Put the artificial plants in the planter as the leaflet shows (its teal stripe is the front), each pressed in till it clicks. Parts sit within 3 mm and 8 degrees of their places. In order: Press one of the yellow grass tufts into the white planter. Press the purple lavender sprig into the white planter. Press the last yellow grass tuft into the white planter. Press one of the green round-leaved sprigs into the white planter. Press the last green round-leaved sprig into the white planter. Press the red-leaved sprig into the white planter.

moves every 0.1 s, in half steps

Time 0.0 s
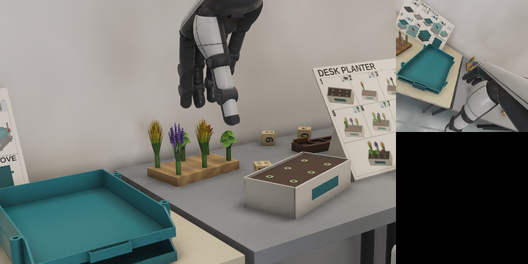C513 R502539453501600500465500594136t521485675i530648677m506649678r482650673l460647646e610441391

R502498500
hold
Ri501500500m501500500r500485502l500497502
Ri503500500m502500500r501441491l502469509
Rm503500500r502417458l509424494
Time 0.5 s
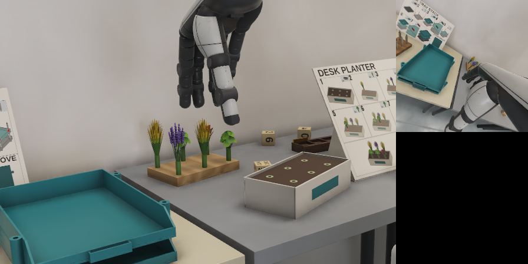C513 R502539453501600500465500594136t521485675i532648677m507649678r483603669l462623654e610441391

Ri502501500r503434425l510416453
Rr502473437l506450436
Rr501496470l501489454
Rl500502481
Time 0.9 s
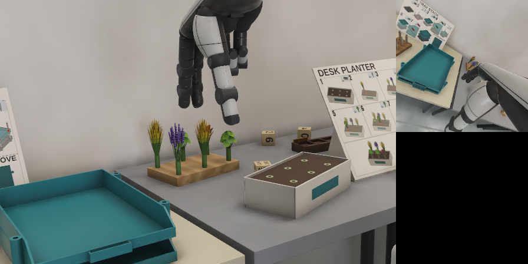C513 R502539453501600500465500594136t521484675i533648677m509649678r485557596l469554590e610441391

Rr500500497
Rl501500497 B502498500
Rl501501498 B507492500
B515483500
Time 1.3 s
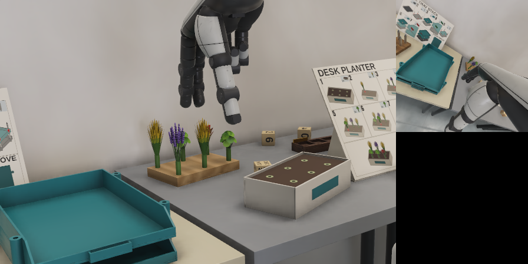C513 R503539455501600501465500594136t521484675i533648677m509649678r485557594l470555585e611441393

B523475500
B529468500
B534463500
B539457500
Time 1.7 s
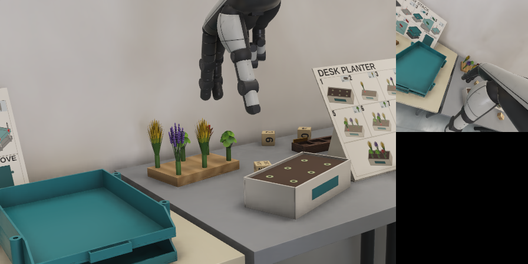C513 R513539473501600501465500594136t521484675i533648677m509649678r485557593l470556585e620441408

B542454499
B544452499
R502500500 B545451500
B543452500
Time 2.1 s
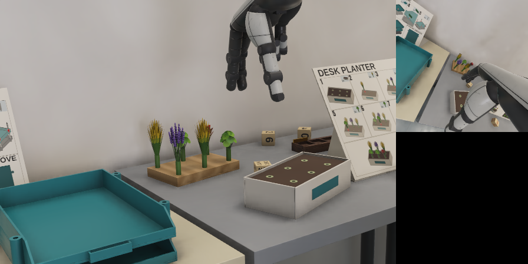C513 R524539496501600500465500594136t521484675i533648677m509649678r485557593l470556585e632441433

B541454500
B538458500
B534463500
B529468499
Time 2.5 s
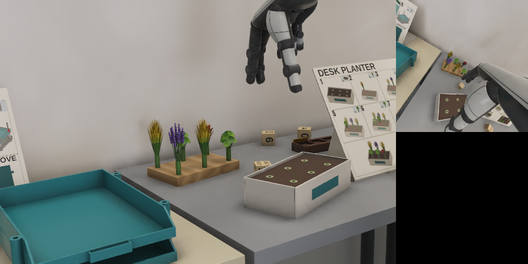C513 R537539520501600500465500594136t521484675i533648677m509649678r485557593l470556585e644441456

B523475499
B515483500
B508492500
hold
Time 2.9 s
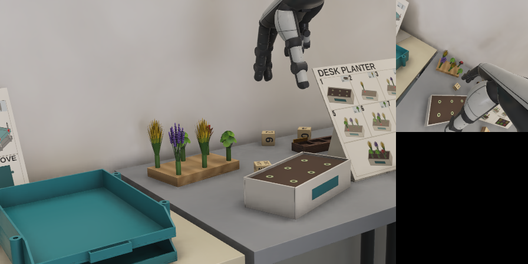C513 R541539528501600500465500594136t521484675i533648677m509649678r485557593l470556585e649441465

hold
hold
hold
R501498504i501499500
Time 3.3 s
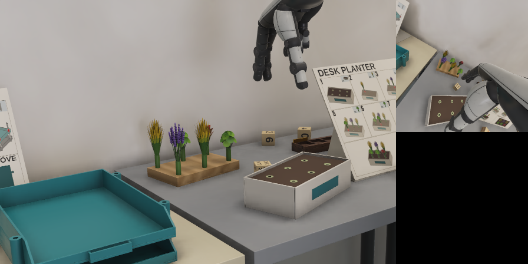C513 R541539528501600500465500594136t521484675i533648677m509649678r485557593l470556585e649441465

R492498516502500500500t500506502i500494501m500494500
R479500534t500511501i500489500m500488500
R466502553503500503500t500511501m500488500
R458502570505502503500t500511500i501496498m500488500
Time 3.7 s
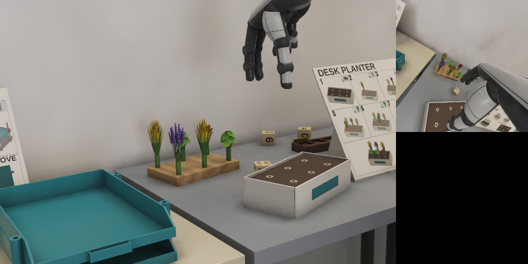C513 R535539537500600502465498594118t522496677i533635678m509636678r485557593l470556585e643441468

R452502577507502504500t500511500i501494499m500488500
R449504582509502504500t500511500i500489500m500488500
R448508584509502504500t500511500i500488500m500488500
R449510582509502506500t500511500i500488500m500488500
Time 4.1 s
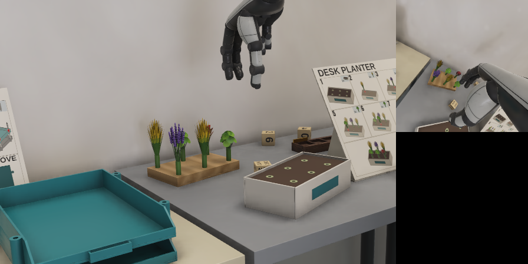C513 R523541555499600506467494594089t522511677i534622678m509620678r485557593l470556585e628444475

R449512580509500506500t500510500i500488500m500488500
R451514581509500504500t500509500i500488500m500488500
R449518580509502504500t500509500i500495500m500495500
R450524578509502506500t500508500i500495500m500496500
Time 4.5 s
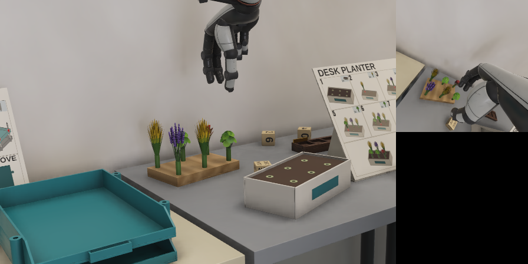C513 R511545573497599510467489594064t522523677i534610678m509608678r485557593l470556585e614450485

R452534575511500507500t500502500m500497500l500500499
R458542568t501513498i499489499m500490498r500500497l500500497
R468550552507502504500t500501500i500499500m500499500r500500501l501500500
R479550536507502504500t499499500m500503500r500500501l501500501
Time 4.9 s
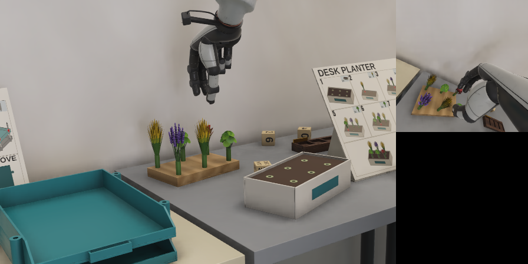C513 R503555586496599514468485594052t522530676i533604678m509603677r486557593l470556584e603458494

R490542516m500505501
R497532505i500501500
R500516500
R502502499
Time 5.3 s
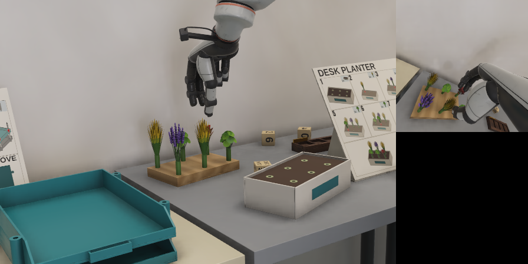C513 R501561588495599516468483593058t521527676i534606678m509606678r486557593l470556585e599461497

hold
hold
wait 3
R505496497
hold
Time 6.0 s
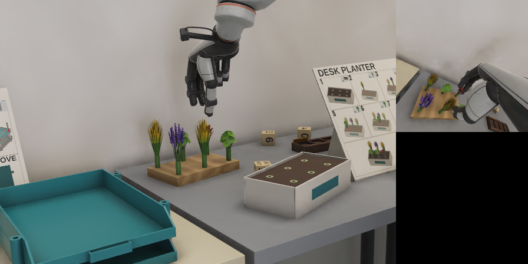C513 R502561588495599516468483593058t521527676i534606678m509606678r486557593l470556585e600461496

hold
hold
R502514500
R500532500
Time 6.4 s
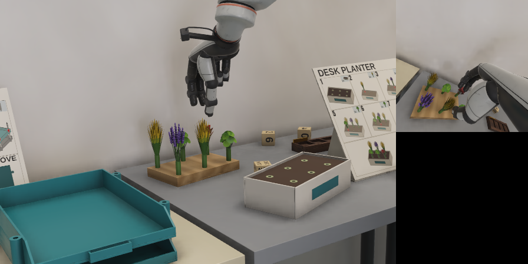C513 R502562588495599516468483593058t521527676i534606678m509606678r486557593l470556585e599461497

R500544500
R502542500501500502500t500503500i500497500m500497500
R502532500t500505500i500495500m500495500
R502524499t500505500i500495500m500495500
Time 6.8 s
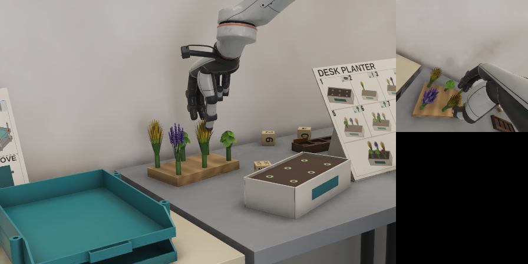C513 R501572588494598516468482593052t521529676i534603678m509603678r486557593l470556585e597464498

R502512499t500504500i500495500m500495500
Rt500504500i500495500m500495500
Ri500495500m500495500
Rt500504500i500495500m500495500
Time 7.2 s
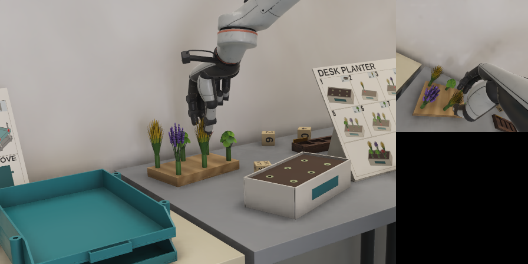C513 R501573588494598517468482593041t521534677i534597678m509597678r486557593l470556585e596465499

Rt500504500i500495500m500495500
Rt500499500i500501500m500495500
Rt500502500i500498500m500499500
Rt501517497i499492498m500495498r500500498l500500498
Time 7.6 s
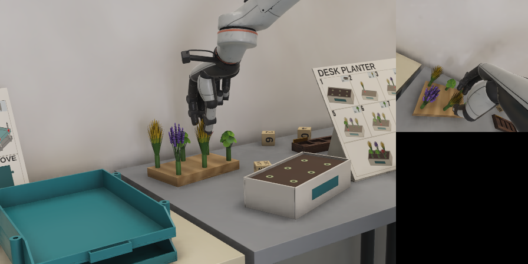C513 R501573588494598517468482593039t521533677i534595678m509592678r486557593l470556585e596465499

Rt503529492i498486496m500489495r500500496l500500496
Rt503529492i498485496m500488495r500500496l501501496
Rt503530491i498484495m499486494r500500496l501501496
Ri498483495r500501496l501501497
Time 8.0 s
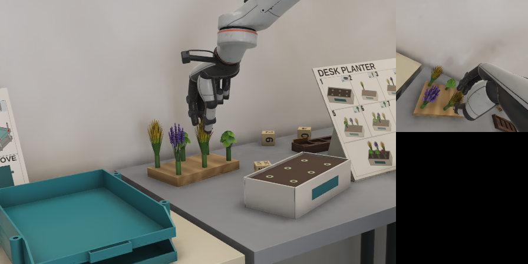C513 R501573588494598516468482593034t521537677i534594678m509592678r486557589l470557580e596465499

R502494499t503531490r500501496l501501497
R502476499t503532490i497483495m500485494r500501496l500501497
R503454497t503533490i497482495r500501496l500501497
R509432490t503535489i497481495m500484494r500501496l500501497
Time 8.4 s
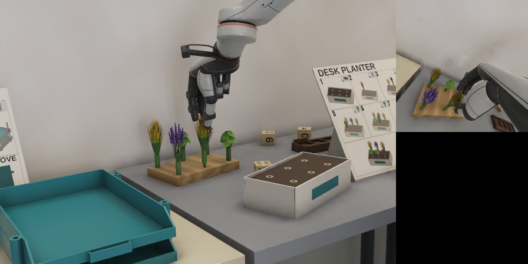C513 R501569588494598517468482593034t521537677i534594678m509592677r486558583l469558576e598463498

R516424479t503537487i497480494m499483493l500501497
R526422461t504540486i497479493m499482493r500502498
R537428443r499502498
R544440431l500500499
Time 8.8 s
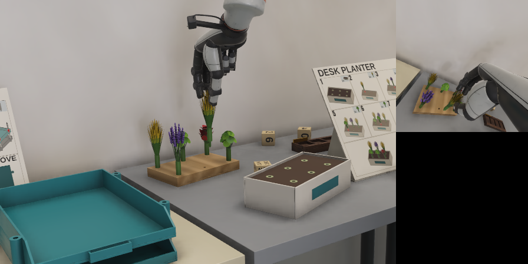C513 R505555582493598517468482593033t521537677i534593678m508591677r486560580l469559573e607454490

R550450424r499502499
R553462420
R555468419
R556476415
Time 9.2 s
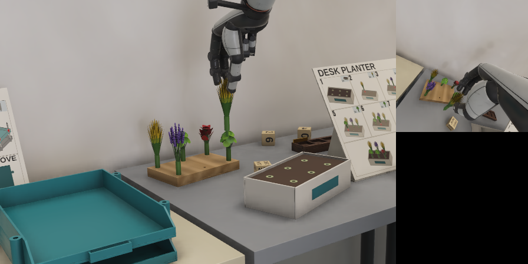C513 R516545566493598518468481593033t521537677i534593678m508591677r485561579l468559572e621446479

R556484415497498497500
R554494415
R557504413
R553520420
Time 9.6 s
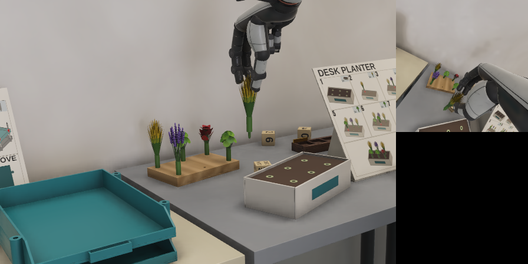C513 R529542545493598518468481593033t521537677i534593678m508591677r485561579l468559572e636442470

R546536431
R531550450
R519556472
R511552488
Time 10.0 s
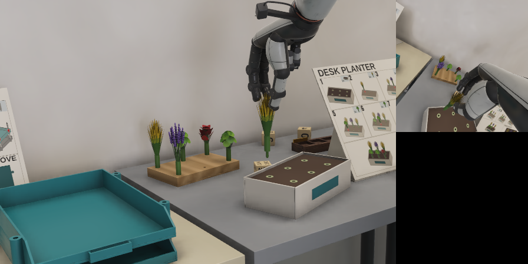C513 R535550534493598518467481593033t521537677i534593678m508591677r485561579l468559572e640442468

R505538497
R502518499
hold
hold
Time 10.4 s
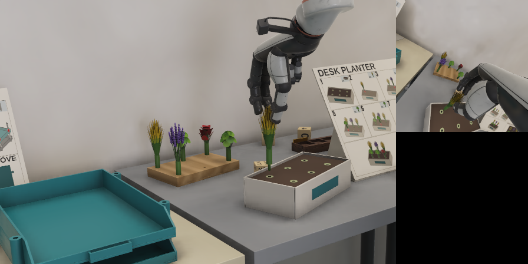C513 R536557533494598517467482593033t521537677i534593678m508591677r485561579l468559572e638442469

hold
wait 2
R501500502
hold
hold
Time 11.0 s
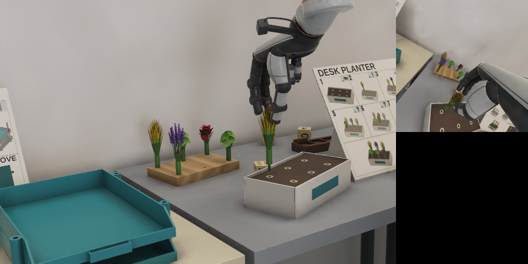C513 R536557533494598516467482593033t521537677i534593678m508591677r485561579l468559572e637442469

hold
R502502492
R503508488
R504512493
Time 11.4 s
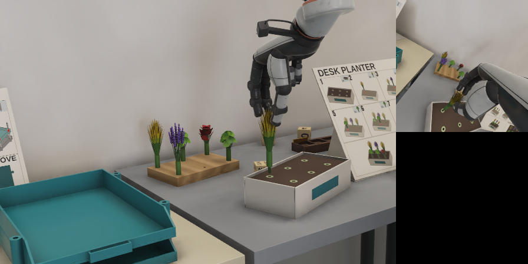C513 R536558532494598516467482593033t521537677i534593678m508591677r485561579l468559572e637442469

R504514501
R501512502
R502510500
R502506499
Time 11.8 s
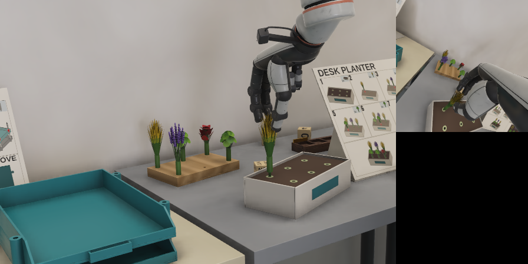C513 R536561532494598516467483593033t521537677i534593678m508591677r485561579l468559572e635442469

hold
hold
R502506500
R502514500
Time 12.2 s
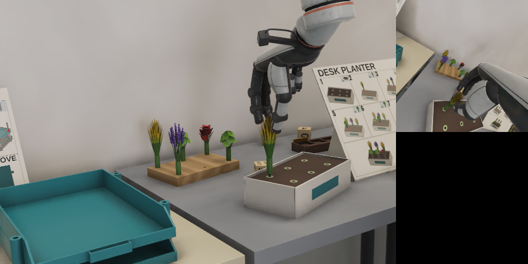C513 R536562532494598516467482593033t521537677i534593678m508591677r485561579l468559572e635442469

R502520500
R502518500
R504522499
R504528501
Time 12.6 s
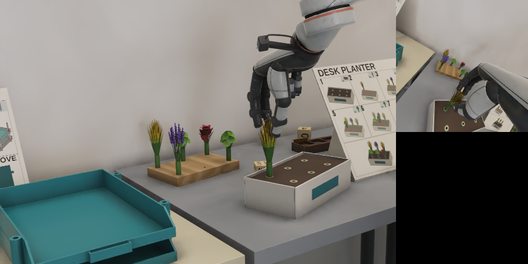C513 R535564532493598517467482593033t521537677i534593678m508591677r485561579l468559572e633442470

hold
hold
hold
R504512501
R504500499
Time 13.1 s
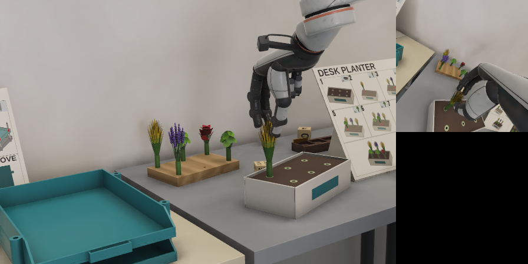C513 R536564532493598517467482593033t521538677i534594678m508592677r485561579l468559572e633443470

R504492501
R504488499
R502488499
hold
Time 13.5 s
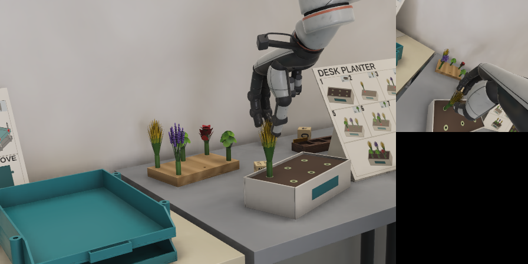C513 R536564532494599516467483593033t521538677i534593678m508591678r485561579l468559572e634443470

hold
R502492499t502520494i498489497m500491496
R502496499t500499500i499500500m500499500
Ri500501500m500501500
R502498499t500499500i500501500m500501500
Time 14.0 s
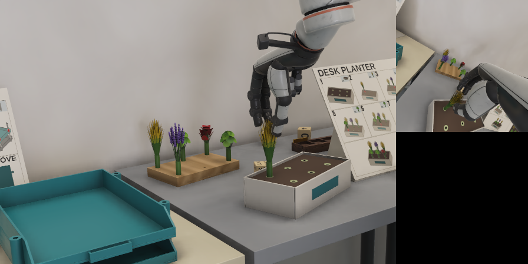C513 R536563532494598516467483593037t521536677i534596678m508593678r485561579l468559572e634442470

Rt500499500i500501500m500502500
Rt500498500i500502500m500502500
Rt500493500i500508500m500509500r500497504l501498504
Rt500491500i500511499m501514499r500498504
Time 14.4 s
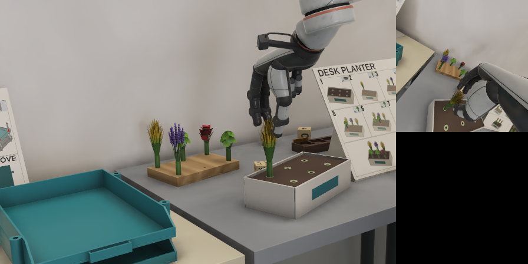C513 R536564532494598516467482593044t521533677i534599678m508598678r485560581l469558573e634442470

Ri500507499m501510499r500497509l501498508
R504498501t500497500m501503500r500499506l501499505
Rl500500504
R502486500r500500503l501500502
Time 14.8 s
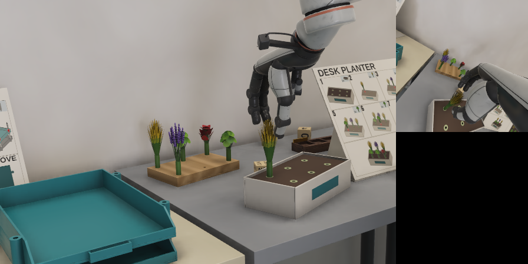C513 R536563532494598516467483593059t521526677i534606678m509607678r485558589l469556581e634442470

R502466500l501500502
R500444502r500500503l501500502
R492432506r500500503l500500502
R479432519r500499502l500499502
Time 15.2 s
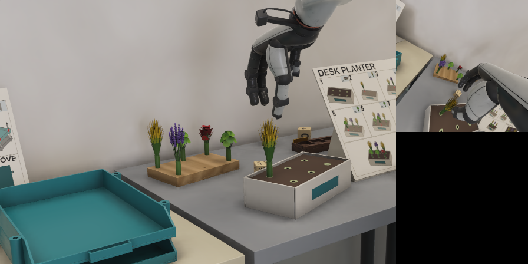C513 R534551533493598517467482593059t521526677i534606677m509606678r486558593l469556584e639442468

R458438537l501499501
R442454551
R432470559
R426482564
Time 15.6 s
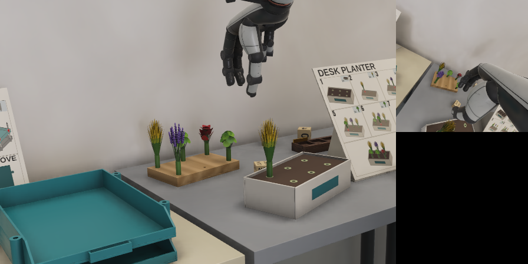C513 R521542544495599516467483593059t521526677i534606677m509606678r486557594l470555584e631443471

R426490566
R426500564
R427508562503502503500
R427518562
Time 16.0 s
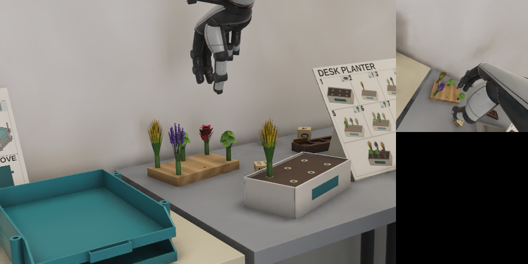C513 R504543558495599516468484593059t521526677i534606677m509606678r486557594l470555584e614449480

R429524563
R434534560501500502500
R437546554
R448556545
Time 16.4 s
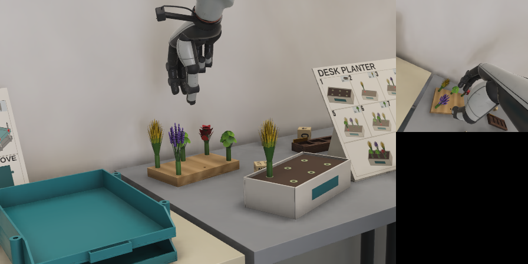C513 R489552571496599515468485593059t521526677i534606677m509606678r486557594l470555584e598459489

R464558530
R482548516
R494540507
R500522502
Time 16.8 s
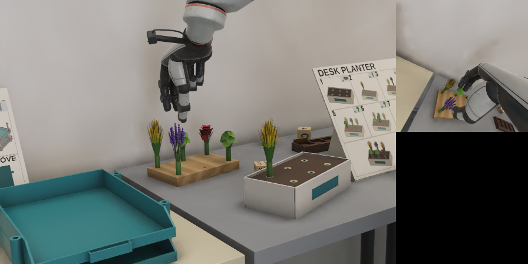C513 R485563575495599516468484593059t521526677i534606677m509606678r486557594l470555584e591466493

R502508499
hold
hold
hold
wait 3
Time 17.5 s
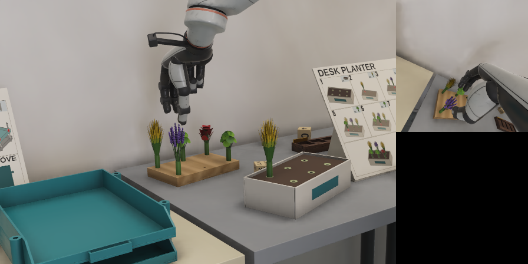C513 R485563574495599516468483593059t521526677i534606677m509606678r486557594l470555584e591466493

hold
R503512497
R501528496
R500536498502500500500
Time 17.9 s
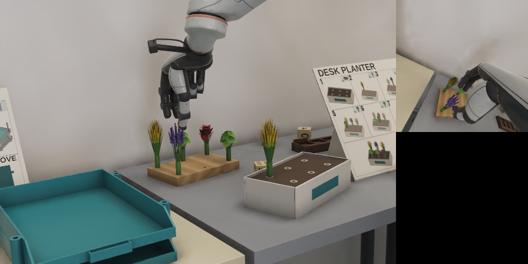C513 R485567574495599516468483593059t521526677i534606677m509606678r486557594l470555584e590467493

R500534498t500503500i499498501m500497500
R502526499t500505500i499496501m500495500
R502518499t500505500i500496500m500495500
R502510499t500505500i500494500m500495500
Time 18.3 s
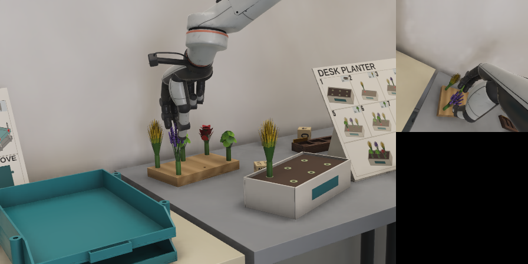C513 R485573574494598517468482593049t521531677i534602678m509601678r486557594l470555584e588470494

Rt500504500i500494500m500495500
Rt500504500i500495500m500495500
Rt500504500i500494500m500495500
Rt500504500i500494500m500495500
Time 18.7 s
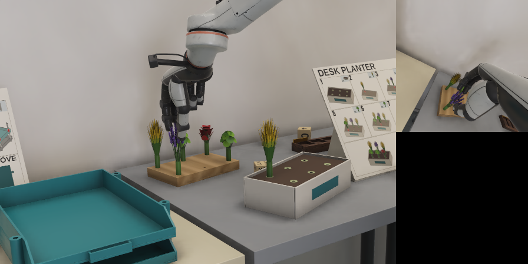C513 R485573574494598517468482593039t521535677i534596679m509595678r486557594l470555584e588470494

Rt501500500i500499500m500495500
Rt500502499i500497499m500499499
Rt501517496i499491497m499494497r500500498l500500498
Rt502531492i498485496m499488495r500500496l501500496
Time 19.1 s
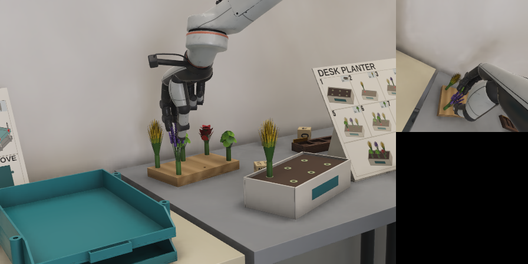C513 R485573574494598517468482593036t521535677i534594678m509592677r486557593l470555584e588470494

Rt504536489i498482495m499485494r500500496
Rt504535489r500500496l501501496
Rt504536488i497481494m500484494r500501496l501501496
R504494499t504536488r500501496
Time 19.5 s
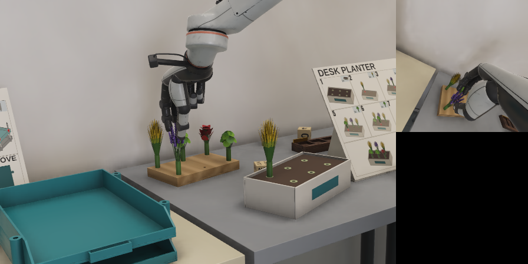C513 R485573574494598517468482593033t521537676i535593678m509592677r486557587l470556578e588470494

R504476499t504537488i496480494r500501496l500501497
R504452499t504538487m499483493r500501496l500501497
R512430495t504539487i497479494r500501496l500501497
R526420488t504539486r500501497l500501497
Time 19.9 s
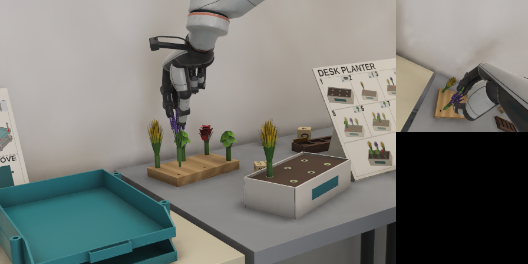C513 R487562574494598517468482593033t521537677i534593678m509592677r486558582l470558574e591466492

R549422477
R567430469r499502498l500501499
R581440465
R588452462
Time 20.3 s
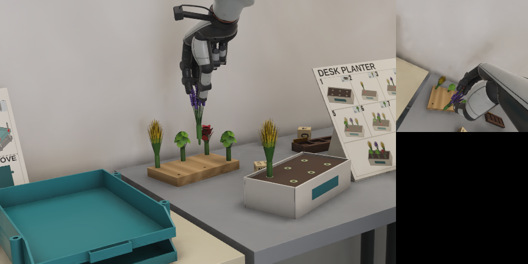C513 R499549568493598518468481593033t521538676i535593678m509592677r486560580l469559572e605454486

R593462459
R595468460
R597476458
R599484459
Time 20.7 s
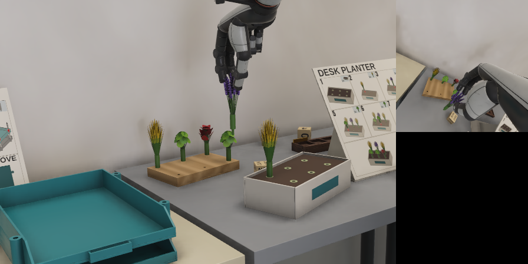C513 R521542558493598518468481593033t521538676i535593678m509592677r486560580l469559572e624445477

R597492458
R597502458
R595518460
R585532466
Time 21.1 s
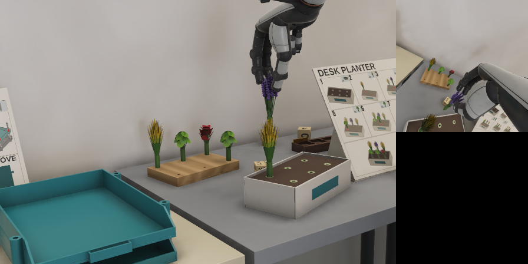C513 R541544549493598518468481593033t521538676i535593678m509592677r486560580l469559572e642441468

R562548476
R539556485
R518552492
R507540498499500498500
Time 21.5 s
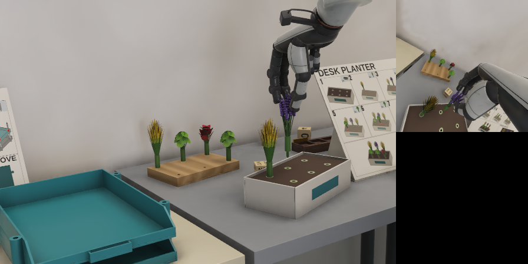C513 R548554546494598517468482593033t521538676i535593678m509592677r486560580l469559572e646441466

R502520500
Ri496478493r500502499
R502498499
hold
R502500499
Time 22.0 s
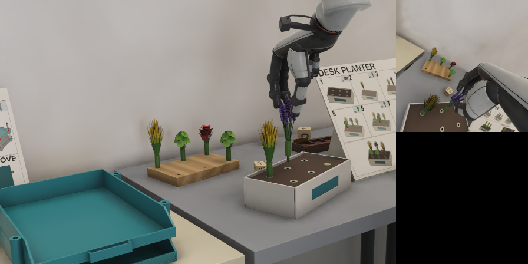C513 R548556546495598517468482593033t521538676i534593678m509592677r486561579l469559572e644441467

R500508498
R499516496
R500518498
R503514503
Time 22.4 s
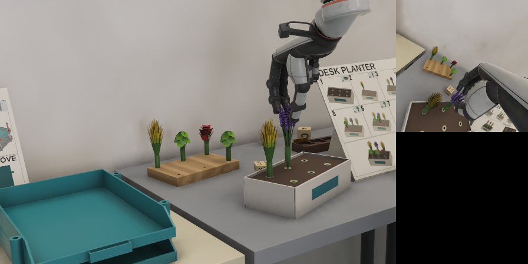C513 R548560545495598517468482593033t521538676i534593678m509592677r486561579l469559572e642442468

R503512505
R502510500
R502506499
hold
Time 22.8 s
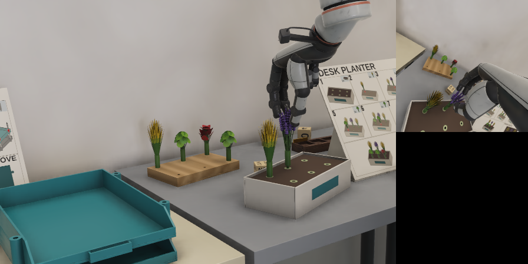C513 R548562546495598517468482593033t521538676i534593678m509592677r486561579l469559572e640442469

hold
hold
R502506500
R502514500
R502518500
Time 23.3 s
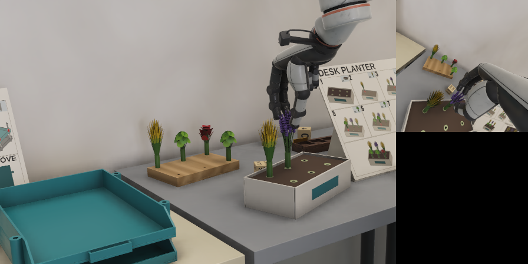C513 R548563546495598517468482593033t521538676i534593678m509592677r486561579l469559572e639442470

R502520499
R502526499
R504530499i497479494m499482493
R504530499
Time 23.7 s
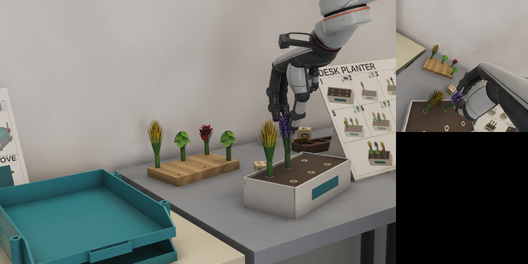C513 R548564546494598517468482593033t520538676i534593678m508592677r486561579l469559572e638442470

hold
hold
R504514499
R504502499
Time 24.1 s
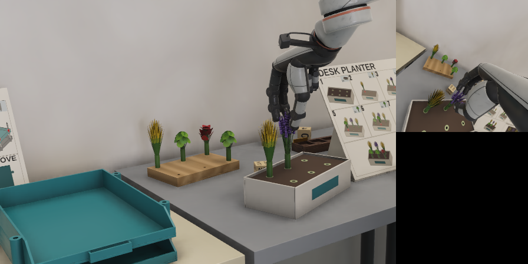C513 R548564546494598517468482593033t520539676i535593679m508593677r486561579l469559572e639442470

R504494501
R504490501
R502490499
hold
hold
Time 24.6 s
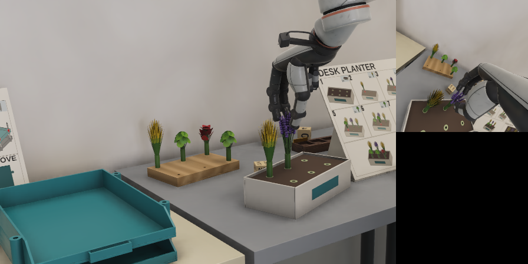C513 R548564546495598517468483593032t520539676i535593679m508592678r486561579l469559572e639442470

R502494499t502520495i498489497m500490496
R502498499t500499500i500499500m500499500
Ri500501500m500501500
R502500499t500499500i500502500m500502500
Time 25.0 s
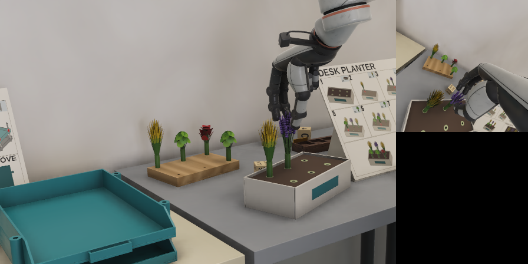C513 R548564546495598517468482593037t520537676i536595679m508594678r486561579l469559572e639442470

Rt500499500i500502500m500502500
Rt500498500i500502500m500502500
Rt501492500i499508499m500508499r500498505l501498504
Rt501490500i499510499m501513499l500498504
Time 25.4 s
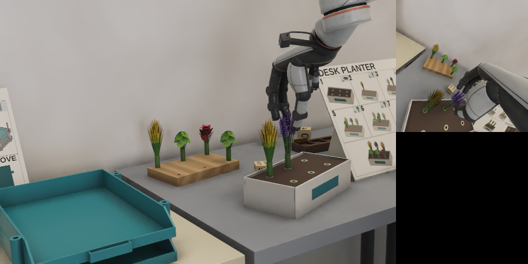C513 R548564546495598517468482593048t521531676i535601678m508601678r486560582l469558575e639442470

Rt501493500i499508499m501509500r500497509l501497505
R502500500i499503500m501503500r500499506l501499506
Rr500500505l501499505
Rm500499500r500500503l501500505
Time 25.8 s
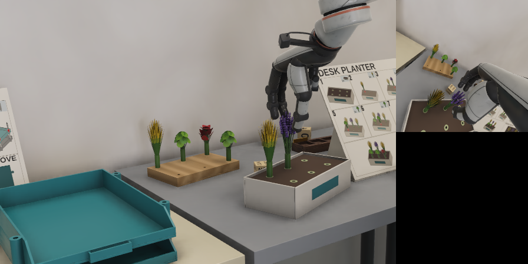C513 R548564546495598517468482593059t521526676i534607678m509607678r486558590l470556582e639442470

Rr500500503
Rr500499502l500500502
R502488500r500499502l500500501
R502468500
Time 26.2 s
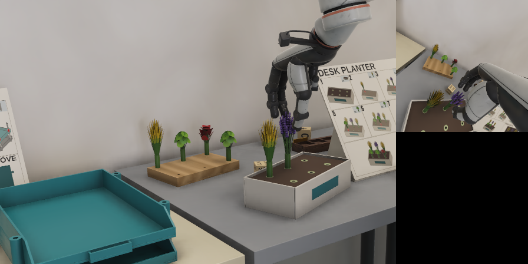C513 R548562546495598517468482593059t521526676i534607678m509606678r486557593l470555584e639442470

R500448502
R492436506
R475436516
R453442530
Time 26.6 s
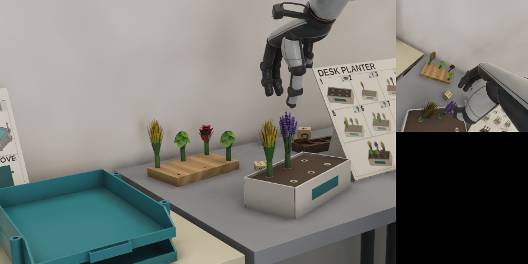C513 R545551548494598517468482593058t521526676i534606678m509606678r486557594l470555585e644441467

R435456539
R423466545
R418474549
R418484549
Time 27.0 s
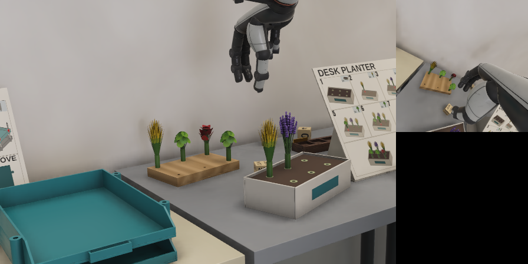C513 R529543557495599516468483593058t521526676i534606678m509606678r486557594l470555585e631443474

R418490549
R418494549
R417498551
R419504552
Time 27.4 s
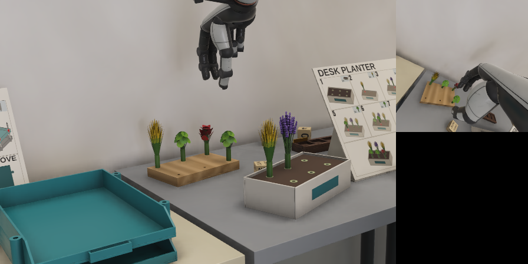C513 R508542570496599516468484593058t521526676i534606678m509606678r486557594l470555585e614449483

R417508551501500504500
R418512549
R420516548
R418522549
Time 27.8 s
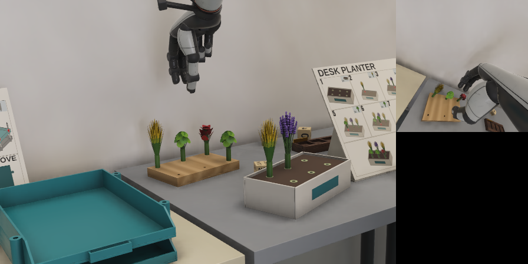C513 R489546581496599515468485593058t521526676i534606678m509606678r486557594l470555585e598461492

R422528549
R425538545
R437544538
R454550528
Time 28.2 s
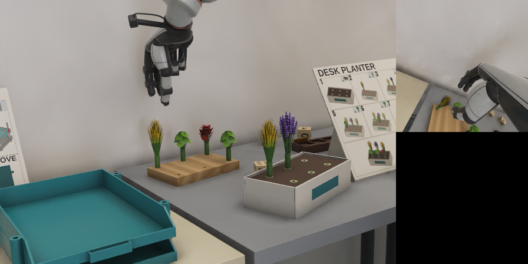C513 R474555590496599515468485593058t521526676i534607678m509606678r486557594l470555585e583479501

R471546517
R487538509
R497524503
hold
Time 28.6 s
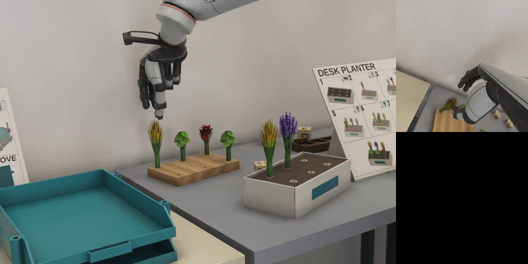C513 R471563592495599516468483593058t521526676i534606678m509606678r486557594l470555585e579486503

hold
hold
hold
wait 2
R503496497
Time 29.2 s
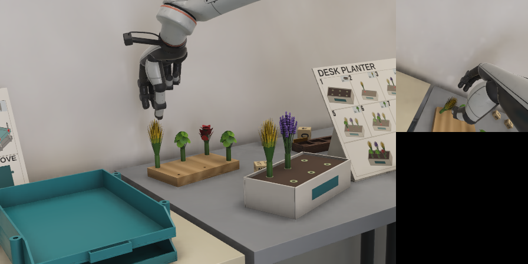C513 R470563592494599516468483593058t521526676i534606678m509606678r486557594l470555585e579486503

hold
hold
hold
R504514501
R506528501
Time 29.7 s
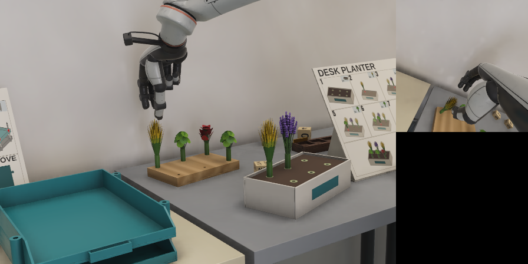C513 R470564592494599516468483593058t521526676i534606678m509606678r486557594l470555585e579486503

R506538501
R502534500t500502500i500497500m500498500
R502528499t500504500i500494500m500495500
R502520499i500494500
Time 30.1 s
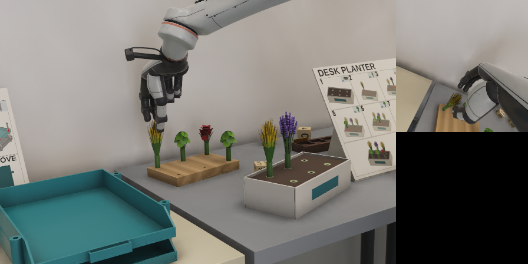C513 R471572592494599516468483593054t521528676i534603678m509604678r486557594l470555585e578488504

R502508499t500504500i500494500m500495500
Ri500494500m500495500
Rt500503500i500494500m500495500
Rt500503500i500494500m500495500
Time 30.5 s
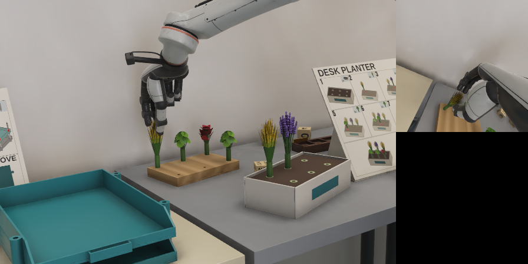C513 R471573592494599516468483593043t522532676i534595678m509597678r486557594l470555585e578489504

Rt500503500i500494500m500495500
Rt500499500i500499499m500495500
Rm500495500
Rm500495500
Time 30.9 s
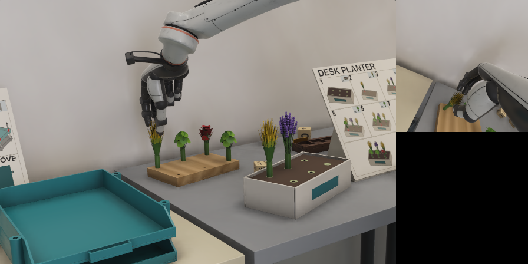C513 R471573592494599516468483593039t521531676i534593678m509591678r486557594l470555585e578489504

Ri500501500m500495500
Rt500508499i499498500m500498499
Rt501520496i499493498m500495497r500500496l501501497
Rt502529493i498488497m500490495l501501496
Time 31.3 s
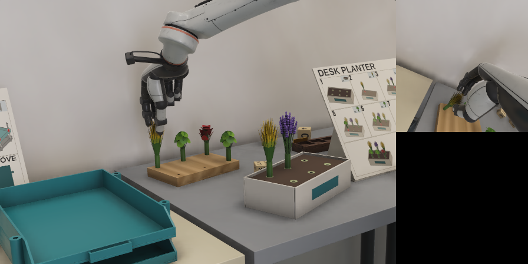C513 R471573592494599516468483593037t522533676i534592678m509589678r486557593l470555584e578489504

R504494499t502527493m499487494r500500496
R504474499t502527493i498487496m499486494r500500496l501501496
R504452499i498486496r500500496
R516434494t502529492m500485494r500501496l500501497
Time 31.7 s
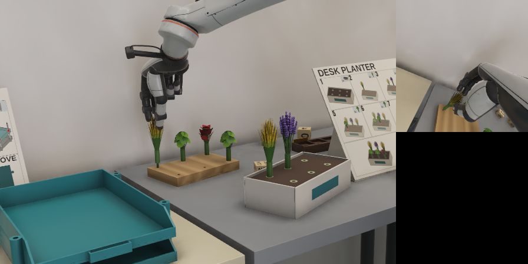C513 R471568592494598516468483593034t522535676i533592677m508589677r486557587l470557578e579487503

R532428489t502528493m500486495r500501496l500500497
R554426481t502529492r500501496l500501497
R577436474t502533490i498485495m499484493r499501496l500501497
R590448471t502529492i498486496m499486494l500501497
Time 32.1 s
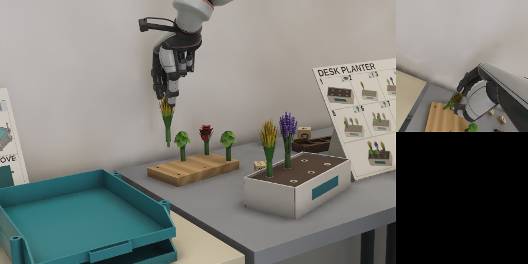C513 R482554588493598517468482593034t522535676i533592677m509589678r486558582l470558574e589471498

R594456470t502533490i498484495m499484493r499502498l500501498
R599464467t503537489i498483495m500482492
R597470467t503538488i498482495r500502499
R601474466
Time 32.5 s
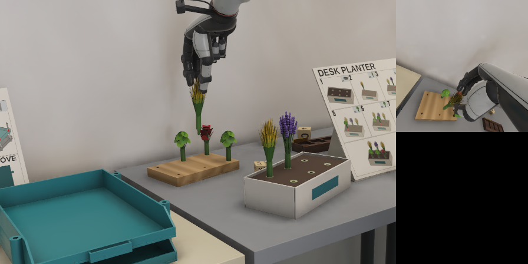C513 R499547582493598517468482593033t522535676i534591677m509589678r486560580l469559573e606455490

R601478466
R603482466
R603486466499500498500
R603492466
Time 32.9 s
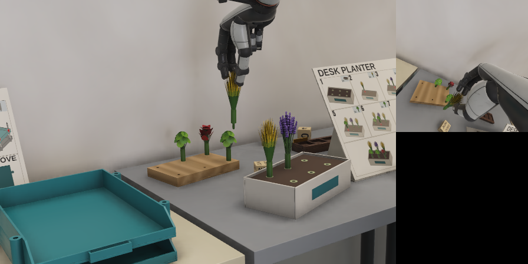C513 R523542574493598517468481593033t521535676i535591678m509589678r486561580l469559572e624446481

R603496466
R601502468
R601508468
R598520469
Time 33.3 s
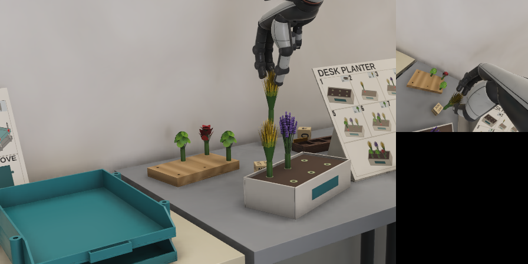C513 R545542566493598517468481593033t521535676i535591678m509589678r486561580l469559572e641442470

R590532469
R570546476
R545552486
R522550495
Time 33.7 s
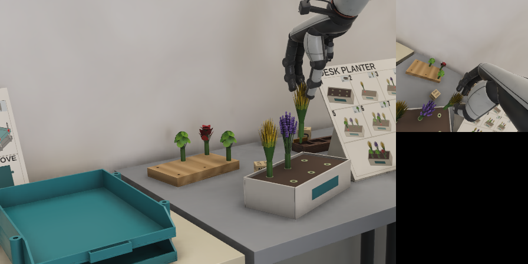C513 R560551561493598517468482593033t521535676i535591678m509589678r486561580l469559572e648441464

R507540498t503536489i497484495
R502520500t504537488
R502506499t503530491i497487496m499485494r499501499l500500499
Rt502527492i497488496m499487494
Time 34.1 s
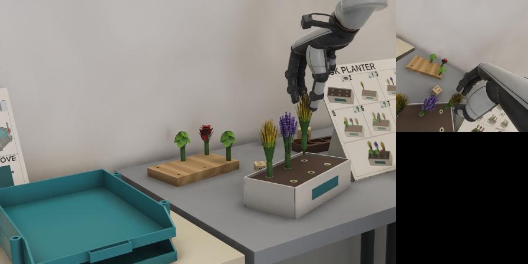C513 R561557561494598516468483593033t521535676i534591678m509589678r486561579l469559572e646441466

hold
R502502499l501500500
R501508494
R502516492
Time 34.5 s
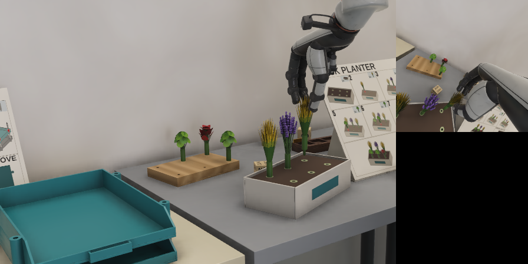C513 R561558560494598516468483593034t521535676i534591678m509589678r485561579l469559572e646441467

R503518497
R503516503
R501512502
R502510499
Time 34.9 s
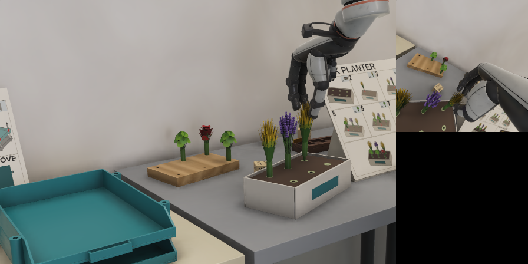C513 R561561560494598516468483593034t521535676i533591678m509589678r485561579l469559572e644441468

R500506498
hold
hold
hold
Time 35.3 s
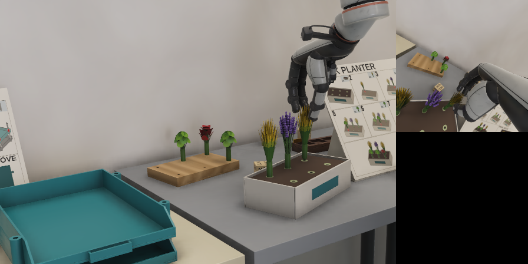C513 R561562560494598516468483593034t521535676i533591678m509589678r485561579l469559572e643441469

R502506499
R502514499
R502518500
R504522501t502529492i498486496m499486494
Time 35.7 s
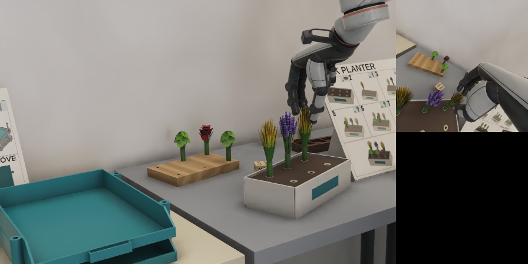C513 R561564560494598517468482593034t521535676i534592678m509589677r485561579l469559572e642441469

R504526499t503532490i498484495m499484493
R505530497t503536489i498482495m499482493
R505532497t504538488i497481494m500481492
hold
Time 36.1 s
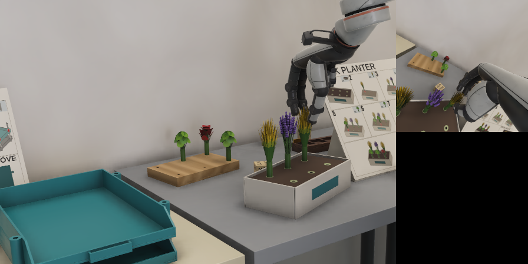C513 R561564560493598517468482593033t521537676i534593678m509590678r485561579l469559572e642441470

hold
R504516499
R504502499
R504496499
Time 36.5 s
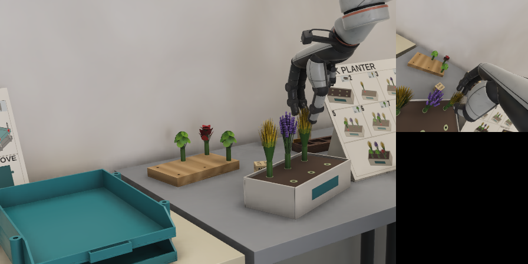C513 R561564560494598516468483593033t522537676i534593678m509591678r485561579l469559572e642442469

R502492499
R502490499
hold
hold
R502496499t502528492i498485496m499485494
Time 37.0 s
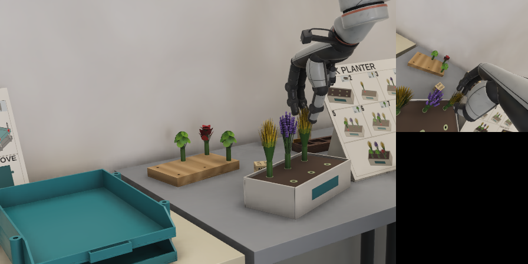C513 R561564560494599516467483593033t522537676i534593678m509591678r485561579l469559572e643442469

R502498500t501510498i499495499m500495498
R502500500t500499500i500501500m500501500l500500501
Rt500499500i500501500m500501500l500500501
R502500499t500499500i500502500m500502500l501500500
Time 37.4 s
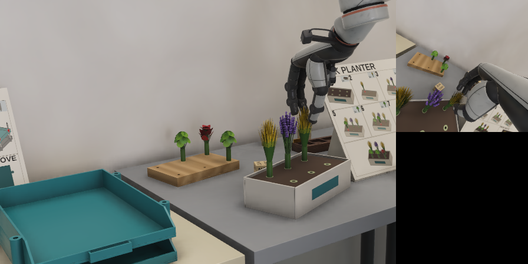C513 R561564560494598516468483593038t522535676i535595678m509593678r485561579l468559572e642442470

Rt500498500i499502500m500502500l501500500
Rt500495500i499505500m500507500r500499502l501499501
Rt500490500i499511499m500515499r500500505l500500504
Rt500493500m500512499r500499506l501498505
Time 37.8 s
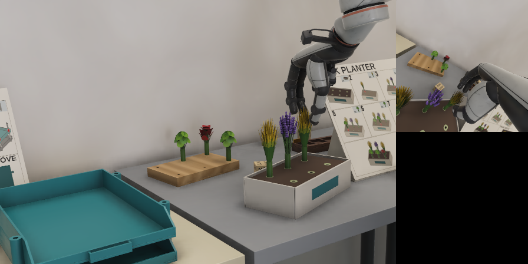C513 R561564560494598516468483593056t522527676i534604678m509605678r485561583l468559575e642442469

R502500500t500497501i500505500m500505500r501495507l501497508
Rr501497508l501498505
Rt500501500i500499500r500499506l500501504
Ri500499500r500500503l501500502
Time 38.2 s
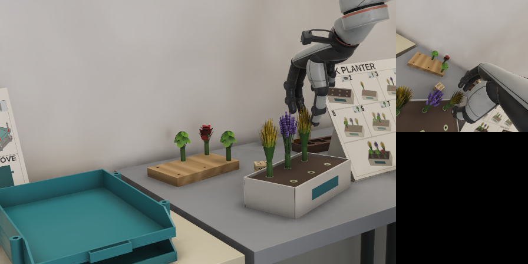C513 R561564560494598516468483593058t521527677i534606678m509607678r486557592l469557582e642442470

Rr500500503l501500502
R502486500t500499500i500501500m500501500r500500502
R502464500l500499502
R498444501
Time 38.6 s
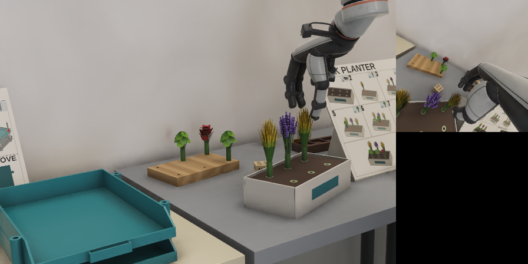C513 R561561560494598516468483593059t521526677i534607678m509607678r486557594l469556584e644441468

R490432508l501499501
R475436525498504500500l501500500
R456450545498506500500
R437470561499508498500
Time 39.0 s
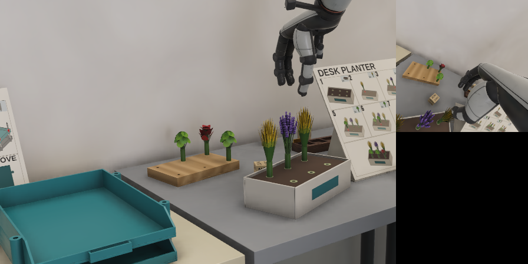C513 R553547568495599516471483594060t521526677i534607678m509607678r486557594l470556584e644441468

R429490571499508498500
R424508574498508500500
R426520574498510501500
R426530572500510502500
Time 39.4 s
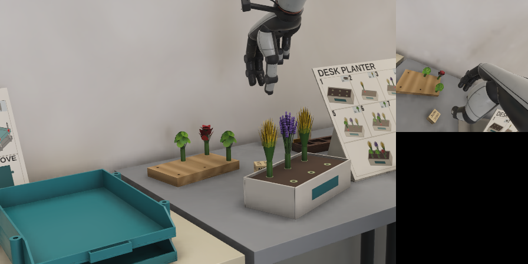C513 R537550583497599512477487597060t521526677i534607678m509607678r486557594l470556584e626446483

R431538569502508500500
R434550568502508500500
R439558561501508502500
R450564551503506503500
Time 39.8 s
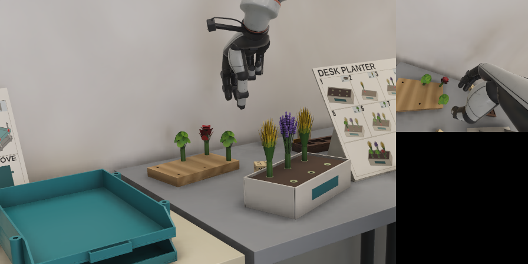C513 R522561597499599511483489598060t521526677i534607678m509608678r486557594l470556584e608456497

R464568536503506503500
R480562522
R493546511
R499528504
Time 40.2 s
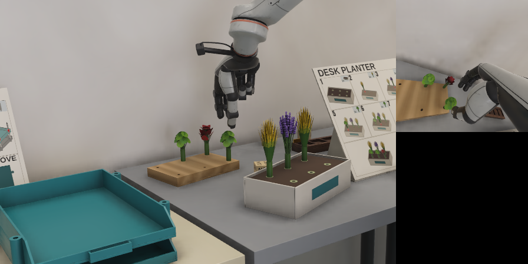C513 R518573602499599511485489598060t521526677i534607678m509608678r486557594l470556584e600465504

R502510500
hold
hold
hold
hold
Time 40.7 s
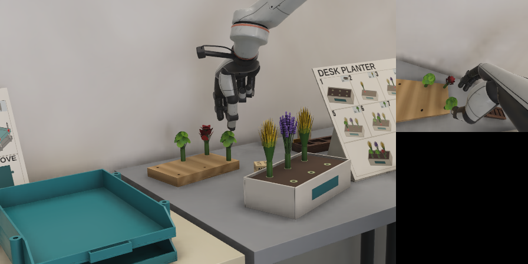C513 R518575602498599512485488598060t521526677i534607678m509608678r486557594l470556584e600465504

hold
hold
R502496499
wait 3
R503512497
R504526493
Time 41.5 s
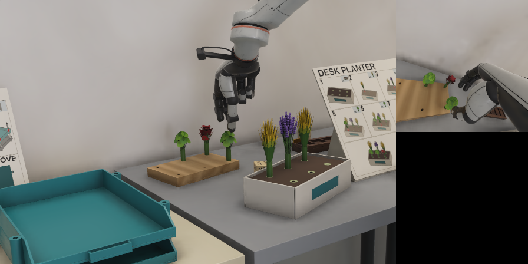C513 R518575602498599512485488598060t521526677i534607678m509608678r486557594l470556584e599466505

R503536495
R503532497500500500500t500503500i500498500m500497500
R502526499t500505500i500495500m500494500
R502518499
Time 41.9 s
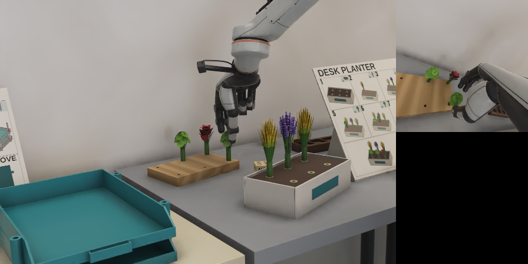C513 R518583601498599512485488598052t522529677i534604678m509603678r486557594l470556584e597468506

R502508499t500504500i500495500m500494500
Rt500504500i500496500m500494500
Rt500504500i500496500m500494500
Rt500504500i500496500m500494500
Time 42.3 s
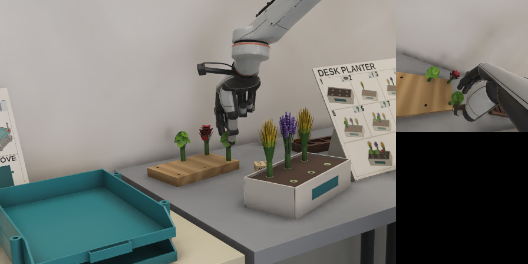C513 R518584601498599512485488598041t522534677i534598678m509596678r486557594l470556584e597469506

Rt500504500i500496500m500494500
Rt499500500i500496500m500499500
Ri500496500
Rt500502500i500501500m500498499
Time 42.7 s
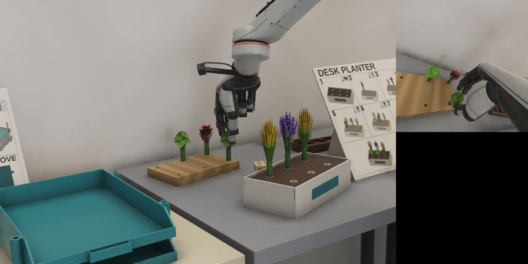C513 R518584601498599512485488598039t521533677i534594678m509594678r486557594l470556584e597469506

Rt501517497i499495499m499491497r500500498l500500498
Rt503529493i498489497m499486495r500500496l501500496
Rt503530491i498486496m499485494r500500496
Rt502530491i498485496m500484494r500500496l501501496
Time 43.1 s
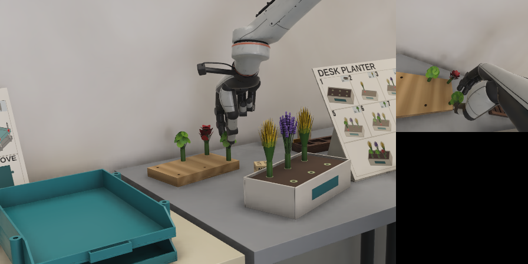C513 R518584601498599512485488598035t522537677i533594678m509593678r486557590l470556581e597469506

R502494499t502530491i498484496m500483494r500500496l501501496
R502476499t502531491r500500496
R503450497t502532490r500501496l500501497
R508426485500502500500t502535489i498483495m499482493r500501496l500501497
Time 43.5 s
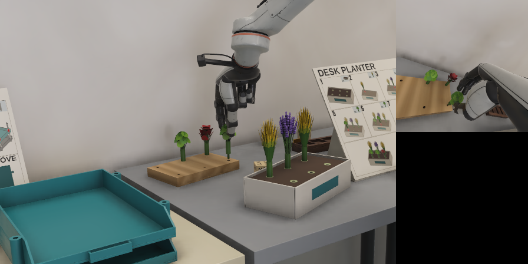C513 R518577600498599512485488598034t522537677i533594678m509592678r486557585l470557576e598466505

R514412470500504500500r499501496l500501497
R518410451500506500500t503538487i498482494m499481492r499501497l500501497
R524414436498508500500t503540486i497481494m499480492r499502498
R529424427499508498500r500502498l500501499
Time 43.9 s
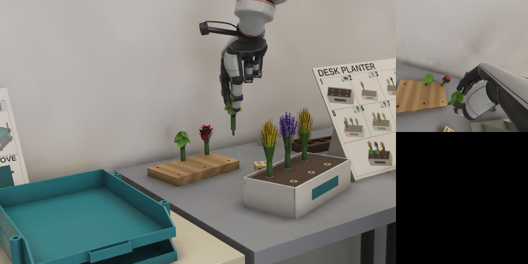C513 R522559589498599513490487599034t522537677i534593678m509592678r486559581l469559573e606457495

R532426421499510498500
R533434416499510498500r500502498
R534438412496510499500
R535444410496512499500
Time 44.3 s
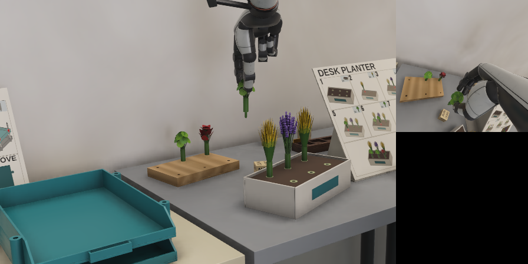C513 R528546574499599513496487599034t522537677i533593678m509592678r486561579l469559572e618448483

R537450410497512497500
R538454404497512497500
R539458403497512497500
R539468401497512497500
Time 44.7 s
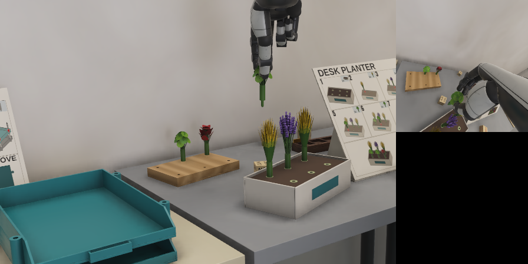C513 R537535551500599513506487599034t522537677i533593678m509592678r486561579l469559572e629443473

R538480398497512497500
R540496399497514497500
R539516403497514497500
R533542419497510497500
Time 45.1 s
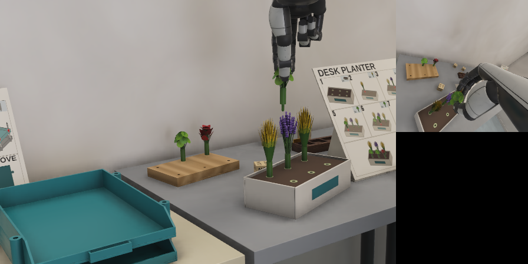C513 R544536530501599514516486598034t522537677i533593678m509592678r486561579l469559572e638442468

R526564436497508497500
R516586459
R509600480
R506598493496502499500
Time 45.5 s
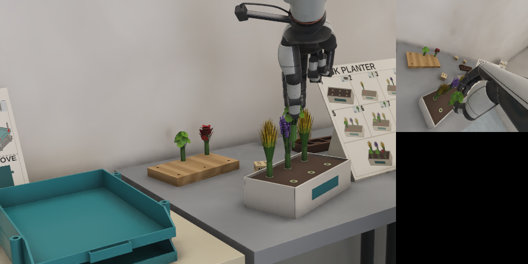C513 R547555522503599513518487597034t522537677i533593678m509592678r486561579l469559572e634442468

R504582499
R504560501
R504540501
R502522500
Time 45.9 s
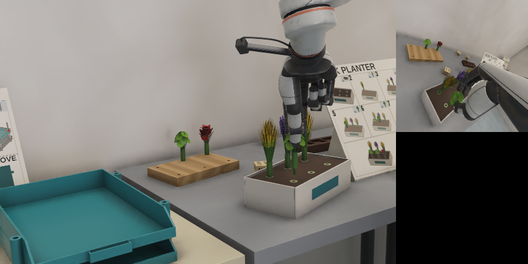C513 R548567522503599512519488597034t522537677i533593678m509592678r486561579l469559572e626444469

hold
hold
hold
R500506500
R500514500
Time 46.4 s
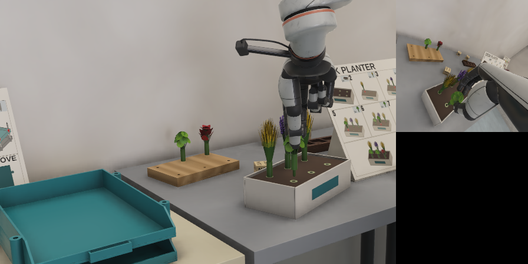C513 R547568522502599512519488597034t522537677i533593678m509592678r486561579l469559572e625444469

R501516502
R505514505
R505512503
R502510500
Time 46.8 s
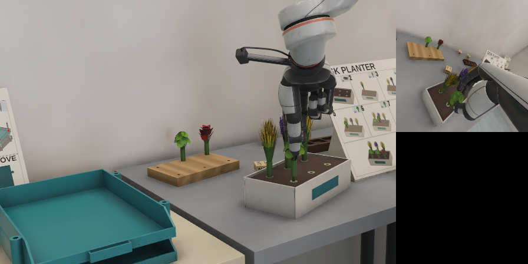C513 R548571523503599512519488597034t522537677i533593678m509592678r486561579l469559572e622445470

hold
R502502499
hold
hold
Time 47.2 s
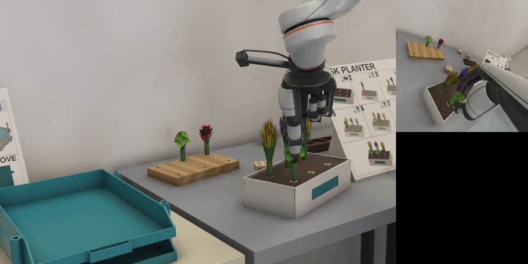C513 R547573522502599512519488597034t522537677i533593678m509592678r486561579l469559572e622445470

R502506500
R502514500
R502518500
R502518500
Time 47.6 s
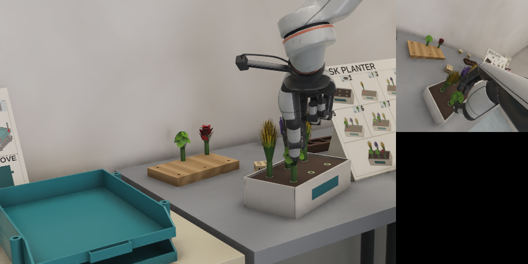C513 R547574522502599512519488597034t522537677i533594678m509592678r486561579l469559572e620445470

R504524501
R504528501
hold
hold
hold
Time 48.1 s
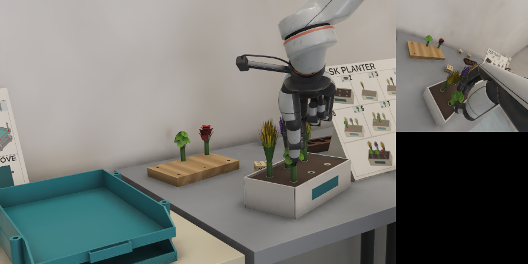C513 R547575522502599512519488597034t521538677i533594678m509592678r486561579l469559572e620446470

R504512501
R504500501
R504494501
R504488499
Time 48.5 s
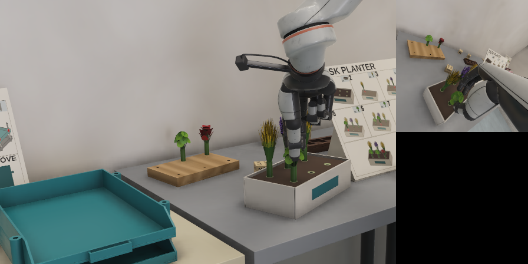C513 R547574522503599511519488598034t522538677i534594678m509592678r486561579l469559572e621446470

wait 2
R502494499t502530491i498485496m499485494
R502496499t501510498i499495499m500495498
R502498499t500499500i500501500m500501500
Rt500499500i500501500m500501500
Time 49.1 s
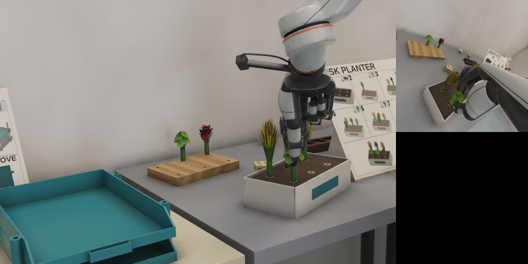C513 R547574522503599511519488598036t522537677i534595678m509593679r486561579l469559572e621445470

Rt500499500i500501500m500502500
Rt500498500i500502500m500502500
R502498500t500495499i499505499m500507499r500499502l500499502
Rt500491499i499511499m500511499l500499504
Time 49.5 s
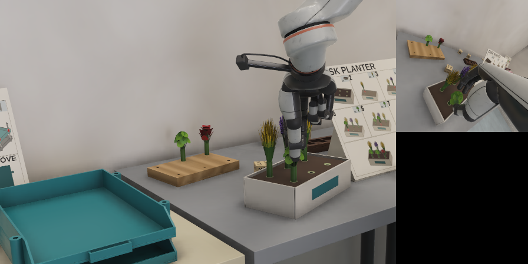C513 R548574522503599512519488598046t522532676i534600678m509599678r486560581l469559574e621445470

Rt500491500i500510500m500511500r500497508l500498504
R501500502t500495500i500505500m500506500r500498506l501498508
hold
Rr500500503l500501504
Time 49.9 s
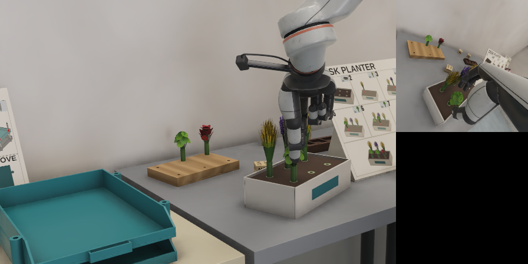C513 R547574523503599512519488597060t522526676i533607678m509607678r486558587l469556582e621445470

Rr500500503l501500502
Rr500500503
R502486500r500500503l501499501
R502464500r500500503l500499501
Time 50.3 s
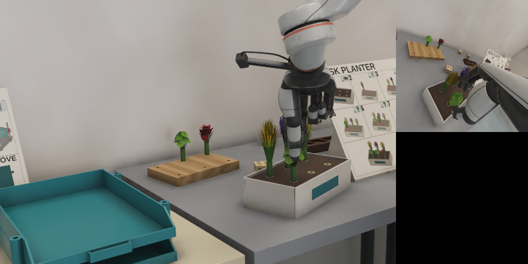C513 R547573523502599512519488597060t522526676i533607678m509607678r486558591l470556583e621445470

R502442499
R502426499r500499502
R494422509l501500501
R481432526500498500500
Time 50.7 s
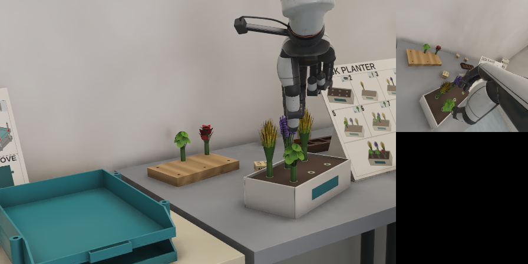C513 R547558523502599512519488597060t522526676i533607678m509607678r486557594l470555584e630443469

R465448549500494498500
R452460568500494498500
R442472582500494500500
R439482586501492502500
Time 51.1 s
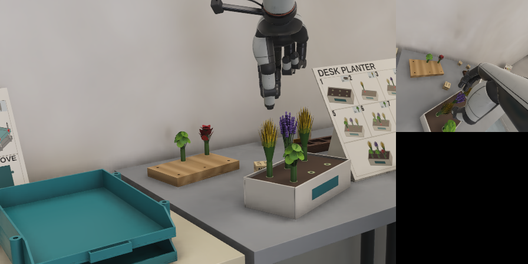C513 R535549539503599511514489598060t522526676i533607678m509607678r486557594l470555585e625444472

R439492586501492502500
R439498586503492503500
R439504588503492503500
R439508586503492503500
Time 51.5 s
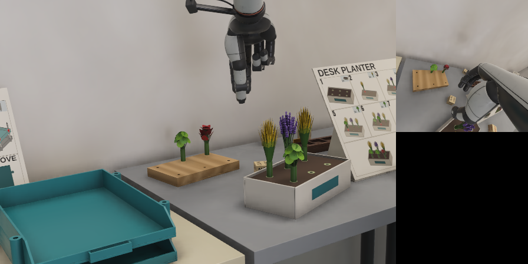C513 R521549558502599511508489599060t522526676i533607678m509607678r486557594l470555585e613449479

R439510586503492503500
R438514583503492503500
R440518584503492503500
R440522584503490503500
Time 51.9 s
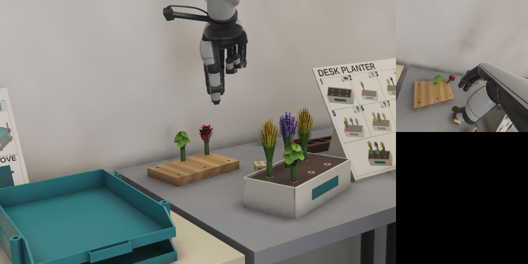C513 R508553577502599511502489599060t522526676i533607678m509607678r486557594l470555585e600459490

R442526582503492505500
R443528581503492505500
R444536577503492503500
R444544577503492503500
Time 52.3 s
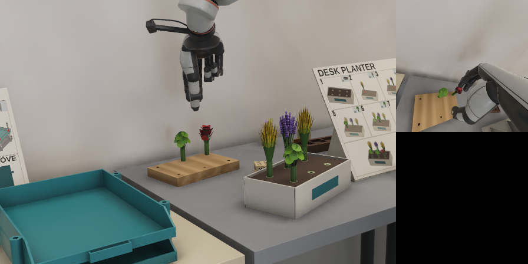C513 R496559592501599511497489599060t522526676i533607678m509607678r486557594l470555585e588473501

R451552564503494505500
R462556552503496505500
R477552535
R490542516503498503500
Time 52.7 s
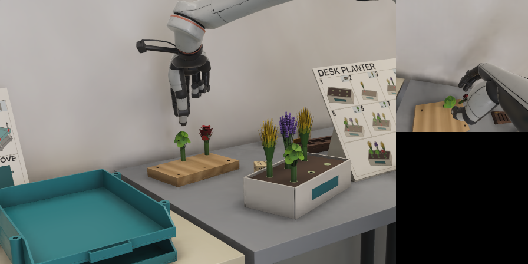C513 R488570604501599511494489599060t522526676i533607678m509607678r486557594l470555585e580490509

R497528503
hold
R500500498
hold
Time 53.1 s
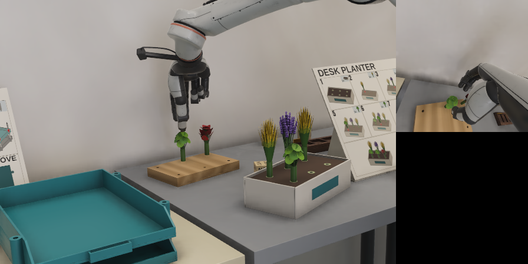C513 R487574605500599512493488599060t522526676i533607678m509607678r486557594l470555585e579491509

hold
hold
hold
R503498497
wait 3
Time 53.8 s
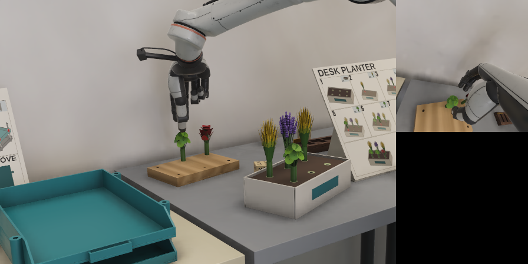C513 R487574604500599512493488599060t522526676i533607678m509607678r486557594l470555585e579491509

R503510503
R505524505
R505534505
R504534501501500502500t500502501i500498501m500497500
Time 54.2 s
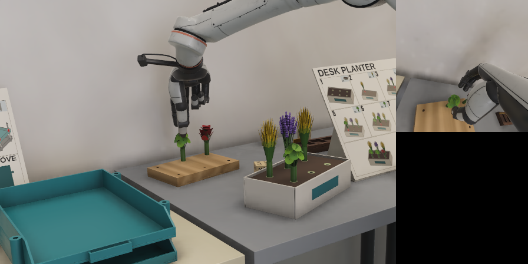C513 R487578605500599512493488599060t522526676i533607678m509607678r486557594l470555585e579493510

R502528499t500504501i500496501m500495500
R502516499t500504500i500495500m500495500
R502506499t499505500i500493500m500495500
Rt499505500i500493500m500495500
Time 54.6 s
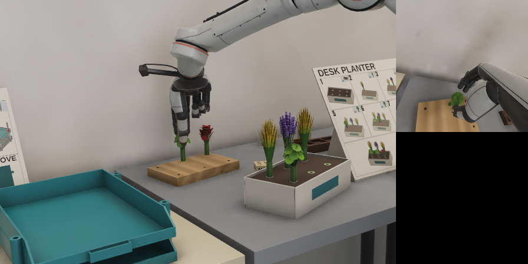C513 R487584605499599513493487599050t522530677i533602678m509601678r486557594l470555585e578494510

Ri500494500m500495500
Rt500505500i500493500m500495500
Rt500505500i500494500m500495500
Rt500501500i500499500m500495500
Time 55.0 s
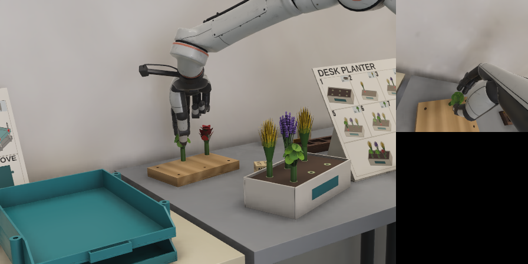C513 R487584605499599513493487599039t521534677i534594679m509595678r486557594l470555585e578494510

Ri500500499m500499500
Rt502517496i499490497m500494497r500501498l500500498
Rt503529492i498484496m500489495r500500496l501500496
Rt503531491i498484496m500488495r500500496
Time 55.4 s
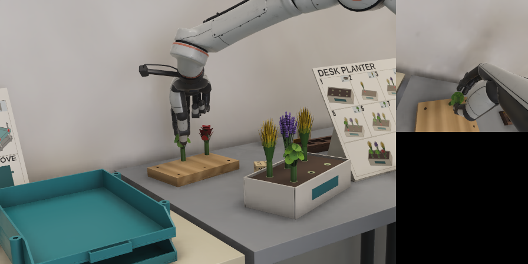C513 R487584605499599513493487599035t521536677i534593678m509593677r486557592l470556583e578494510

Ri498484496r500500496l501501496
Rt503529492r500500496l501501496
R502494499r500500496
R502476499t504529492r499501496l500501497
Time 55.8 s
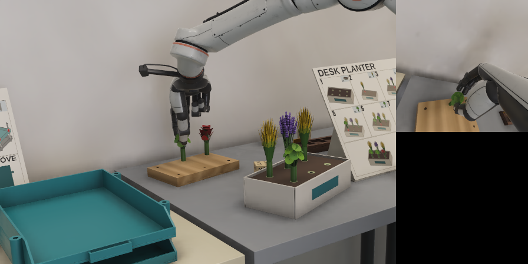C513 R487584605499599513493487599034t520537676i534592678m509593677r487557587l471556578e578494510

R505452497r499501496l500501497
R513430491t505531491i497483495m499487495r500501496l500501497
R526420480500502500500r500501497l500501497
R540416465500504500500t505533490r500502497
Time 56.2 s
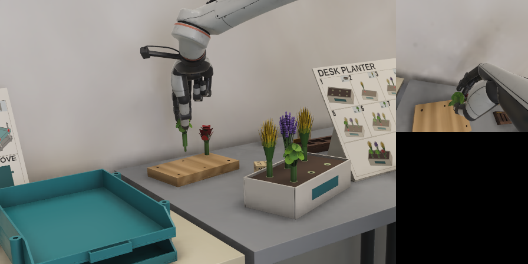C513 R489571603498599513494487599034t520537677i534592678m509592677r486558582l470558574e582486508

R551420451498506500500t506536488i497481494m499485494l500501498
R560430443499506498500t506540486i496479493m499483493r499502499l500501499
R565436440499506498500r499502499
R567442438499508498500i497478493m500483493
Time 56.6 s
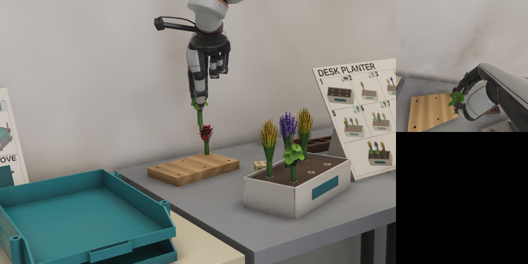C513 R501556592498599514498486599034t520537676i534593678m508592677r486560580l469559572e593467499

R569444437499508498500
R570450435497506497500
R572452434497508497500
R575454432499508498500
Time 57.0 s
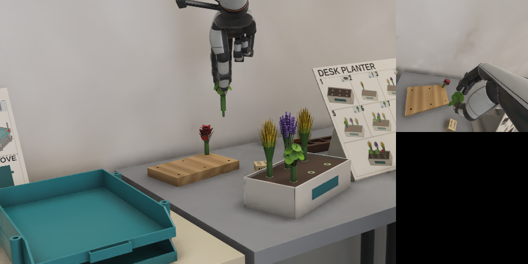C513 R516545578499599514503486599033t520537676i535592678m509593677r486561580l469559572e607454488

R573458432497508497500
R573462430497508497500
R575466432497508497500
R578472429497508497500
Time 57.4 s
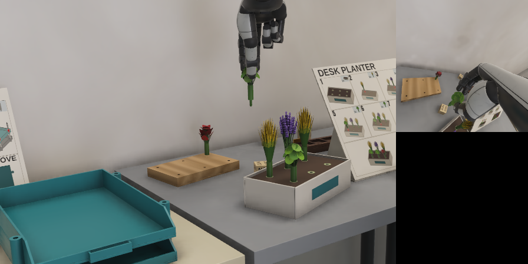C513 R530537565499599514508487599033t520537676i535592678m509593677r486561580l469559572e623446478

R578476427499508498500t507539486
R578484427499508498500
R578492429497508497500
R575510432497508497500
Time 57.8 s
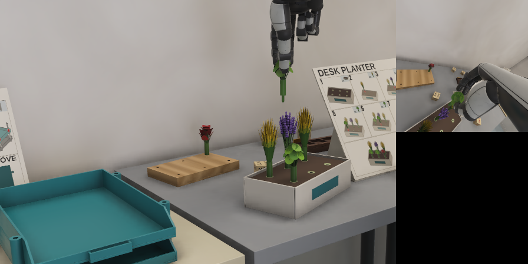C513 R548533548500599514514486598033t521538676i535592678m509593677r486561580l469559572e640442469

R566528442497508497500
R548550456497506497500
R532568471497504497500
R516586487
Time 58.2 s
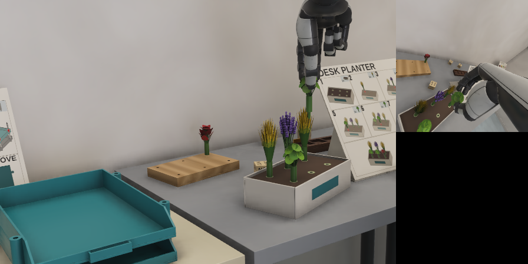C513 R559543538501599513518487597033t521538676i535592678m509593677r486561580l469559572e647441466

R505598497
R500590500
R502578500
R502556500
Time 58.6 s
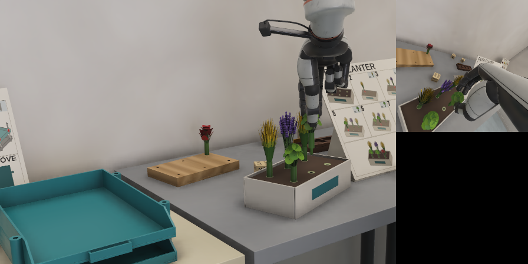C513 R559562537502599512518488598033t521538676i535592678m509593677r486561580l469559572e636442469

R502538500t508539486i495477492
R502518500
hold
hold
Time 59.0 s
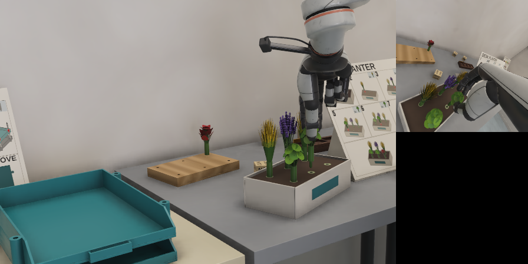C513 R559568537502599512518488598034t523537677i534593678m508592677r486561580l469559572e633443471

hold
hold
R502500500
Rt505540486m500485494
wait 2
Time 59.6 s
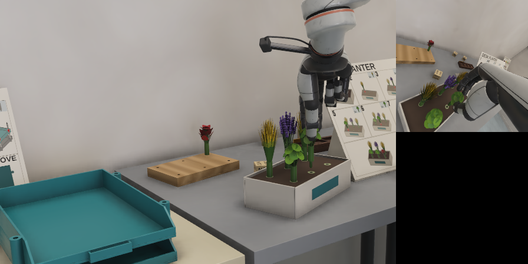C513 R559568537502599512518488598033t523537677i534593678m508592677r486561580l469559572e633443471

R502506499
R503512497
R504514499
R505512503t504539486
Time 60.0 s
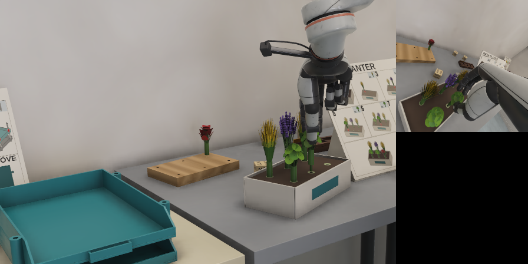C513 R559570537502599512518488598033t523537677i534593678m508592677r486561580l469559572e631443471

R505512503
R502510500
R502508500
hold
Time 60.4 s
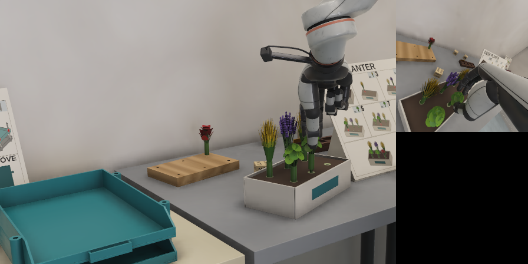C513 R560573537502599512518488598033t522537677i534593678m508592677r486561580l469559572e630443472

hold
hold
R502506500
R502514500
R502518500
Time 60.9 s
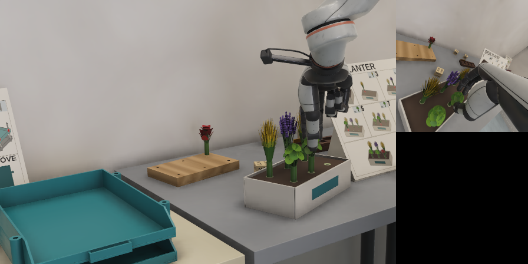C513 R560574537502599512518488598034t522537677i534593678m508592677r486561580l469559572e629443472

R502518500
R504524501
R504528501t504540486i497479493m500483493
hold
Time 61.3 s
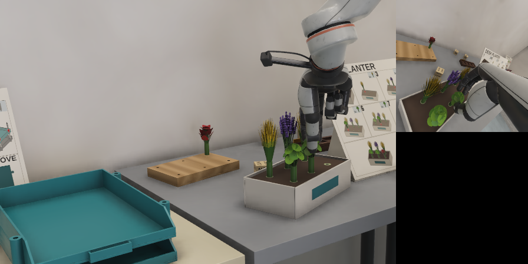C513 R559575537501599512518488598034t521537676i534593678m508592677r486561580l469559572e627444472

hold
hold
R506514501
R506502501
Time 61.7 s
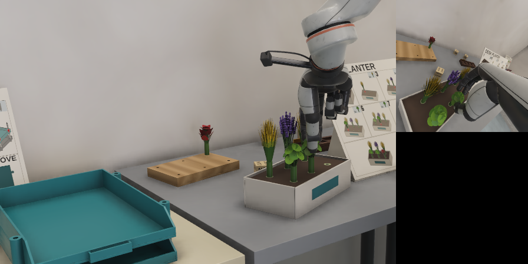C513 R559575537501599512518488598034t521537676i534593678m509592677r486561580l469559572e628444472

R504494501
R504490501
R504490501
hold
hold
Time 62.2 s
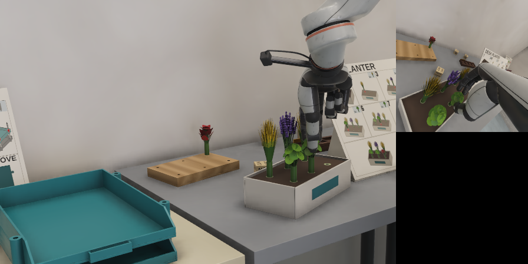C513 R559574537502599512518488598034t521537676i534593678m509592677r486561580l469559572e629444472

R504494501t502521495i498489497m499491497
R502498500t499500500i500499500m500499500
Rt500499500i500501500m500501500
Rt500500499i500502500m501503500
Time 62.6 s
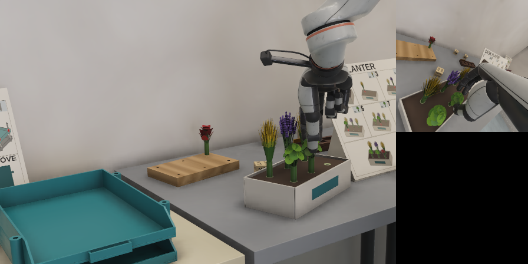C513 R560574537502599512518488598038t521534677i534594678m509593678r486561580l469559572e628443472

Rt500500499i500503500m500503500
R502500500t500499500i500503500m500503500
Rt500494500i500508500m500508500r500500504l501498504
Rt500490500i500511500m500512500r500499506l500498504
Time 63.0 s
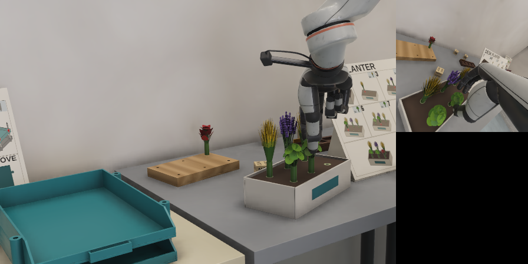C513 R559574537502599512518488598045t521531676i534598678m509598678r486560581l469559573e628443472

Rt500492500r501495507l501497508
Rt500497500r500498507l500499505
Rt500501500r500499507l500500504
R502486500l501500502
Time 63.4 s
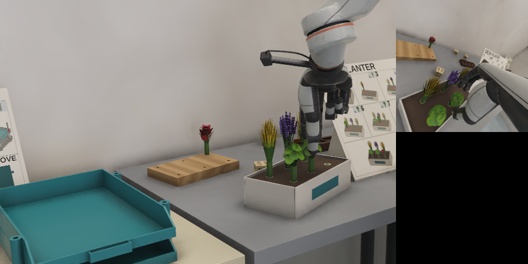C513 R560574537502599512518488598060t521525676i534607678m509607678r486557592l469557581e628444472

R502464500r500500503l501500502
R502440500l501500502
R502422500l500500502
R495422511l500499502
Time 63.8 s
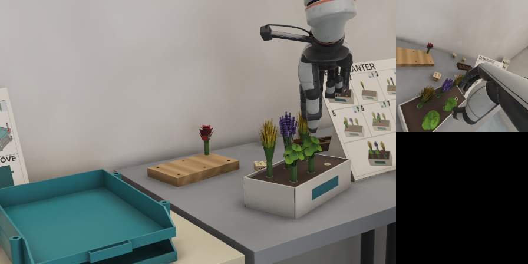C513 R559560537501599512518488598060t521525676i534607678m509607678r486557593l469556584e637442469

R485434525
R469448548
R454460569500498498500l501500500
R447476581
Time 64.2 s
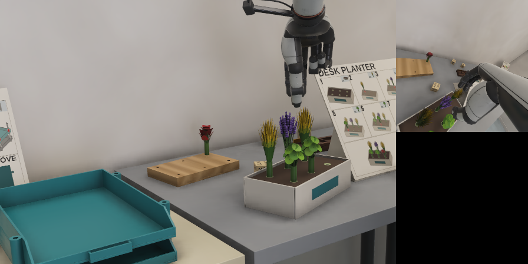C513 R553551547502599512517488598060t521525676i534607678m509607678r486557593l470555585e635442471

R444486585502498500500
R443492587
R443498587501496502500
R443502587
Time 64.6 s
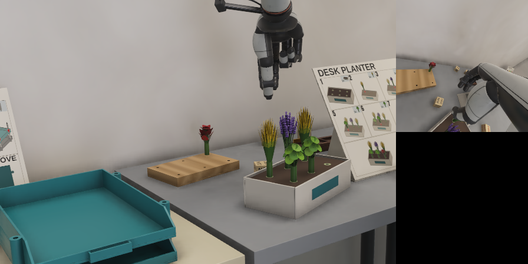C513 R540549566503599511516489598060t521525676i534607678m509607678r486557593l470556585e621446480

R443506587503498503500
R443510587503498503500
R444516585503496503500
R444518583
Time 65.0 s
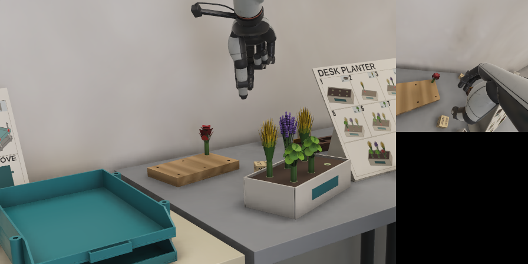C513 R527551585503599511514489598060t521525676i534607678m509607678r486557593l470556585e607455491

R444522583503498503500
R444526583503498503500
R447532581
R448538578503496503500
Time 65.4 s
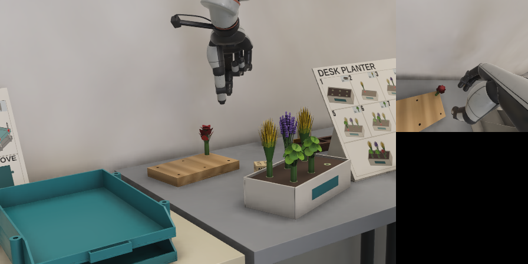C513 R513558605503599510513489599060t521525676i534607678m509607678r486557593l470556585e595469504

R448546576
R457550564
R467556548505498503500
R480552530
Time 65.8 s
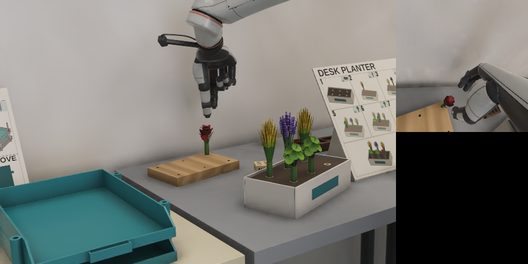C513 R505570618503599511511489599060t521525676i534607678m509607678r486557593l470556585e585488514

R490540514
R497524503
hold
hold
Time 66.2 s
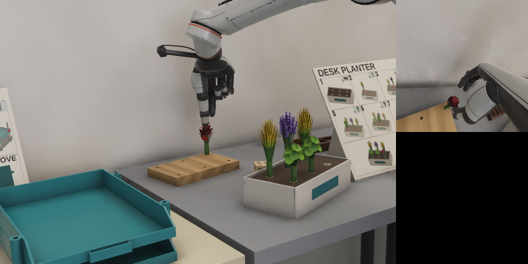C513 R504574619501599512511488599060t521525676i534607678m509607678r486557593l470556585e584492515

R502498499
R502500499500500500500
R502502499
R501514496
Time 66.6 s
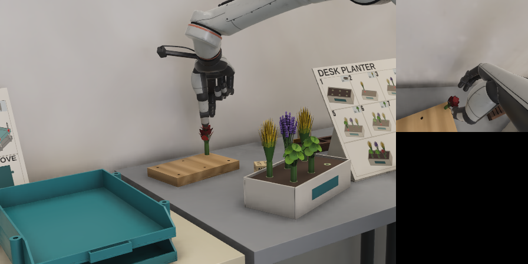C513 R504575619501599512511487599060t521525676i534607678m509607678r486557593l470556585e584492515

R502526492
R501534494
R503532497t500503500i499495499m500497500
R502526499t500505500i499494499m500496500
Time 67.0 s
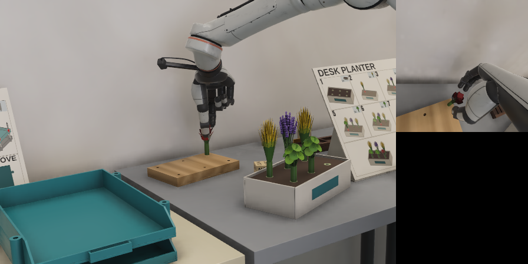C513 R504583619502599512511488599056t521527676i534604678m509605678r486557593l470556585e583494516

R502516499i500494500m500496500
Rt500504500i500496500m500496500
Rt500503500i500496500m500496500
Rt500503500i500495500m500496500
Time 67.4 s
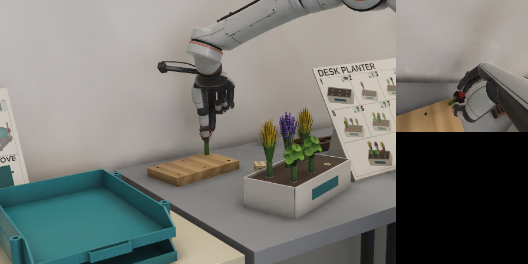C513 R503584619501599512511487599045t521532676i534598678m509600678r486557593l470556585e582495516

Rt500504500m500496500
Rt500504500i500496500m500496500
Rt500504500i500495500m500496500
Rt500499500i500501500m500496500
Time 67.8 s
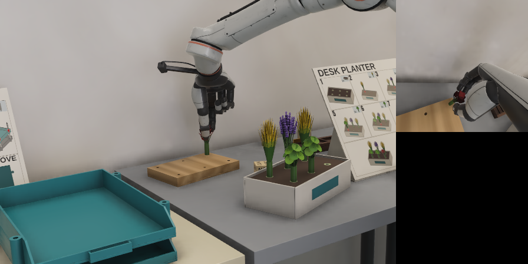C513 R503584619501599512511487599039t521534677i534595678m509595678r486557593l470556585e582495516

Ri500501500m500496500
Rm500496501
Rt500503500i500498500m500501500
Rt501515497i499493498m500496498r500500498l500500498
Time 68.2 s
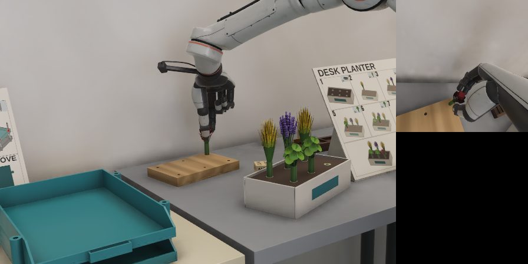C513 R504584619501599512511487599038t521534677i534595678m509593678r486557593l470556584e582495516

Rt502521496i499490498m500493497r500500496l501500496
Rt502520495i498490497m500491496r500500496
Rt502523494i498488497m499489496r500500496l501501496
Rt502526493i498486496m499488495r500500496l501501496
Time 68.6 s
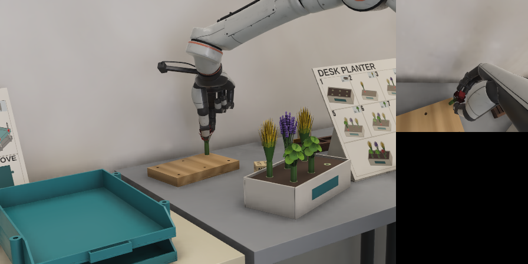C513 R503584619501599512511488599035t521537676i534594678m509592677r486557588l470556579e582495516

R502496499t502527492r500501496
Rt502529492i498484496m500486495r500501496l500501497
Rr499501496l500501497
Rt503530491m500485494r499501496l500501497
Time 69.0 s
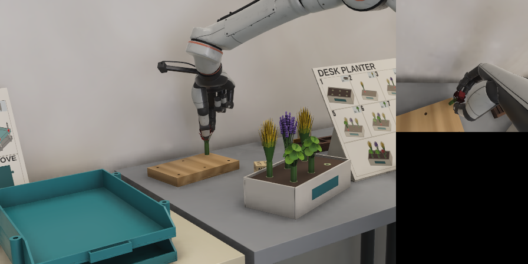C513 R503584619501599512511488599034t521537676i534593678m509592678r486558583l470558575e582494516

Rt503532490i497484495l500501497
R502484499i497483495m499484494r500502498l500501498
R503464497t504533490r500502498
R508438492t504535489i497482494m499483493l500501499
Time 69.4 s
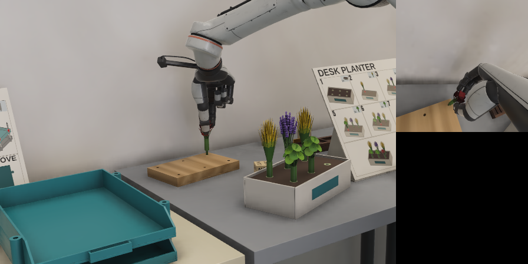C513 R504579618501599513511487599034t521537676i534593678m508592678r486560580l469559573e583493515

R516424484t504536488r499502499
R532418471t504539487i497480494m500482492
R546418458498502500500
R554426450
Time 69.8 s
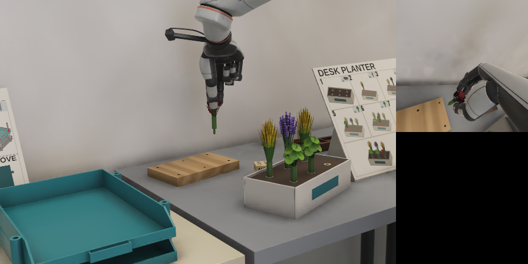C513 R511562611501599513511487599034t521537676i534593678m509592678r485561580l469560572e589478510

R560432443498502500500
R563440439499504498500
R565442438
R567446436
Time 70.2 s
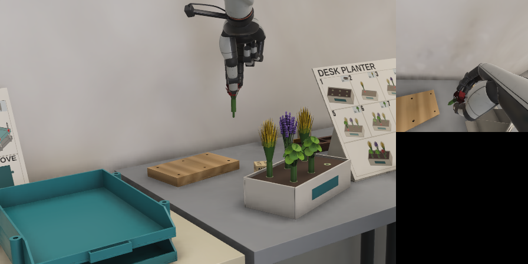C513 R524549598501599513513487598034t521537676i534593678m509592678r485561580l469560572e602461499

R568450435499502498500
R568454433496504499500
R570456433
R573460432497504497500
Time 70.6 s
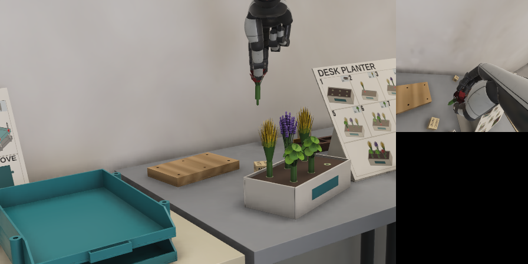C513 R537541585500599513514487598034t521537676i534593678m509592678r485561580l469560572e617449487

R573464430
R571468429499502498500
R573474430499504498500
R576482428
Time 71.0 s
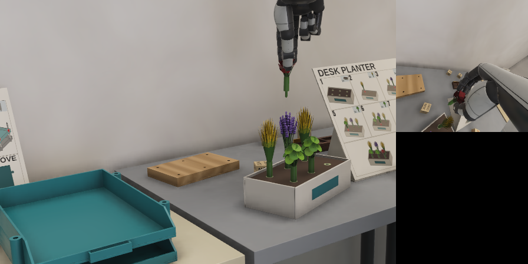C513 R554534568501599514517486598034t521537676i534593678m509592678r485561580l469560572e633443474

R576490428
R571504431497502497500
R565520436497504497500
R551542451
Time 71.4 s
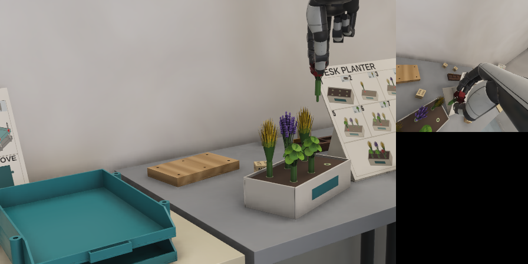C513 R567535555501599513518487597034t521537676i534593678m509592678r485561580l469560572e650441464

R534562469
R518582484
R508594494
R502592500498502500500
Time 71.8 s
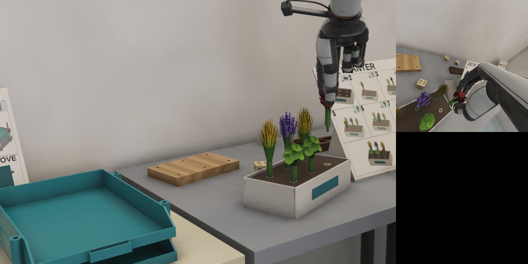C513 R572554550503599512518487598034t521537676i534593678m509592678r485561580l469560572e648441465

R502582500
R502564500
R502544499
R502524500
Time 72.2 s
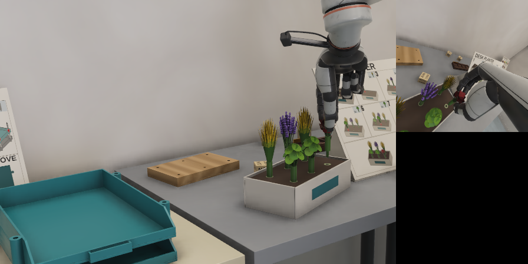C513 R572567550503599512519488597034t521537676i534593678m509592678r485561580l469560572e639442470

R502508500
hold
R502498499
hold
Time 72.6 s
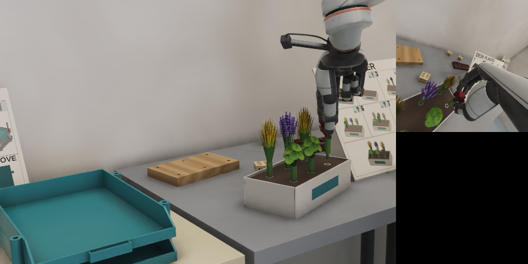C513 R572568550503599512519488597034t521537676i534593678m509592678r485561580l469560572e638442471

R502504499
R500512500
R502516500
R505516503
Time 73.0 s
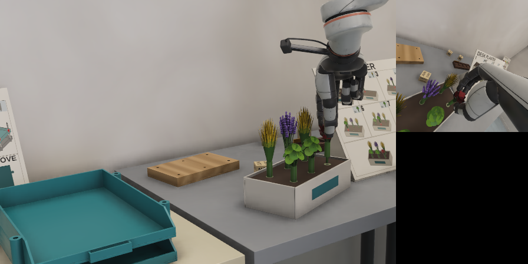C513 R572570550503599512519488597034t521537676i534593678m509592678r485561580l469560572e637442472

R505514503
R502512500
hold
R502502499
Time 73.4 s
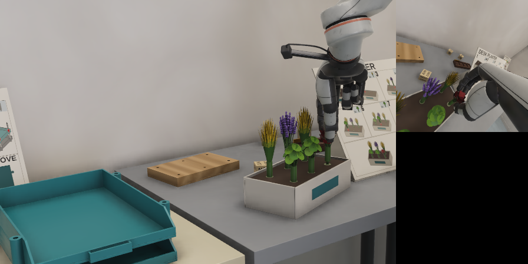C513 R572573551502599512519488597034t521537676i534593678m509592678r485561580l469560572e635442473

hold
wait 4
R500500502
hold
R502500500
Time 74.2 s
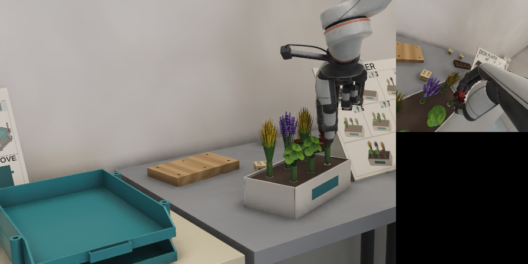C513 R572573551503599512519488597034t521537676i534593678m509592678r485561580l469560572e634442473

hold
hold
R502506500
R502514500
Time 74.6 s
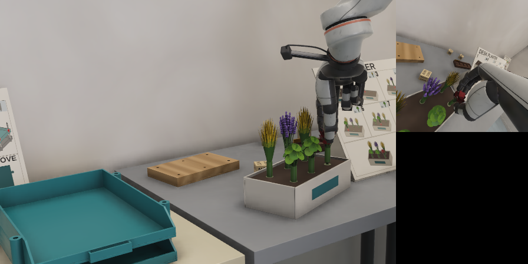C513 R572573551502599512519488597034t521537676i534593678m509592678r485561580l469560572e634443473

R502518500
R502518499
R502526499
R502530499
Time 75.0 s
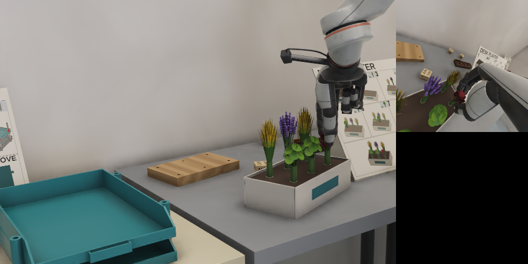C513 R572575551502599512519488597034t520537676i534593678m509592677r485561580l469560572e632443474

hold
hold
R504530501
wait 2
R504516501
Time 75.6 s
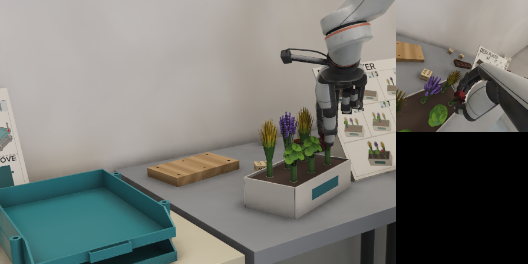C513 R572575551502599512519488597034t520538676i534593678m509593677r485561580l469560572e632443474

R504502501
R504496501
R504492501
hold
R502492499
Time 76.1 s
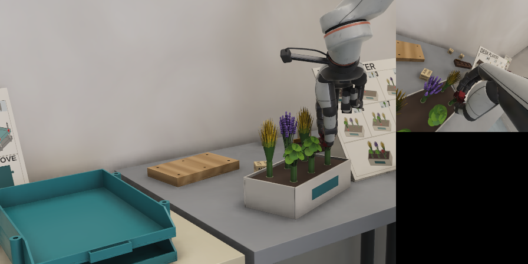C513 R572575551503599511519488598034t520537676i534593678m509592678r485561580l469560572e633443473

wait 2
R502496500t503530491i498485495m499486494
R502500500t501510498i499495499m500495499
Rt500499500i500501500m500501500
R502496500t500499500i500501500m500501500
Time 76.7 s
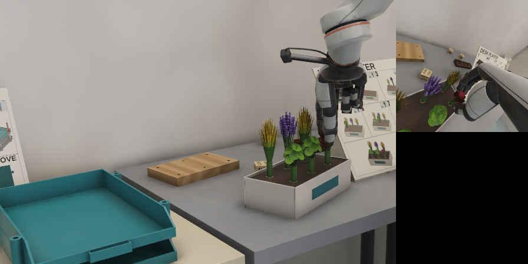C513 R572575551502599512519488597036t520536677i534594678m509593678r485561580l469560572e633443474

R502482499t500499500i500502500m500502500
R500460498t500499500i500502500m500502500
R500436498t500496500i500505500m500506500r500499502l500499502
R502420499t501498500i500503500m500504500r500500505
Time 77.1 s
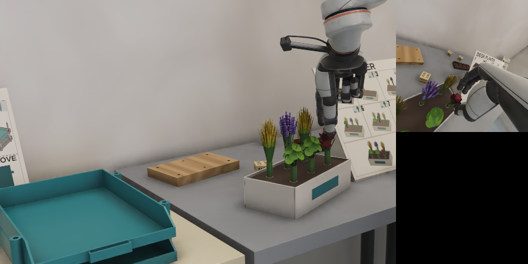C513 R571567551502599512519488597042t520534677i534598678m509597678r485561580l468559573e639442470

R510412494t501494500i500506500m500507500r500499506l501497507
R515408489t501490500i500510500m500511500r501495506l502496506
R529416476t501486500i500515500m500515500r500496506l501498507
R539428467t500486500i499515500m500515500r500499507l501500505
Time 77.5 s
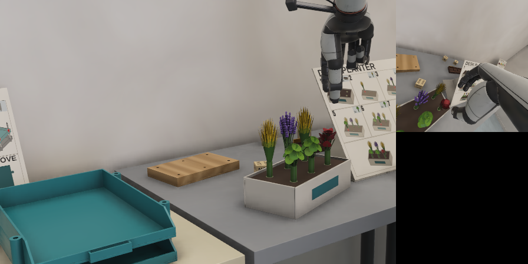C513 R575548548502599512519488597065t521523677i534610678m509610678r486556588l469555580e653442462

R544444464
R544460466t500495500l501500502
R536476472
R526488480
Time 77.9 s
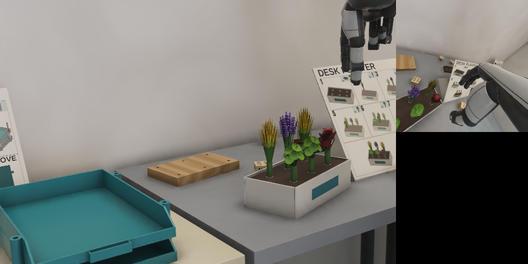C513 R583538541502599513519487597084t521513677i533619678m509619678r486557593l470556584e668445455

R515494489
hold
hold
hold
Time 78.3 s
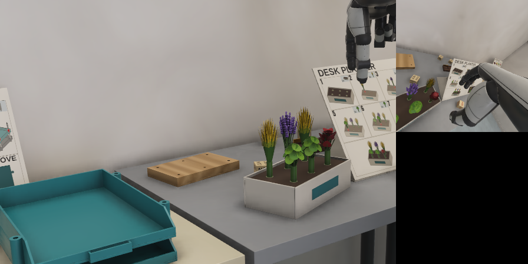C513 R585537539502599512519488597084t521513677i533619678m509619678r486557593l470556584e670445454

hold
hold
hold
hold
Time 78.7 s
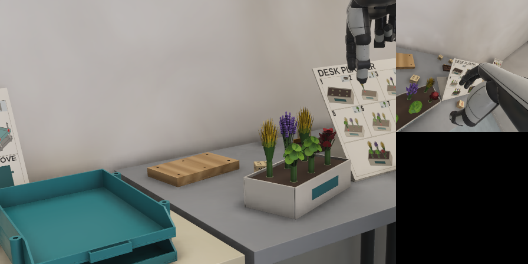C513 R585537539502599512519488597084t521513677i533619678m509619678r486557593l470556584e670445454

hold
hold
hold
hold
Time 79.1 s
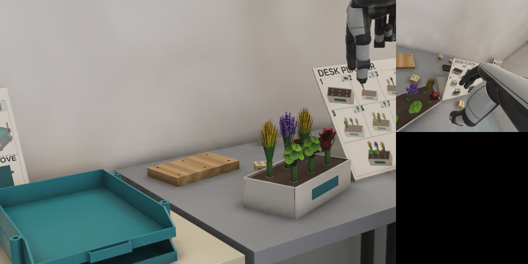C513 R585537539503599512519488597084t521513677i533619678m509619678r486557593l470556584e670445454

done
